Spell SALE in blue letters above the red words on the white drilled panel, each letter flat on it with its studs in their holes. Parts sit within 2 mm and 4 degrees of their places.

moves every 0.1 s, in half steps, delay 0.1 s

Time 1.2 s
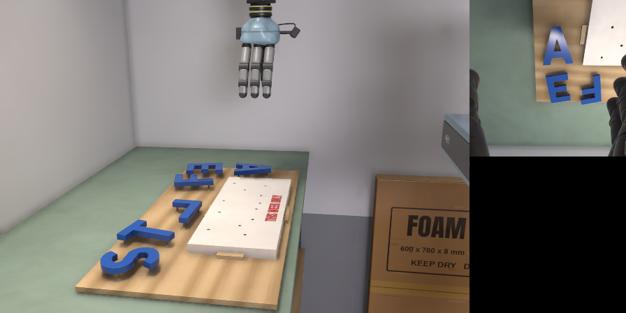C516 R515539569500600501478501402152t500408676i530590678m500590678r470590678e596411511

hold
R499500498t500503500i500497500m500497500r500497500
R497500495500498500500t500507500i500493500m500493500r500493500
R493500486500492500500t500510500i500490500m500490500r500490500
R487500472500484500500t500510499i500490499m500490499r500490499
R478498455500476500500t500509499i500490499m500490499r500490499
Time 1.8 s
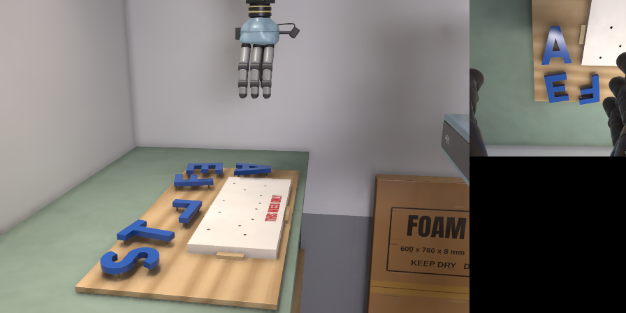C516 R514539568500600500481500402145t500414677i530583679m500583679r470583679e596410511

R469498443500468500500t500508500i500490500m500490500r500490500
R467500436500464500500t500507500i500489500m500489500r500489500
R465500433498462500500t500507500i500489500m500489500r500489500
R465500433498462500500t500507500i500488500m500488500r500488500
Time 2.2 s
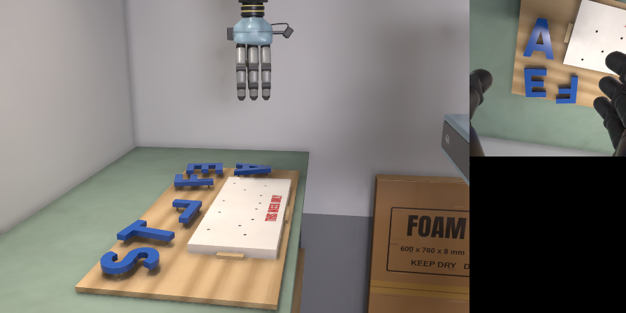C516 R509539557500600501502501400123t500424676i530570678m500570678r470570678e595409509

R464500433500464500500t500507499i500489500m500489500r500489500
R464500431500464500500t500508499i500488500m500488500r500488500
R464500431498462500500t500509500i500488500m500488500r500488500
R465500433498462500500t500510500i500488500m500488500r500488500
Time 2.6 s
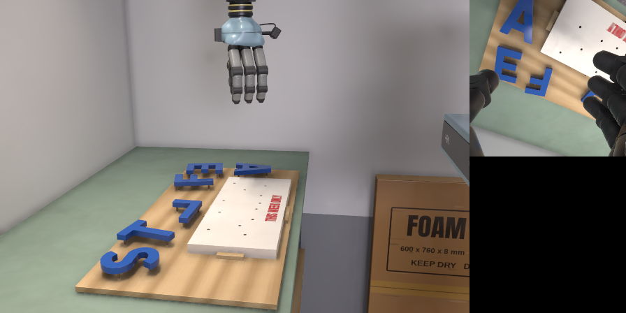C516 R501539543500600501529501404101t500432676i530556678m500556678r470556678e592409506

R465500433498464501500t500510500i500488500m500488500r500488500
R466502431500464502500t500511500i500488500m500488500r500488500
R465508433500462500500t500510500i500488500m500488500r500488500
R464524433498462500500t500510500i500488500m500488500r500488500
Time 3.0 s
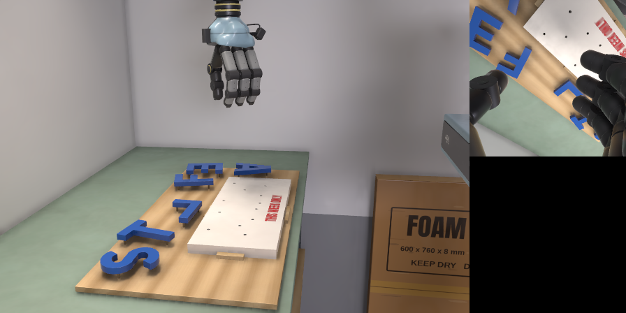C516 R494539529500600500553500415076t500443676i530542678m500542678r470542678e589410505

R464544433498464500500t500511500i500488500m500488500r500488500
R465566433500464500500t500512500i500489500m500489500r500489500
R465586433500462500500t500512500i500495500m500495500r500495500
R465604433500462502500t500512500i500496500m500496500r500496500
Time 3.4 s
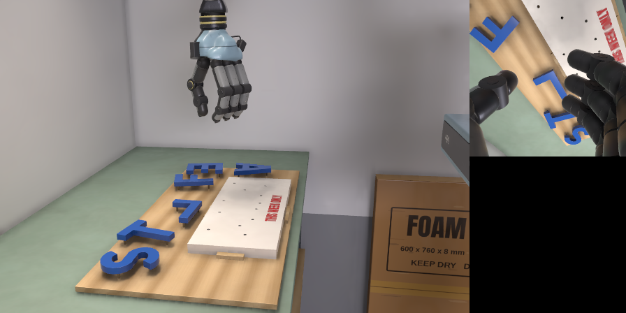C516 R486548515501600500574499433050t500454676i530528678m500528678r470528678e581414507

R465614433500464502500t500512500
R466610431500464502500t500512500
R465600433500464502500t500508498i500495499m500495499r500495499
R469580443500468502500t500501500i500499500m500499500r500499500
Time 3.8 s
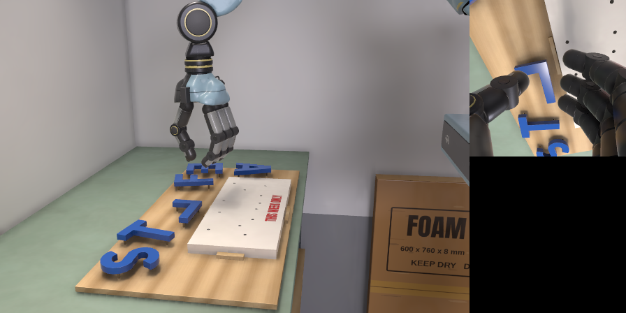C516 R479570501501600500590499456033t500468676i530525678m500525678r470525678e565425512

R475560452500472500500t500502500i500501500m500501500
R482538466500482500500t500505499i500499500m500499500r500499500
R490520481500490502500t500515495i500493498m500493498r500494498
R498506493t500501500i500501500m500501500r500501500
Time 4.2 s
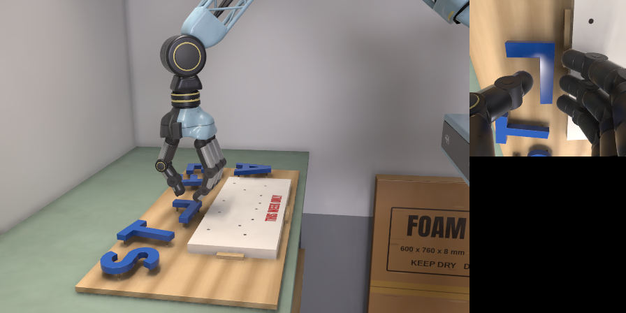C516 R473584490502600500597498475028t500472676i530524678m500524678r470523678e553435512

hold
hold
hold
Rr500502501
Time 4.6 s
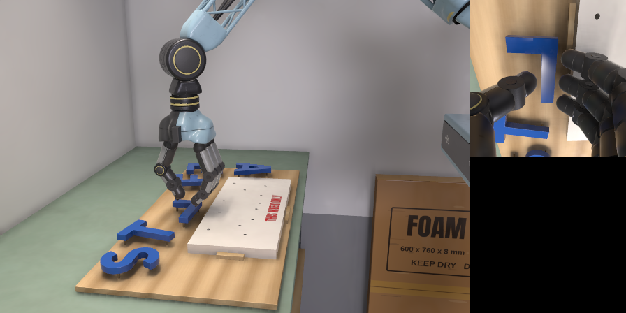C516 R473585490501600499597499476026t500475675i530524678m500524678r470523678e552435512

R500502500i500501500m500501500r500502500
R500508500
R500516498500498500500
R500522498
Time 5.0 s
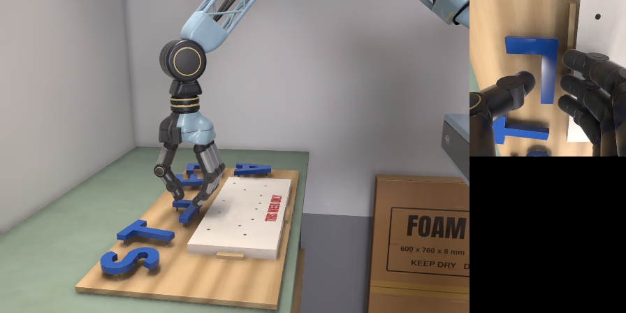C516 R473586490501600499597499476028t500473675i530525678m500525678r470525678e552436512

R499526498
R499526498
R500520498
R502512500
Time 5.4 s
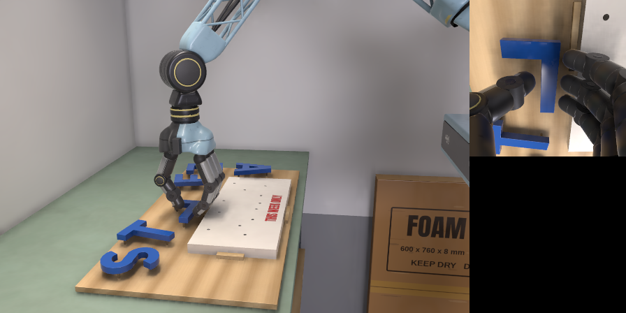C516 R473591489501600499597499477028t500473675i530525678m500525678r470525678e549438512

hold
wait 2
Rt500502500i500497500m500497500r500497500
Rt500506500i500494500m500494500r500494500
Rt500509500i500491500m500491500r500491500
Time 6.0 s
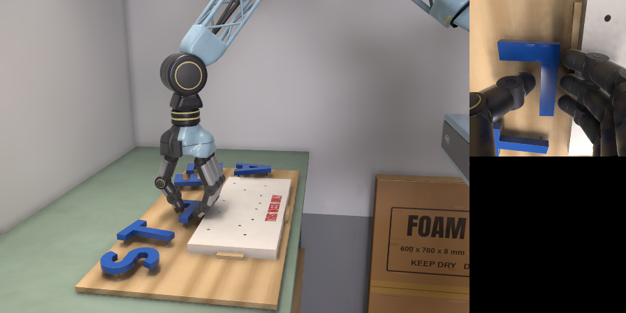C516 R473592489501600499597499477026t500474675i530524678m500524678r470524678e548439513

Rt500501500i500499500m500499500r500499500
Rt500506498i500497499m500497499r500497499
Rt500510496i500496498m500496498r500496498
Rt500514495i500493498m500493498r500493498
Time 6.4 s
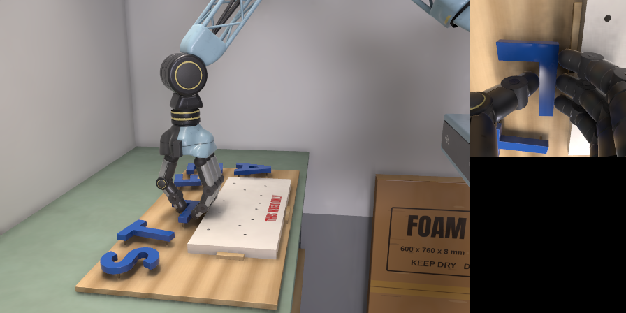C516 R473592489501600499597499477017t500479675i530519678m500520678r470520678e549439513

Rt500512496
R500496500i500493498m500493498r500493498
R500488500
R502472500500502500500t500512496m500493498
R504454501500508500500
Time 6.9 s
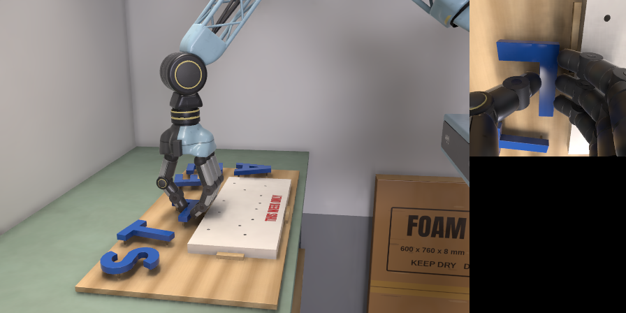C516 R473591489501600499597499477015t500480675i530519677m500519677r470519677e549439513

R514450503500520500500
R527460509500538500500
R541478517500560498500
R552490522500580498500
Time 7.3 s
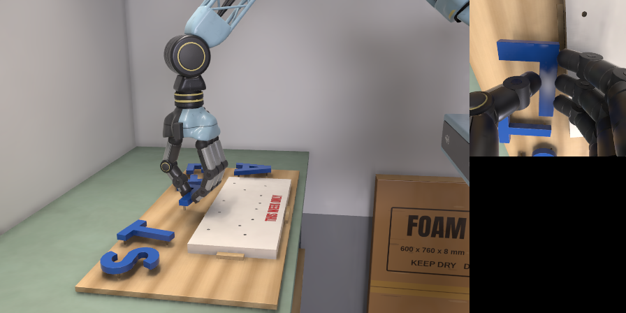C516 R476582490501600499593499463015t500480675i530518677m500519678r470519677e555432510

R562498524500592498500
R566498525500598500500
R565500527500598500500
R563502527500596498500
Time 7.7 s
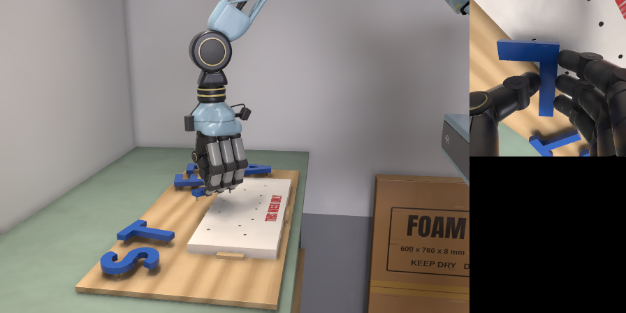C516 R488581495500600499552499415015t500480675i530518677m500519678r470519677e561423503

R557506521500584498500
R546508516500566498500
R530506512500544498500
R515504508500526498500
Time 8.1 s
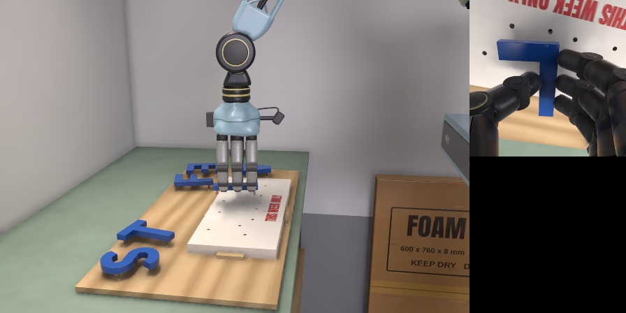C516 R500582500500600499494499400015t500480675i530518677m500519678r470519677e565418497

R507502504
hold
R500500500500500500500
hold
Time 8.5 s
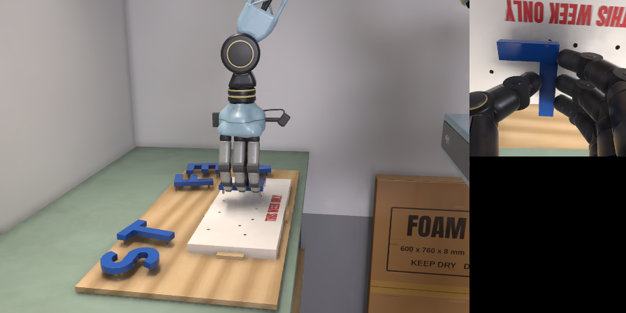C516 R502583501500600499482499402015t500480675i530518677m500519678r470519677e565417496

hold
hold
R502506500502500500500
R501512502
R502516500502500499500
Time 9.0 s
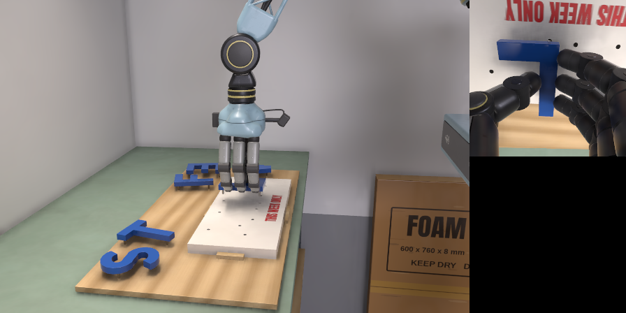C516 R502583501500600499482499402015t500480675i530518677m500519678r470519677e565417495

R501516502
R500514500502500500500
R500510500
R500510500
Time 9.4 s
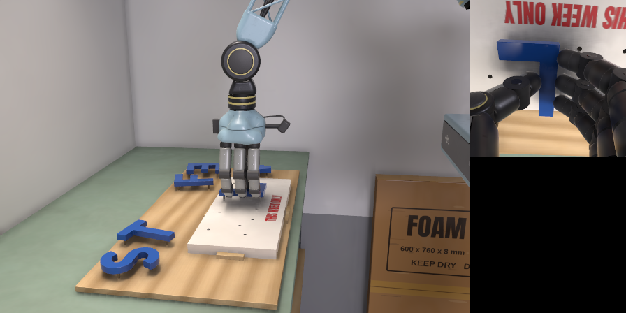C516 R502587501500600501482501402015t500480675i530518677m500519678r470519677e562419495

R500512500
R500514500
R500514500
hold
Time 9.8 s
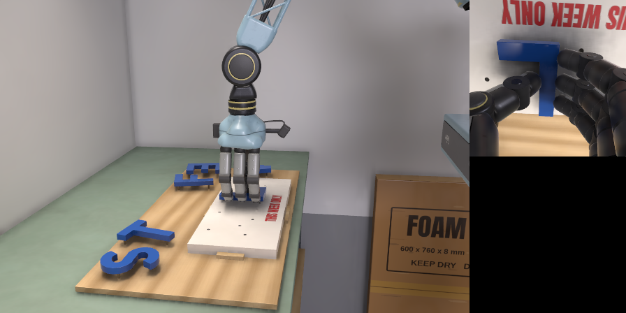C516 R502589501500600501482501402015t500480675i530518677m500519678r470519677e560420495

hold
hold
R500502500t500509497i500495499m500495499r500495499
Rt500503499i500498500m500498500r500498500
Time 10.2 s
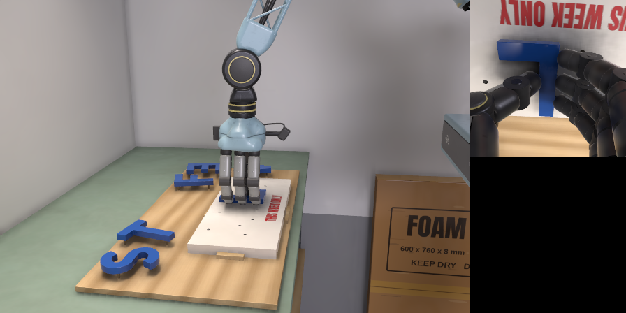C516 R502590501500600501482501402015t500480675i530518677m500519678r470519677e559421495

Rt500499500i500501500m500501500r500501500
R500500500
R500492500t500499500m500501500r500501500
R500480498i500501500m500501500r500501500
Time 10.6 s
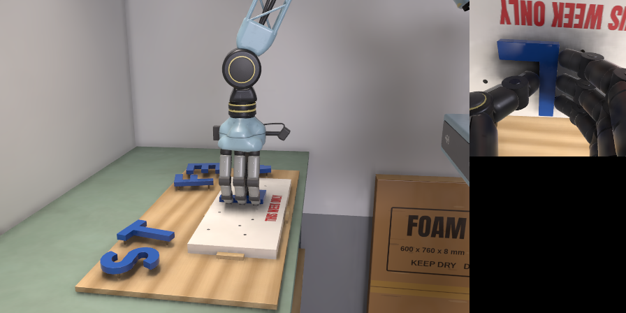C516 R502590501500600501482501402018t500479676i530520678m500520678r470520678e559421495

R494466492500502500500t500497500i500503500m500503500r500503500
R486460482500506500500t500492500i500507500m500507500r500507500
R474472464500510500500t500489500i500510500m500510500r500510500
R463488449500512500500t500488500i500512500m500512500r500512500
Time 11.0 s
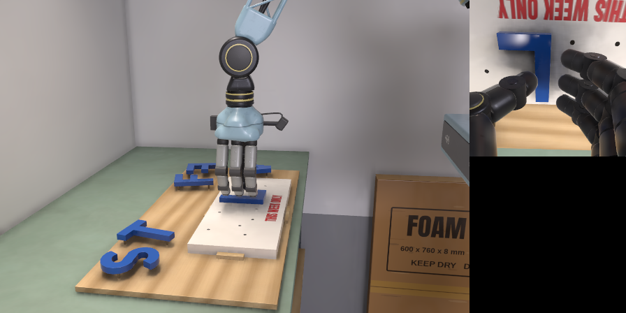C516 R500583498500600501479501402026t500474676i530524678m500524678r470524678e563418493

R452498436498514500500t500487500i500513500m500512500r500513500
R446500428498516500500t500487500i500513500m500512500r500513500
R447500426500518500500t500487500i500512500m500512500r500513500
R447500426500518500500t500487500i500512500m500512500r500512500
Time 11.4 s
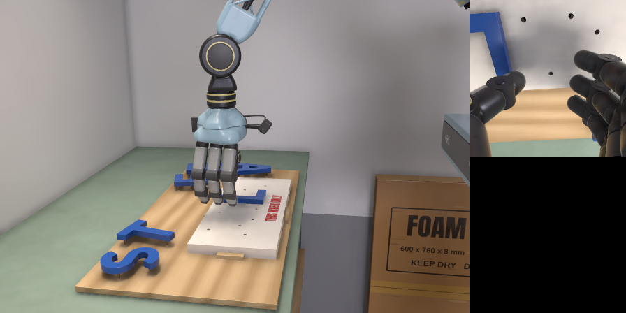C516 R490583485500600500469500405054t500460676i530539678m500538678r470539678e558419486

R445500426500518500500t500487500i500512500m500512500r500512500
R447500426500518500500t500487500i500512500m500512500r500512500
R445500426500518502500t500487500i500512500m500512500r500512500
R447500426498516501500t500488500i500512500m500512500r500512500
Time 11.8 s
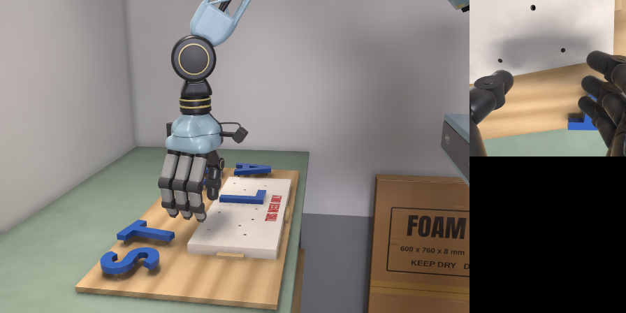C516 R478583470500600501456501410083t500446676i530553678m500552678r470553678e550422477

R446500428498516501500t500488500i500512500m500512500r500512500
R444500428500518502500t500488500i500512500m500512500r500512500
R447500425500518500500t500487500i500512500m500512500r500512500
R447502426500518500500t500487500i500511500m500512500r500511500
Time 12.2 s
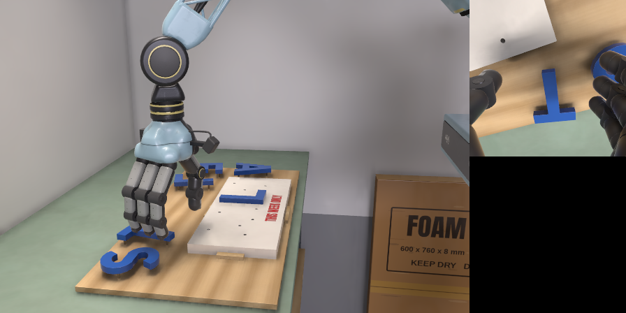C516 R467583454500600500445500417111t500433676i530567678m500567678r470568678e543427468

R446504428500516502500r500507500
R448508431500516502500
R457510442500514502500
R466510454500510502500
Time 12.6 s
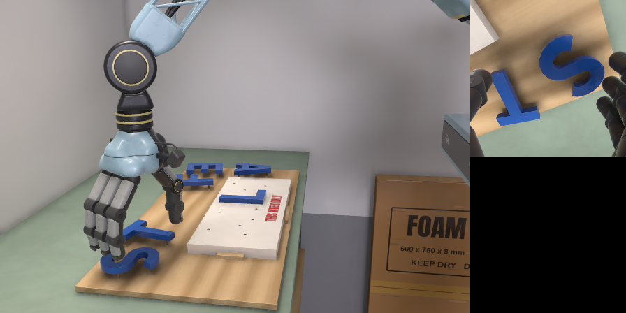C516 R456584440500600500435500424130t500423676i530576678m500576678r470576678e537433459

R480506472500506502500
R489502485
hold
hold
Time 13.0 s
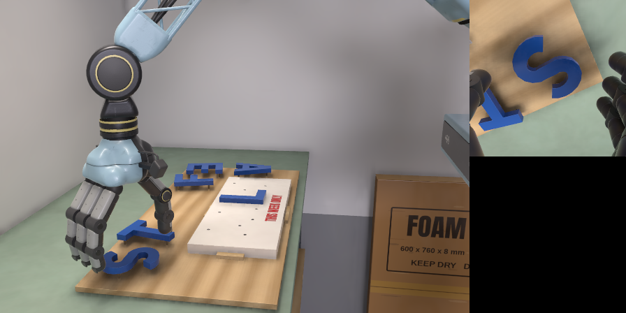C516 R451585434499600500432499427131t500421676i530576678m500576678r470576678e533436454

hold
hold
R500506500t500503500i500499500m500499500r500499500
R500514498t500506500i500496500m500496500r500496500
R500524498t500509500i500492500m500492500r500492500
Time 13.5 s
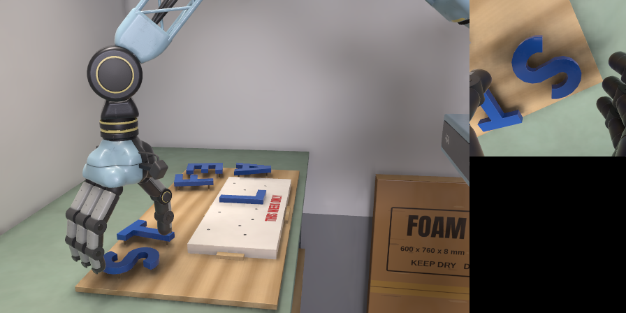C516 R452586434499600500432499426130t500423676i530576678m500576678r470576678e533436454

R502530500500498500500t500510500i500490500m500490500r500490500
R500526500t500508500i500489500m500489500r500489500
R500516500t500506500i500489500m500489500r500489500
R500508500t500505500i500489500m500489500r500489500
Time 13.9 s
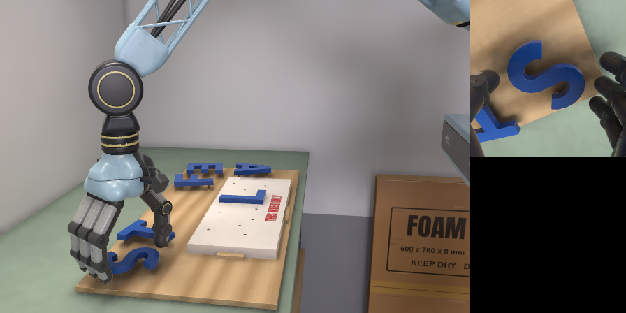C516 R451591434499600500433499426109t500432676i530564678m500565678r470564678e531439454

Rt500506500i500488500m500489500r500488500
Rt500507500i500495500m500496500r500495500
Rt500509500i500495500m500495500r500495500
Rt500509500
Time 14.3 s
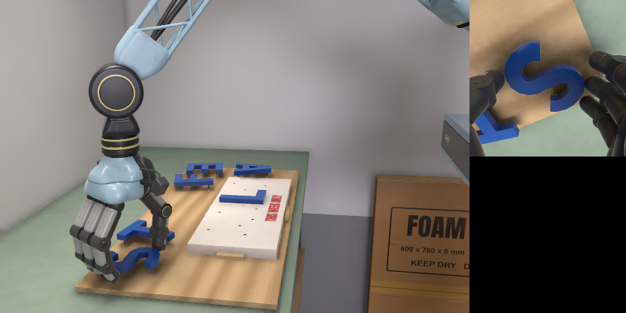C516 R452592434499600500433499426093t500438676i530553678m500555678r470553678e530440454

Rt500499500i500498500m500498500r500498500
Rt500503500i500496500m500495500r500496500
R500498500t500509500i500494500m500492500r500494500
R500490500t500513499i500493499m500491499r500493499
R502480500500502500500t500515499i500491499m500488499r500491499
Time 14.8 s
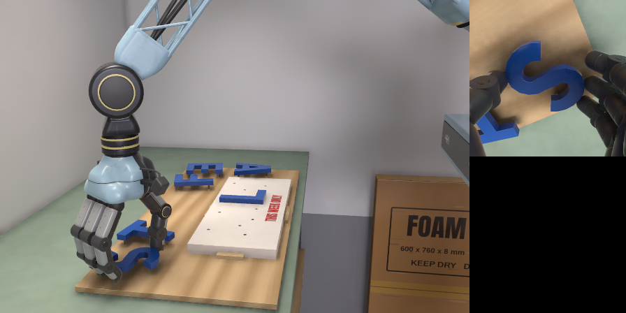C516 R452592434499600500433499426088t500442676i530548678m500554678r470549678e530440454

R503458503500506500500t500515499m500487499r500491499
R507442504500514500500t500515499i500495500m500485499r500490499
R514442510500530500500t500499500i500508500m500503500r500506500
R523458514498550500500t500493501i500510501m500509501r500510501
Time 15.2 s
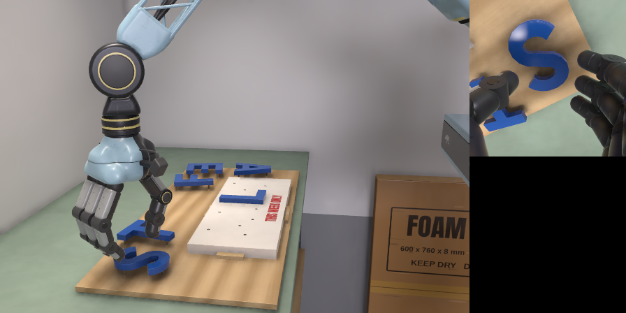C516 R453583435499600500427499431063t500455675i530540677m500541677r470541677e534435454

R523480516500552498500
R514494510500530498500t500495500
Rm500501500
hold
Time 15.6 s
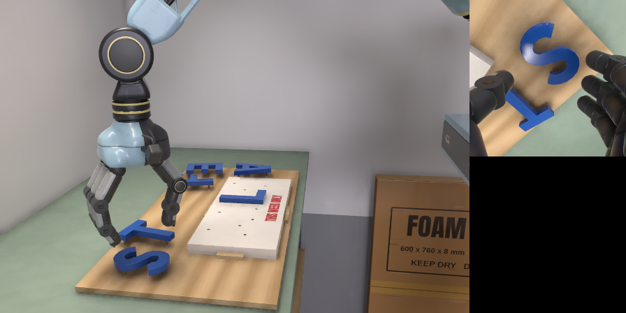C516 R456579437499600499411499454079t500448676i530550678m500551678r470551678e539430451

R500498502500500500500
hold
R500500500i500501500m500501500
Rt500496500i500505500m500504500r500504500
R500500498500502500500t500492500i500508500m500508500r500508500
R500500498500510500500t500489500i500510500m500510500r500511500
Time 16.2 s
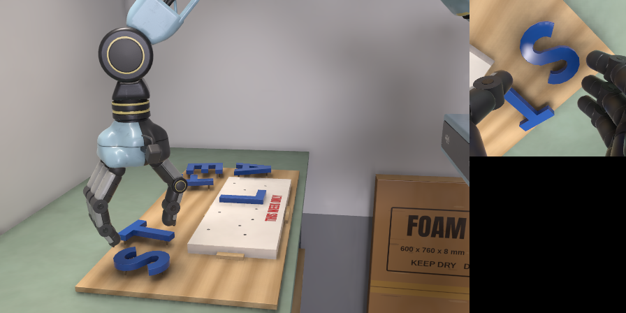C516 R456579437499600499411499454081t500447676i530551678m500552678r470551678e539430451

R501500496500518500500t500488500i500511500m500511500r500511500
R501500494500526500500t500488500i500512500m500512500r500511500
R501500490500534500500t500488500i500512500m500512500r500511500
R501502490500538500500t500487500i500512500m500512500r500512500
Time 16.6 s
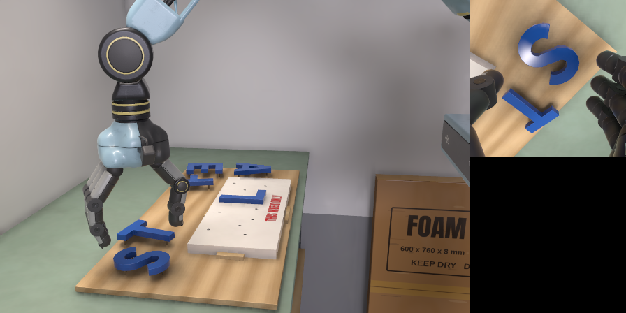C516 R456579436499600499406499465106t500434676i530564679m500564679r470564679e540430450

R501506490500540500500t500487500i500511500m500511500r500511500
R502518492500534500500i500507499m500507499
R502530492500528500500
R501532496502518500500t500499500
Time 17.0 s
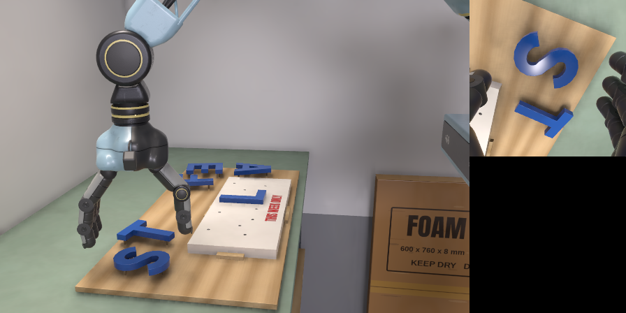C516 R456581434499600499400499492134t500420676i530577679m500577679r470577679e539431445

R500524498500508500500i500501500m500501500
R500510500500502500500
R500504502
hold
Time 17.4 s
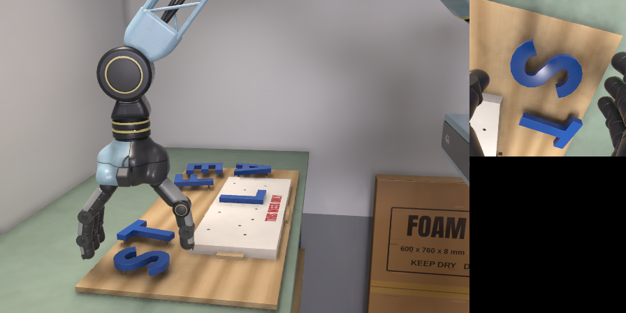C516 R456586434499600500400499500136t500419676i530579678m500579678r470578679e537433443

hold
R502504500t500501500i500499500m500499500
R502512500500502500500t500504500i500496500m500496500r500497499
R502522499t500508500i500492500m500492500r500494499
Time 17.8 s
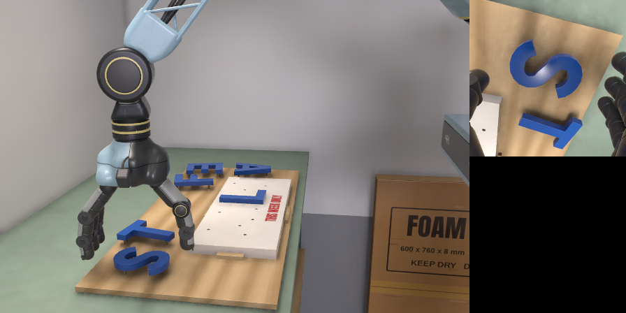C516 R456586434499600500400499500136t500419676i530579678m500579678r470578679e537434442

R500528500t500510500i500490500m500490500r500491500
R500524500t500509500i500489500m500489500r500490500
R500516500t500507500i500489500m500489500r500489500
Rt500506500i500489500m500489500r500489500
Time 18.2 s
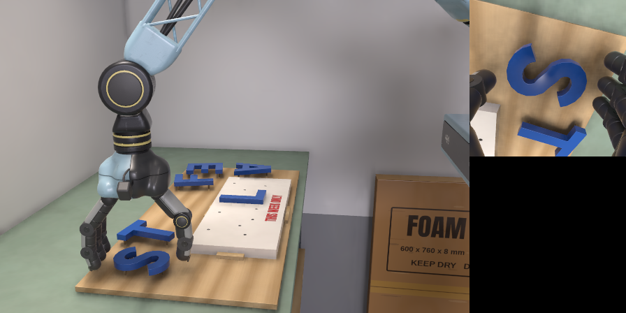C516 R457591434499600500400499501117t500428676i530569678m500569678r470569678e535436442

Rt500506500i500488500m500488500r500489500
Rt500507500i500495500m500495500r500495500
Rt500508500i500495500m500495500r500495500
Rt500509500m500497500r500496500
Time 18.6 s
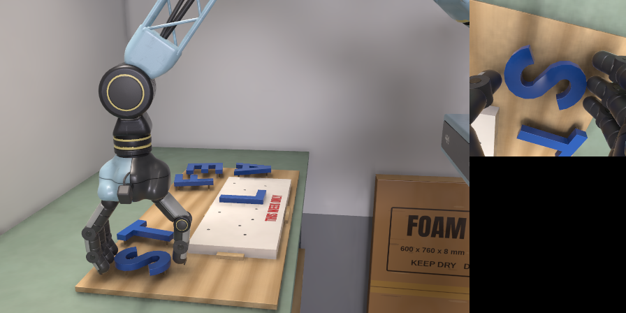C516 R457592433499600500400499501098t500435676i530556678m500556678r470557678e534437442

Rt500499500m500498500r500498500
Rt500504500i500496500m500494500r500496500
Rt500510500i500493500m500491500r500494500
R500492500t500513500i500493500m500491500r500493500
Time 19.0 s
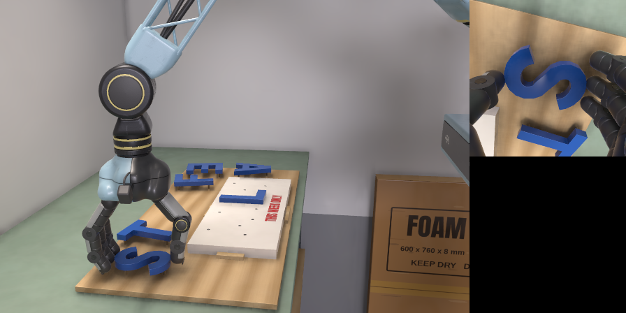C516 R457592433499600500400499501095t500438676i530554678m500556678r470554678e534437442

R501480502t500516499i500491499m500487499r500491499
R503460503500506500500t500515499i500492499m500485499r500492499
R507446506500514500500t500513499
R516452510500532500500t500510500i500499501m500488500r500495500
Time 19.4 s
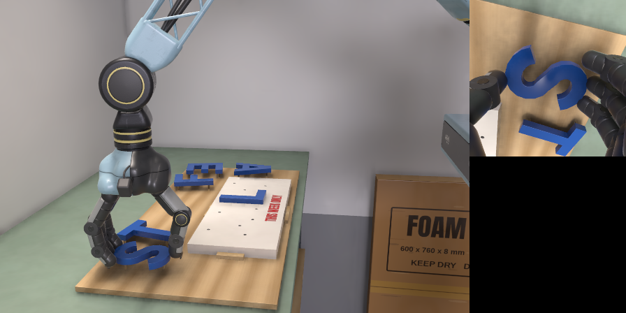C516 R457588434499600500400499503092t500441676i530544677m500556678r470550678e536434442

R525470517500552500500t500507500i500503501m500489500r500496500
R534488521500572498500t500505500i500504501m500490500r500498500
R541496525500584498500t500503500i500504500m500491500
R546500530500592500500t500503500r500499500
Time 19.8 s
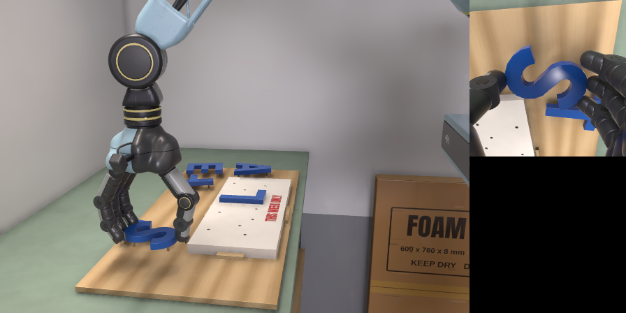C516 R462581437499600500407499537092t500440676i530544678m500556678r470550678e543428439

R545500532502594500500t500503500i500502500m500492500
R546500530502594499500
R544500528500592498500t500505500
R546500530500594498500m500491500
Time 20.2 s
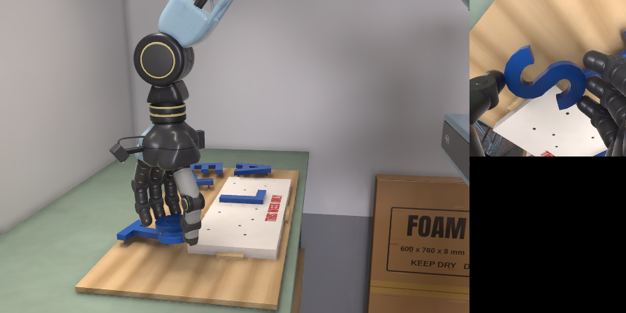C516 R471581443499600501451499587093t500439676i530547678m500555678r470550678e548425433

R545498532500594498500t500506501
R546500530502594499500i500499500r500498500
R544500530502592499500
R544500530500592498500t500507500
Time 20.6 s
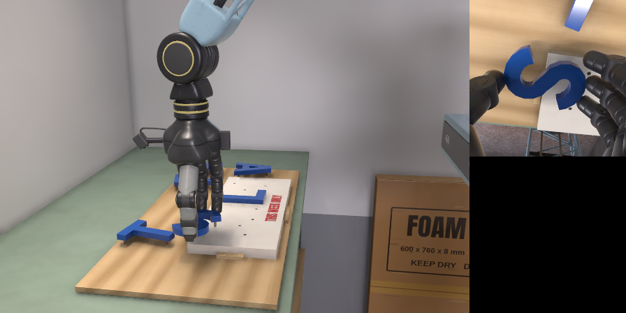C516 R481581450500600501518499598093t500439676i530547678m500555678r470550678e552423428

R546500530500594500500e515500467
R546500530502592499500e515502465
R543500527502586499500e512504468
R535500525500572498500
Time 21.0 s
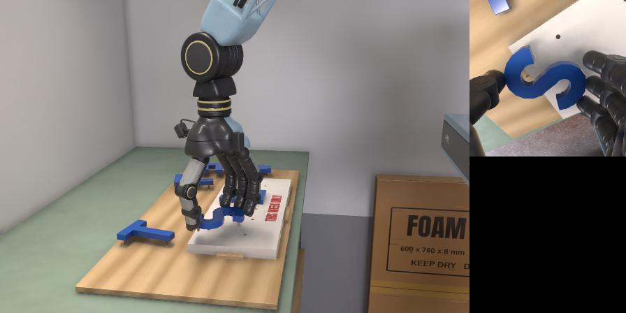C516 R490581456501600500576499565092t500439676i530546678m500555678r470549678e555423422

R528502522500556498500t500506500
R517500513500536498500r500499500
R507500504502518500500m500492499
hold
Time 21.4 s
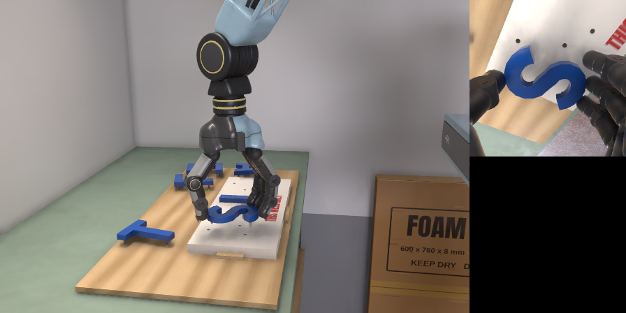C516 R496581460501600500596499527092t500439676i530546678m500555678r470549678e557423418

R502500500
Rt500505500m500492500
Ri500501500
hold
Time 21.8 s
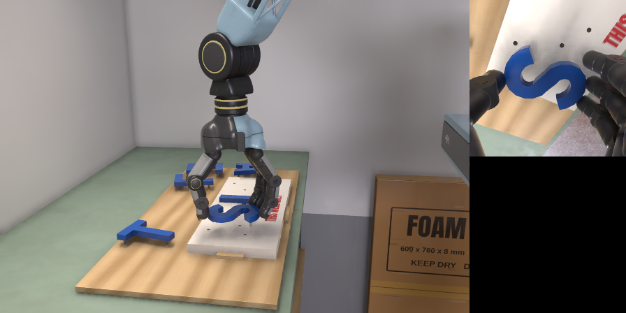C516 R497581460501600501597499525093t500439676i530546678m500555678r470549678e557423418

hold
R498504501
R497508505
R493510511
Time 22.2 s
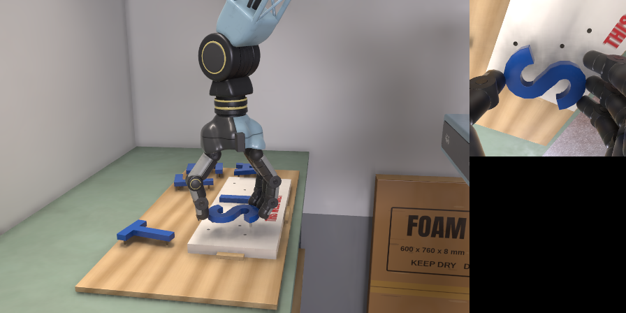C516 R497582460501600501597499525093t500439676i530547678m500555678r470549678e557423418

R490510516t500506500
R489510518500502502500
R490510516
R496510509
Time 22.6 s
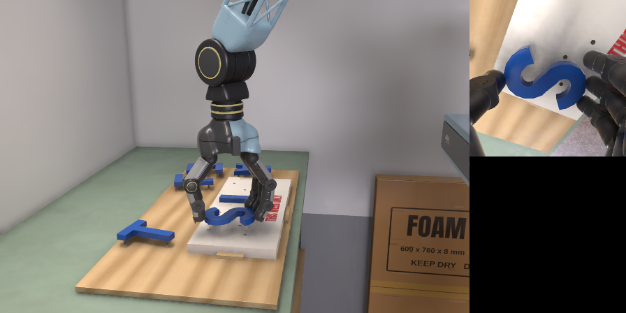C516 R494584463500600500597500525093t500439676i530547678m500555678r470549678e554425419

R499510504
R500512500
R500512500
R500512500
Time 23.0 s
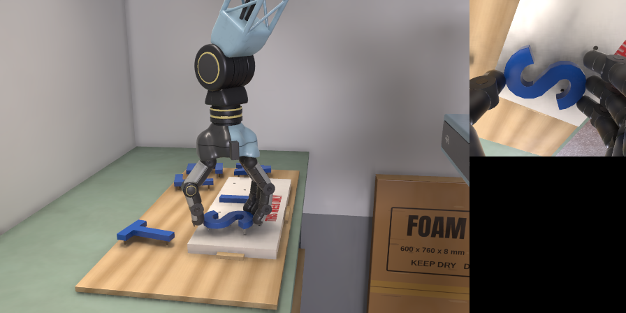C516 R494586464500600500597500524093t500439676i530547678m500555678r470549678e551426420

R502512500
R502512500
R500512500
R500508500
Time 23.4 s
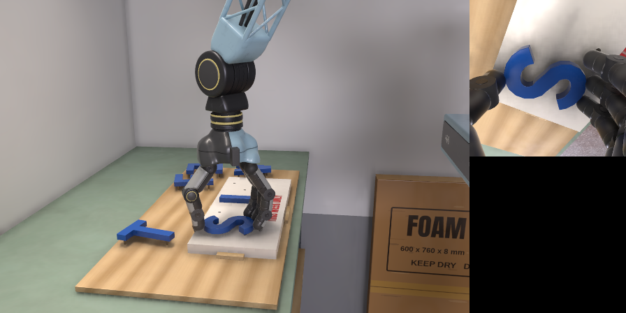C516 R494589464500600501597500525093t500439676i530547678m500555678r470549678e550428420

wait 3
R500500500t500504500m500494500
R500502500t500501500m500498500r500499500
Rt500499500m500501500r500501500
R500498500i500501500
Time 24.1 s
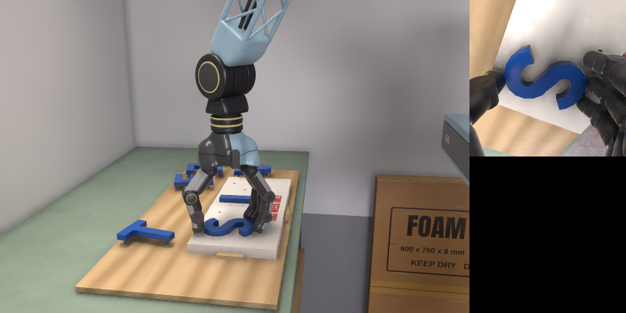C516 R494590464500600501597500524094t500438676i530547678m500555678r470549678e549429421

R500490502t500499500i500502500m500501500r500502500
R499480504t500499500m500501500
R498466514t500497500i500504500m500503500r500504500
R494460531500502500500t500494500i500510500m500507500r500510500
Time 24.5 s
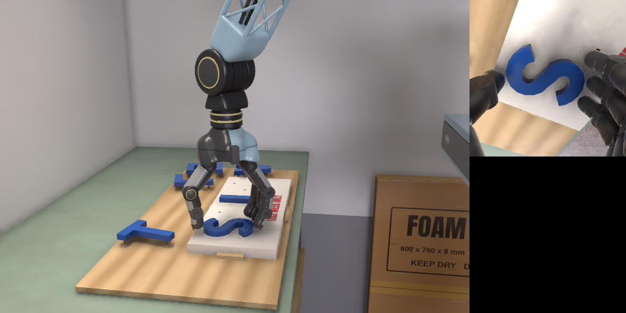C516 R494587465500600500597500525096t500437676i530548678m500557678r470551678e550428421

R488470563500504500500t500492500i500516500m500509500r500514500
R483488591500506500500t500490500i500517500m500511500r500515500
R477498614500508500500t500489500i500516500m500511500r500513500
R476500624500508500500t500488500i500513500m500512500r500512500
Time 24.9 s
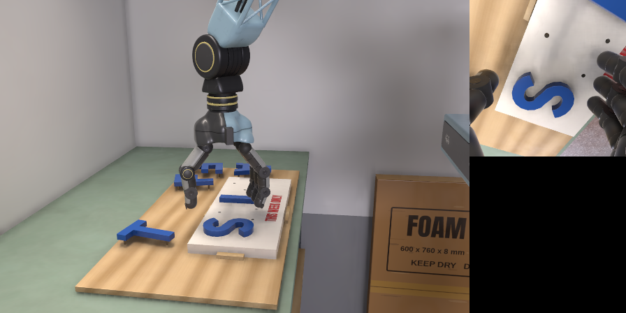C516 R491582479500600501598500521115t500429676i530565678m500567678r470566678e550426426

R477500628500508500500t500488500i500512500m500512500r500512500
R477500628500508500500t500492500i500509500
R477500628500508500500m500504500
R475500628500508500500t500499500
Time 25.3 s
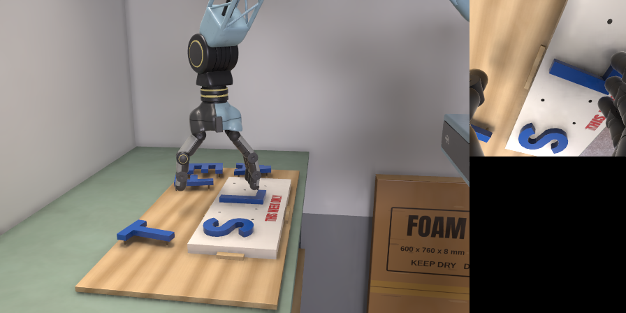C516 R487582506501600500599499516140t500417676i530579678m500580678r470579678e540431440

R477500630502508500500t500501500
R477502630502508500500
R477502628500508502500e461546573
R475504628500508502500e464550575
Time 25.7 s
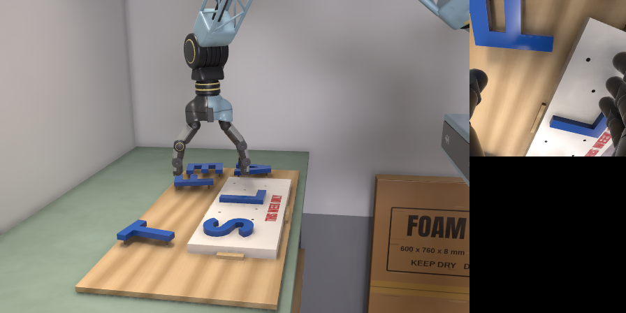C516 R482582533502600500599498510140t500417676i530580678m500581678r470579678e531439455

R476508626502510500500e469550581
R479510623502508500500e473550582
R481508605500506502500e480546571
R485506581500506502500
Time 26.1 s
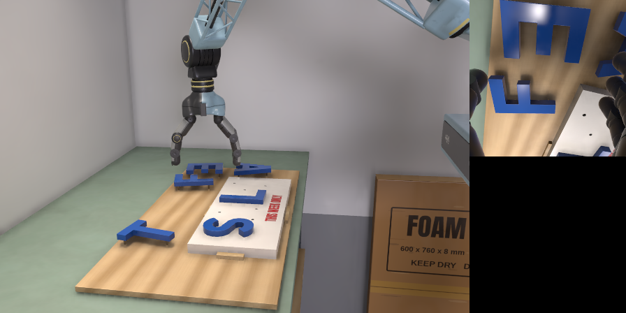C516 R477584559502600500600498504140t500417676i530580678m500581678r470579678e524450472

R491504549
R496502524
R498500508
hold
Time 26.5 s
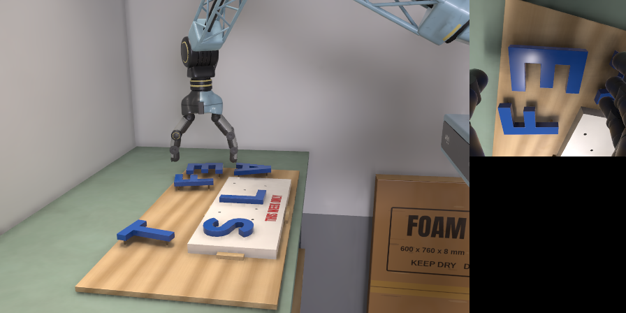C516 R476585568501600499600499502140t500417676i530580678m500581678r470579678e522456481

hold
R500506498t500504500i500497500m500497500r500497500
R500512498502502500500t500507500i500494500m500494500r500494500
R501524496t500510500i500491500m500491500r500491500
R499530496500502500500t500510500i500490500m500490500r500490500
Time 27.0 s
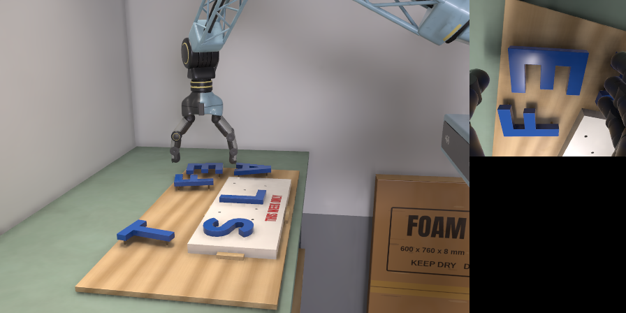C516 R476586568501600500600499501133t500421676i530577678m500578678r470577678e522457481

R500528498t500508500i500489500m500489500r500489500
R500518500t500506500i500489500m500489500r500489500
R500508500t500505500i500489500m500489500r500489500
Rt500506500i500490500m500490500r500491500
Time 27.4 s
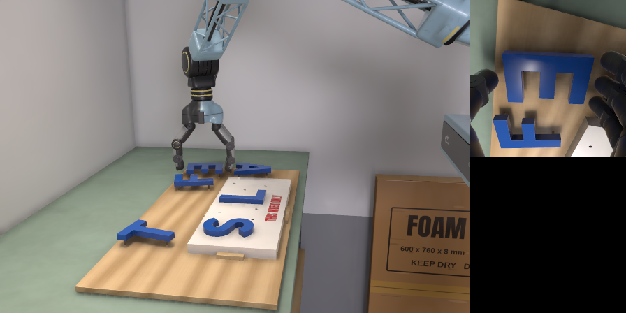C516 R476591568501600500600499500111t500430676i530565678m500565678r470564678e520459482

Rt500507500i500496500m500496500r500496500
Rt500509500i500496500m500496500r500497500
Rt500499500i500500499m500500499r500500499
Rt500502500i500496500m500497500r500497500
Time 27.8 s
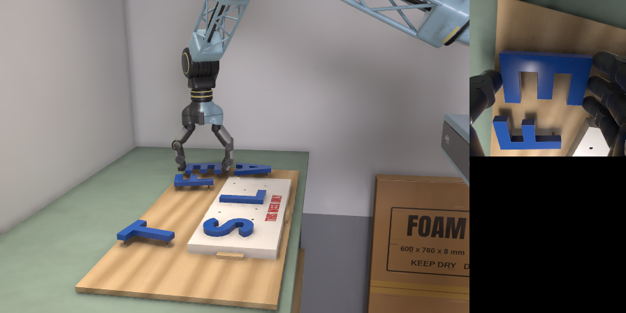C516 R476592568501600500600499501098t500436676i530557678m500557678r470557678e520459482

Rt500508501i500493500m500494500r500493500
R500498500t500514500i500492500m500492500r500492500
R500490500
R500480498t500518500i500489500m500490500r500489500
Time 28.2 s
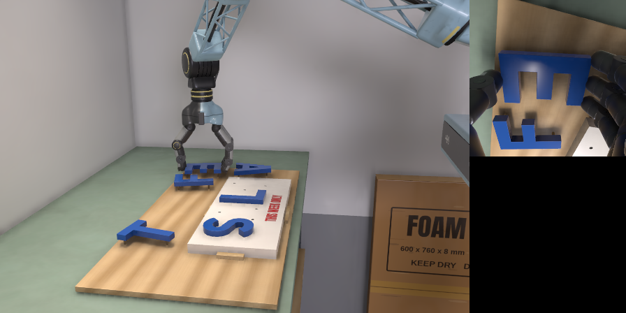C516 R476592568501600500600499501096t500436676i530555678m500555678r470555678e520459482

R503456497500494500500
R506440493500484500500
R512442485500464500500
R519460474500446500500
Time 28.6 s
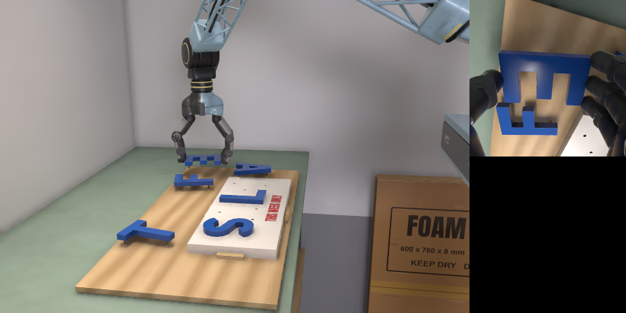C516 R476584567501600500600499506094t500436676i530554678m500554678r470554678e523454480

R526480463500426500500
R531492458500412500500
R534498457500406500500
R534500455500406500500
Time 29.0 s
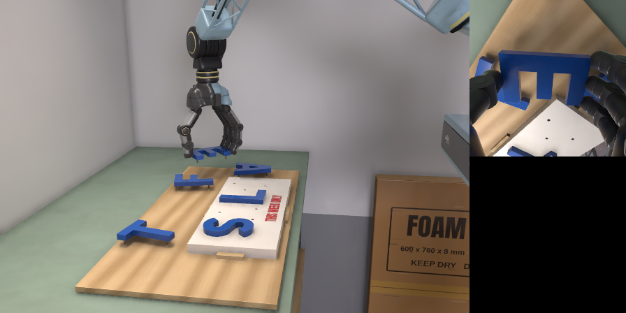C516 R481579560501600501585499553094t500436676i530554678m500554678r470554678e531443479

R534500455500404500500
R534498455500404500500
R534498455498404500500
R536498456498406500500
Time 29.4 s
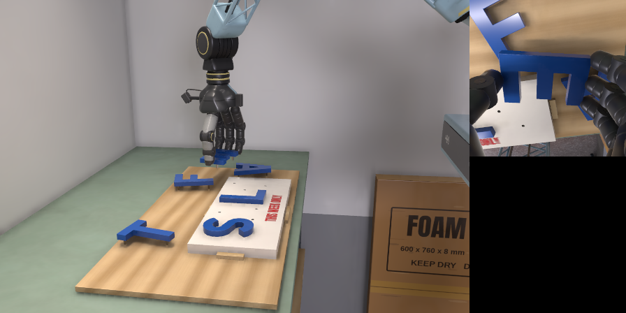C516 R488579551500600502530498595094t500436676i530554678m500554678r470554678e541432481

R534498455500406500500
R534498455500404500500
R534498455498404500500
R534500455498406500500
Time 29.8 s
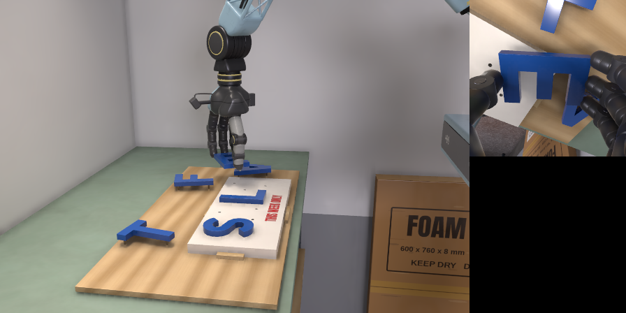C516 R495579541499600502462498592094t500436676i530554678m500554678r470554678e551424484

R534498457498408500500
R531498458500410500500
R528498464500424500500
R522500472498442500500
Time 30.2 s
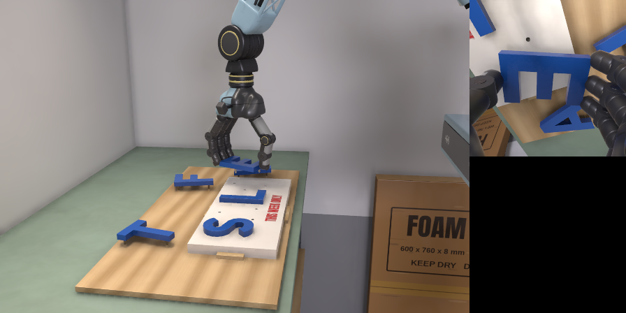C516 R502579532499600501412499547094t500436676i530554678m500554678r470554678e560418488

R513500483498464500500
R506500493498482500500
hold
hold
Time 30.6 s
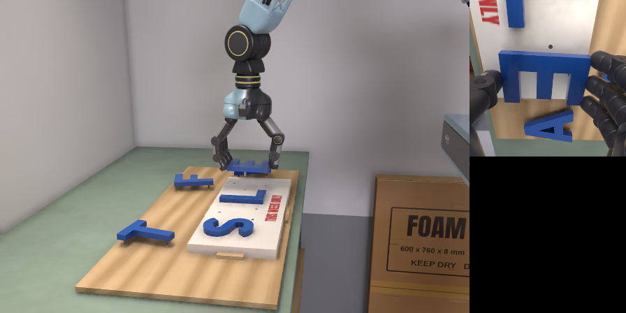C516 R505579528499600500402499519094t500436676i530554678m500554678r470554678e564416490

hold
R499508498500500500500
R499516498
R496522499500500498500
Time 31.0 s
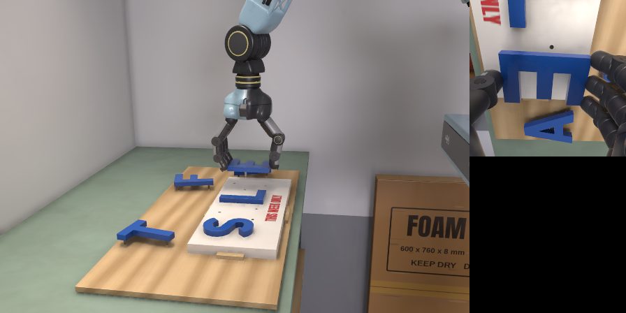C516 R505579527499600500402499518094t500436676i530554678m500554678r470554678e563417490

R496524501
R496526499502498499500
R498524500
R500518500
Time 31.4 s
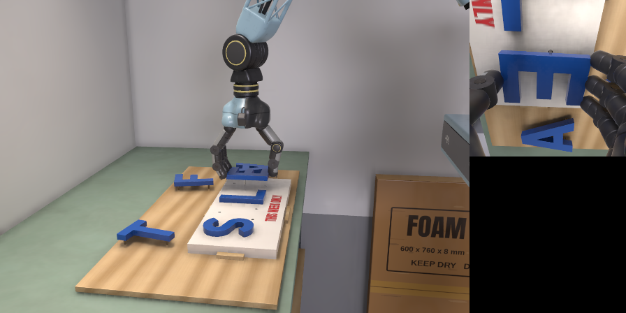C516 R504584527500600500402500518094t500436676i530554678m500554678r470554678e559420491

R502514500
R502512500
R500512500
R500512500
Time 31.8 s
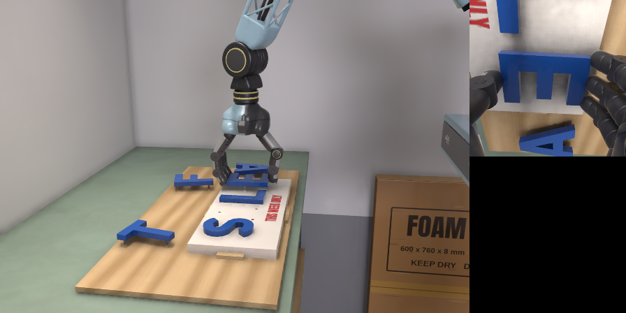C516 R504588527500600501402500517094t500436676i530554678m500554678r470554678e557422492

R500512500
hold
R500502500
hold
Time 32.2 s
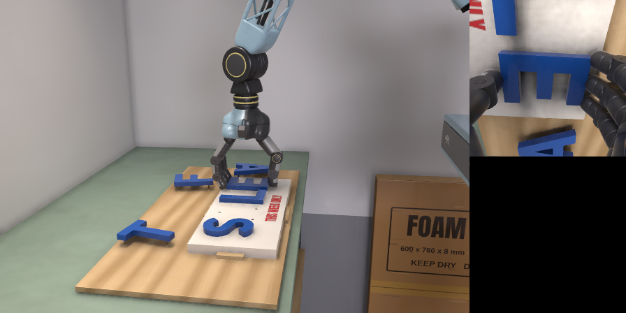C516 R504590527500600501402500517094t500436676i530554678m500554678r470554678e556423493

hold
R500502500t500513500i500492500m500493500r500492500
Rt500504500i500497500m500498500r500497500
Rt500499500i500501500m500501500r500501500
R500500500
R500494500i500502500m500501500r500501500
R500484502t500500501m500501500r500501500
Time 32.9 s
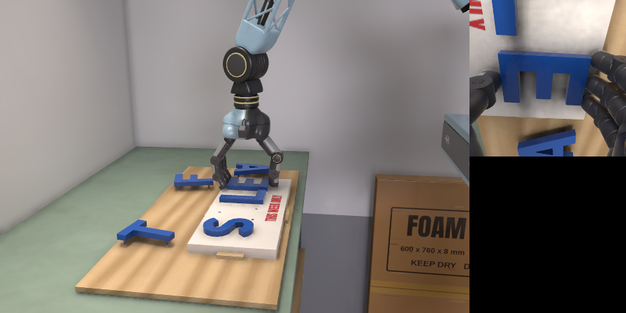C516 R504590527500600501402500517098t500434676i530555678m500555678r470555678e556423493

R503468513t500498500i500503500m500504500r500504500
R505460530500498500500t500494500i500508500m500509500r500509500
R507468562498496501500t500493500i500512500m500512500r500512500
R510486589498494501500t500491500i500513500m500513500r500513500
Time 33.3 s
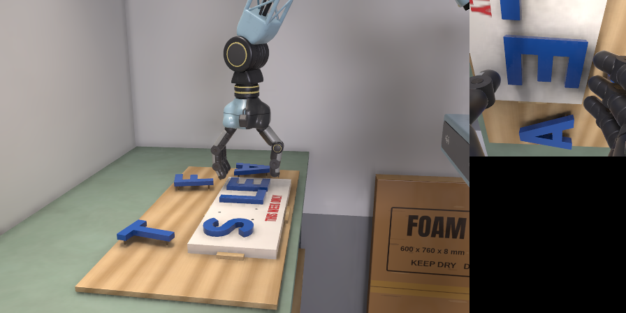C516 R505584531500600501401500516106t500431676i530561678m500561678r470561678e559420493

R515496611500494500500t500489500i500512500m500512500r500512500e508516556
R517500618500492500500t500489500i500512500m500511500r500512500e507522560
R514506605500492500500t500490499i500510499m500509499r500509499
R513512588500494502500t500495499
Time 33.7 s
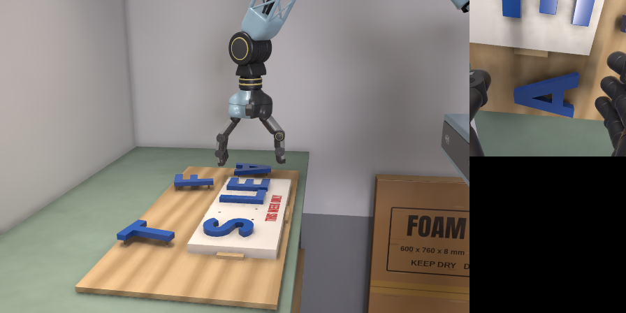C516 R508583554500600500401500511133t500419676i530576679m500576679r470576679e562423504

R507512553t500499500
R504508526t500501500i500501500r500501500
R500506506m500501500
R500502502
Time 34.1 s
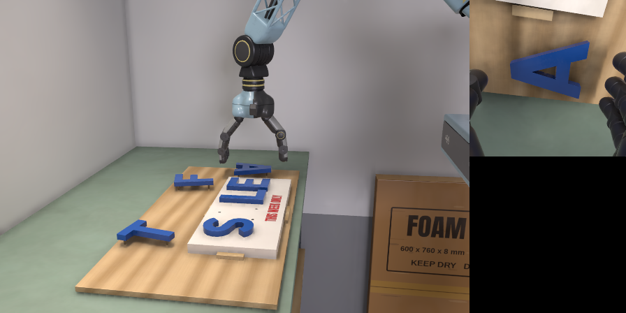C516 R510585564499600500400499509138t500418676i530580678m500579678r470580678e563427512

hold
hold
R500504500t500502500i500498500m500497500r500498500
R500512500t500505500i500494500m500494500r500494500
R500524498t500509500i500491500m500491500r500491500
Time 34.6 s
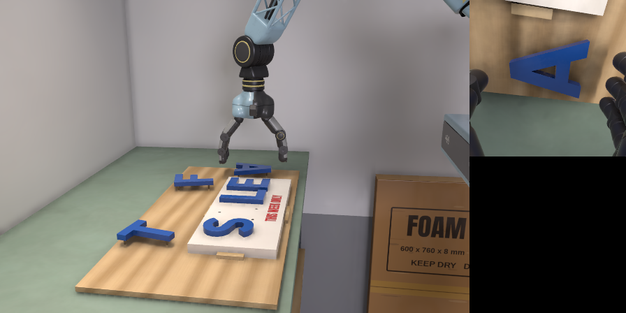C516 R510585564499600500400499509138t500418676i530580678m500580678r470580678e563427513

R500530498t500511500i500489500m500489500r500490500
R500526498500498500500i500489500m500489500r500489500
R500518500t500506500i500489500m500488500r500489500
Rt500505500i500489500m500489500r500488500
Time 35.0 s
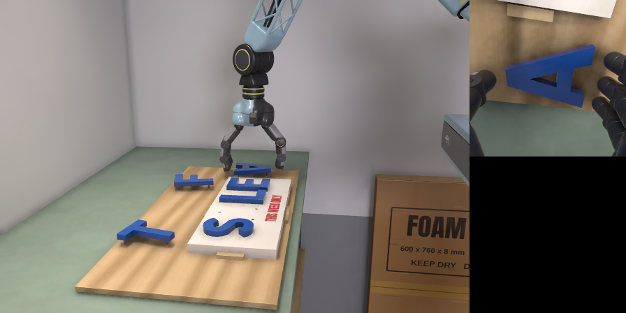C516 R509591564499600500400499509116t500428676i530568678m500568678r470568678e561430515

Rt500506499i500494500m500494500r500495500
R500500500t500507499i500494500m500494500r500495500
Rt500509499i500495500r500495500
Rt500499500i500499500m500499500r500499500
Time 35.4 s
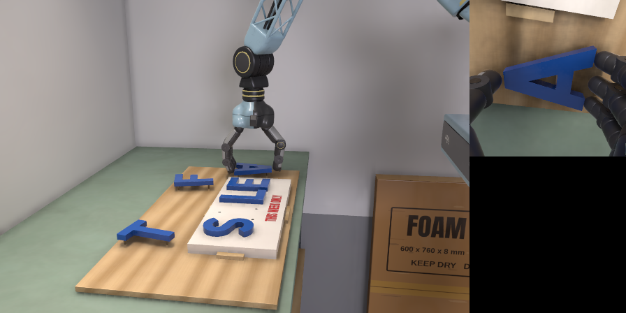C516 R510592564499600500400499508100t500435676i530559678m500558678r470559678e560431515

Rt500502501i500497500m500497500r500497500
Rt500508501i500494500m500494500r500494500
R500498500t500515500i500491500m500492500r500492500
R500490500t500514500
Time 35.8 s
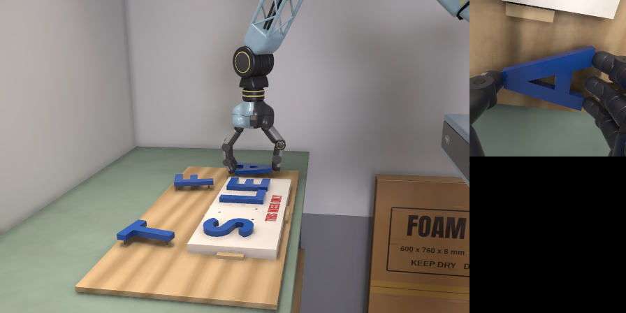C516 R510592564499600500400499508092t500437676i530556678m500553678r470556678e560431515

R500478498t500517500i500488500m500492500r500488500
R500458494500494500500i500487500r500487500
R498444485500484500500m500495500
R494454466500462500500t500514500i500488500m500499500r500488500
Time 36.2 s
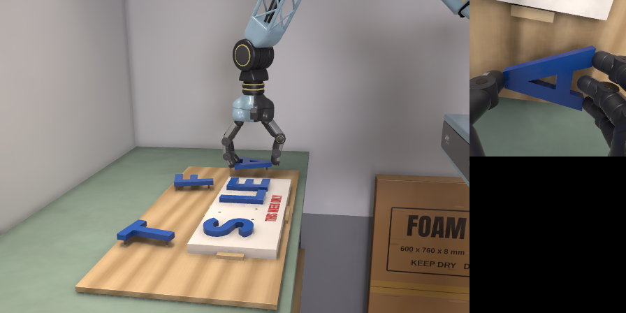C516 R509586563499600500400499505083t500439676i530556678m500545678r470556678e562428513

R494474445500442500500t500511500i500490500m500501500r500490500
R490490427500422500500t500509500i500491500m500502500r500491500
R488496416500410500500t500507500i500492500m500503500r500492500
R488498410500404500500t500507500
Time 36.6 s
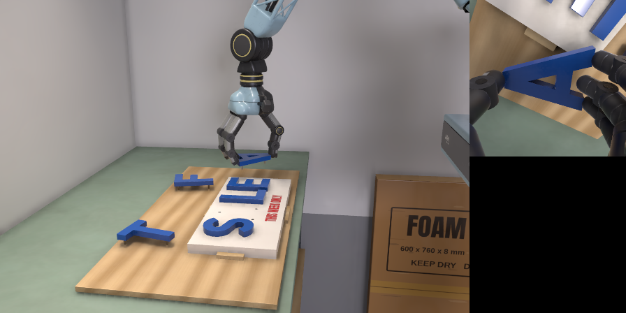C516 R508581551499600500408499460083t500438676i530556678m500545678r470556678e568422510

R486500410498402500500m500502500
R486500410498402500500t500508500
R486500410498404500500t500509500i500492500
R488498408500404500500t500510500r500492500
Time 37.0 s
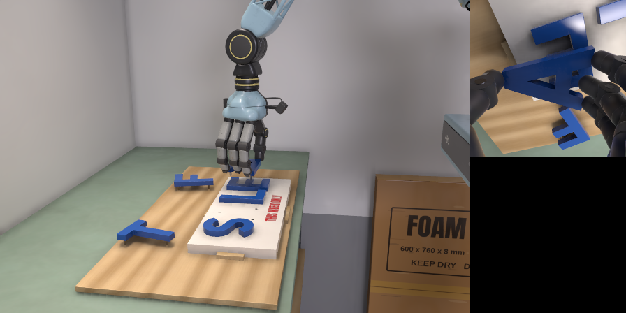C516 R505581532500600499457499410086t500437676i530556678m500547678r470556678e570420508

R488498408500402500500
R486500410498402501500
R486500410498404500500
R488500410498404500500
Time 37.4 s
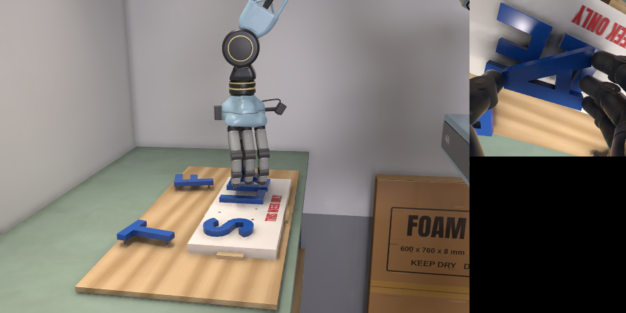C516 R502581513500600499527499404086t500437676i530556678m500547678r470556678e571419507

R486500408498404500500
R487500412498406500500
R486500416498408501500
R490498425498422501500
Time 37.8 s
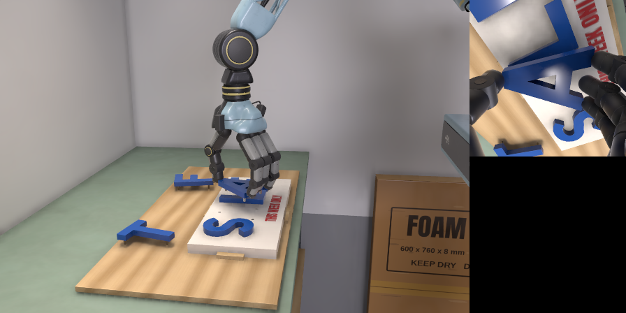C516 R499581494501600500583499444086t500437676i530556678m500547678r470556678e569420507

R492498442498438500500
R495500464498462500500
R496502483500482500500
R500500494500494502500
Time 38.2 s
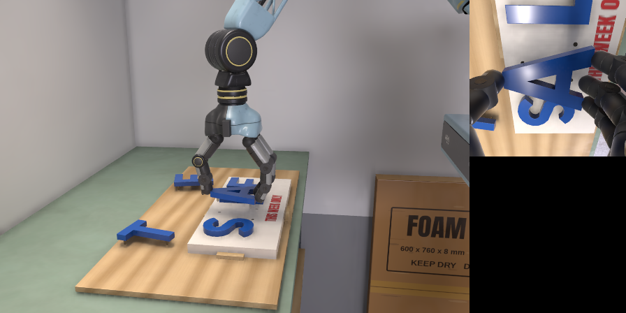C516 R497581484501600500598499480086t500437676i530556678m500547678r470556678e566423508

hold
hold
hold
hold
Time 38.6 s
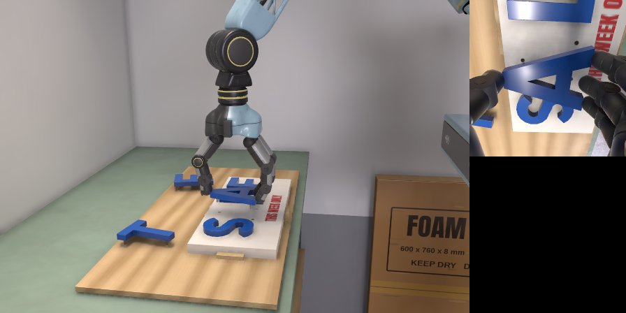C516 R497581483501600500598499481086t500437676i530556678m500547678r470556678e566423508

R503508503
R506518508502500500500
R506526508
R503524505
R501520502
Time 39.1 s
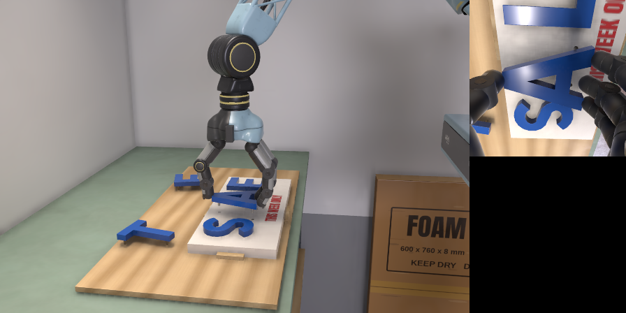C516 R498584484501600500598499482086t500437676i530556678m500547678r470556678e565424508

R500514502
R500512500
R500512500
R500514500
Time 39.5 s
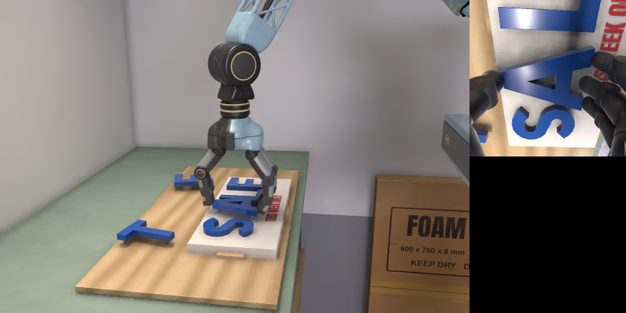C516 R498588485501600500598499481086t500437676i530556678m500547678r470556678e562426509

R500512500
R500508500
hold
hold
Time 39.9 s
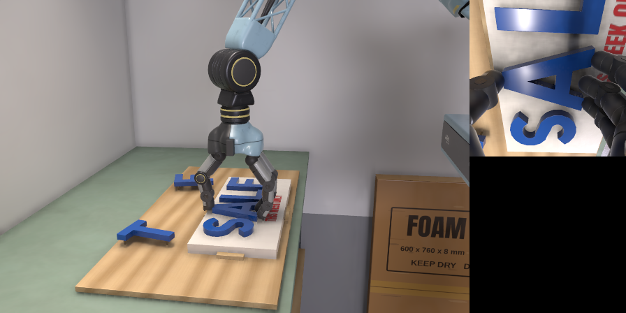C516 R498590485501600500598500482086t500437676i530556678m500547678r470556678e560427509

hold
R500500500t500505500i500496500r500496500
R500502500t500499500i500499500r500500501
Ri500501500r500501500
R500500500i500501500m500501500r500501500
R500494500t500499500i500501500m500502500r500501500
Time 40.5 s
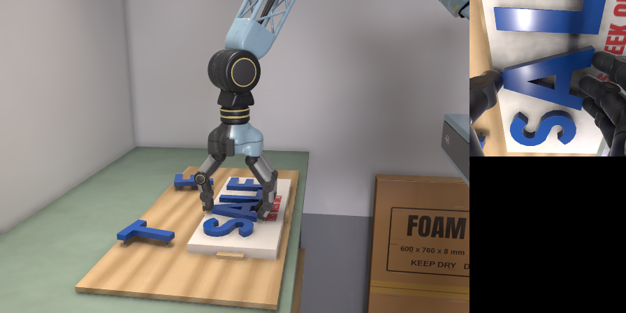C516 R498590485501600500598499481088t500436676i530557678m500547678r470557678e560427509

R500486500i500502500m500503500r500502500
R498464500t500495500i500505500m500506500r500505500
R496442501t500493500i500508500m500512500r500508500
R489418503t500491500i500510500m500518500r500510500
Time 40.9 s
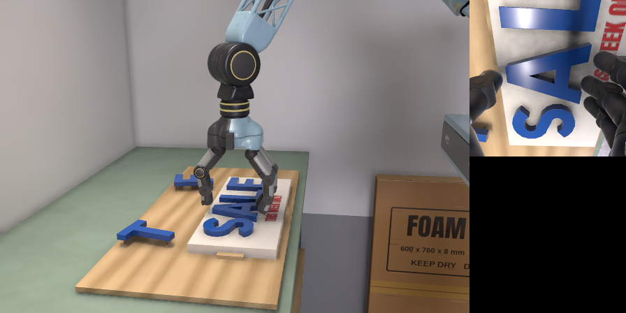C516 R498585485500600500598500481094t500434676i530560678m500551678r470560678e563425509

R484408504t500491500i500511500m500519500r500511500
R481412503t500489500i500512500m500517500r500511500
R483428502t500493500i500508500m500510500
R487454503t500497500
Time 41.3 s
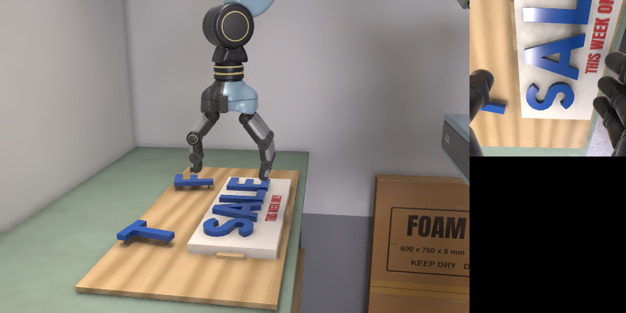C516 R495567485500600501598500481126t500423676i530573678m500573678r470573679e573418507

R493476502
R498492501t500501500
hold
hold
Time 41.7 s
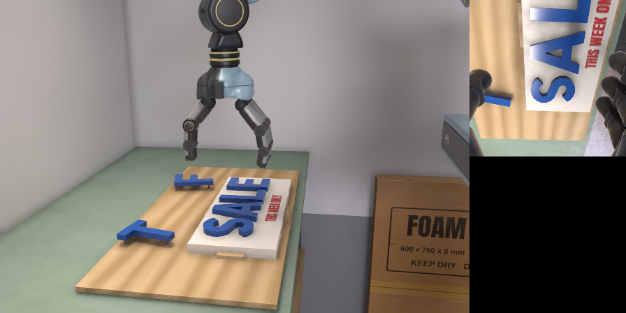C516 R493563486500600501598500481129t500422676i530575678m500575678r470575679e576416506

hold
hold
hold
hold
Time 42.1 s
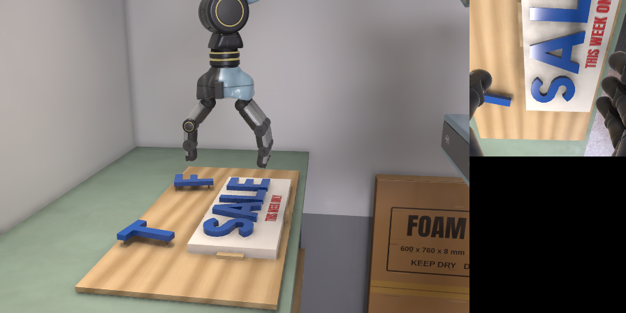C516 R493563486500600501598500481129t500422676i530575678m500575678r470575679e576416506

hold
hold
hold
hold
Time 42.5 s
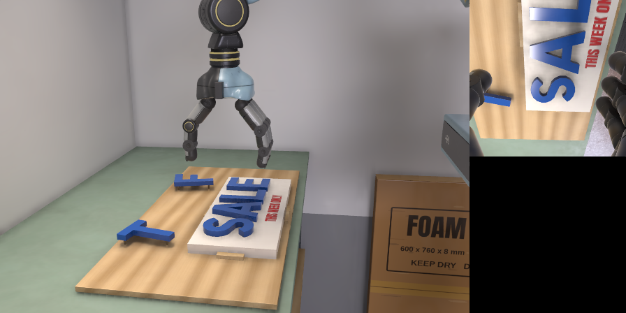C516 R493563486500600501598500481129t500422676i530575678m500575678r470575679e576416506

done
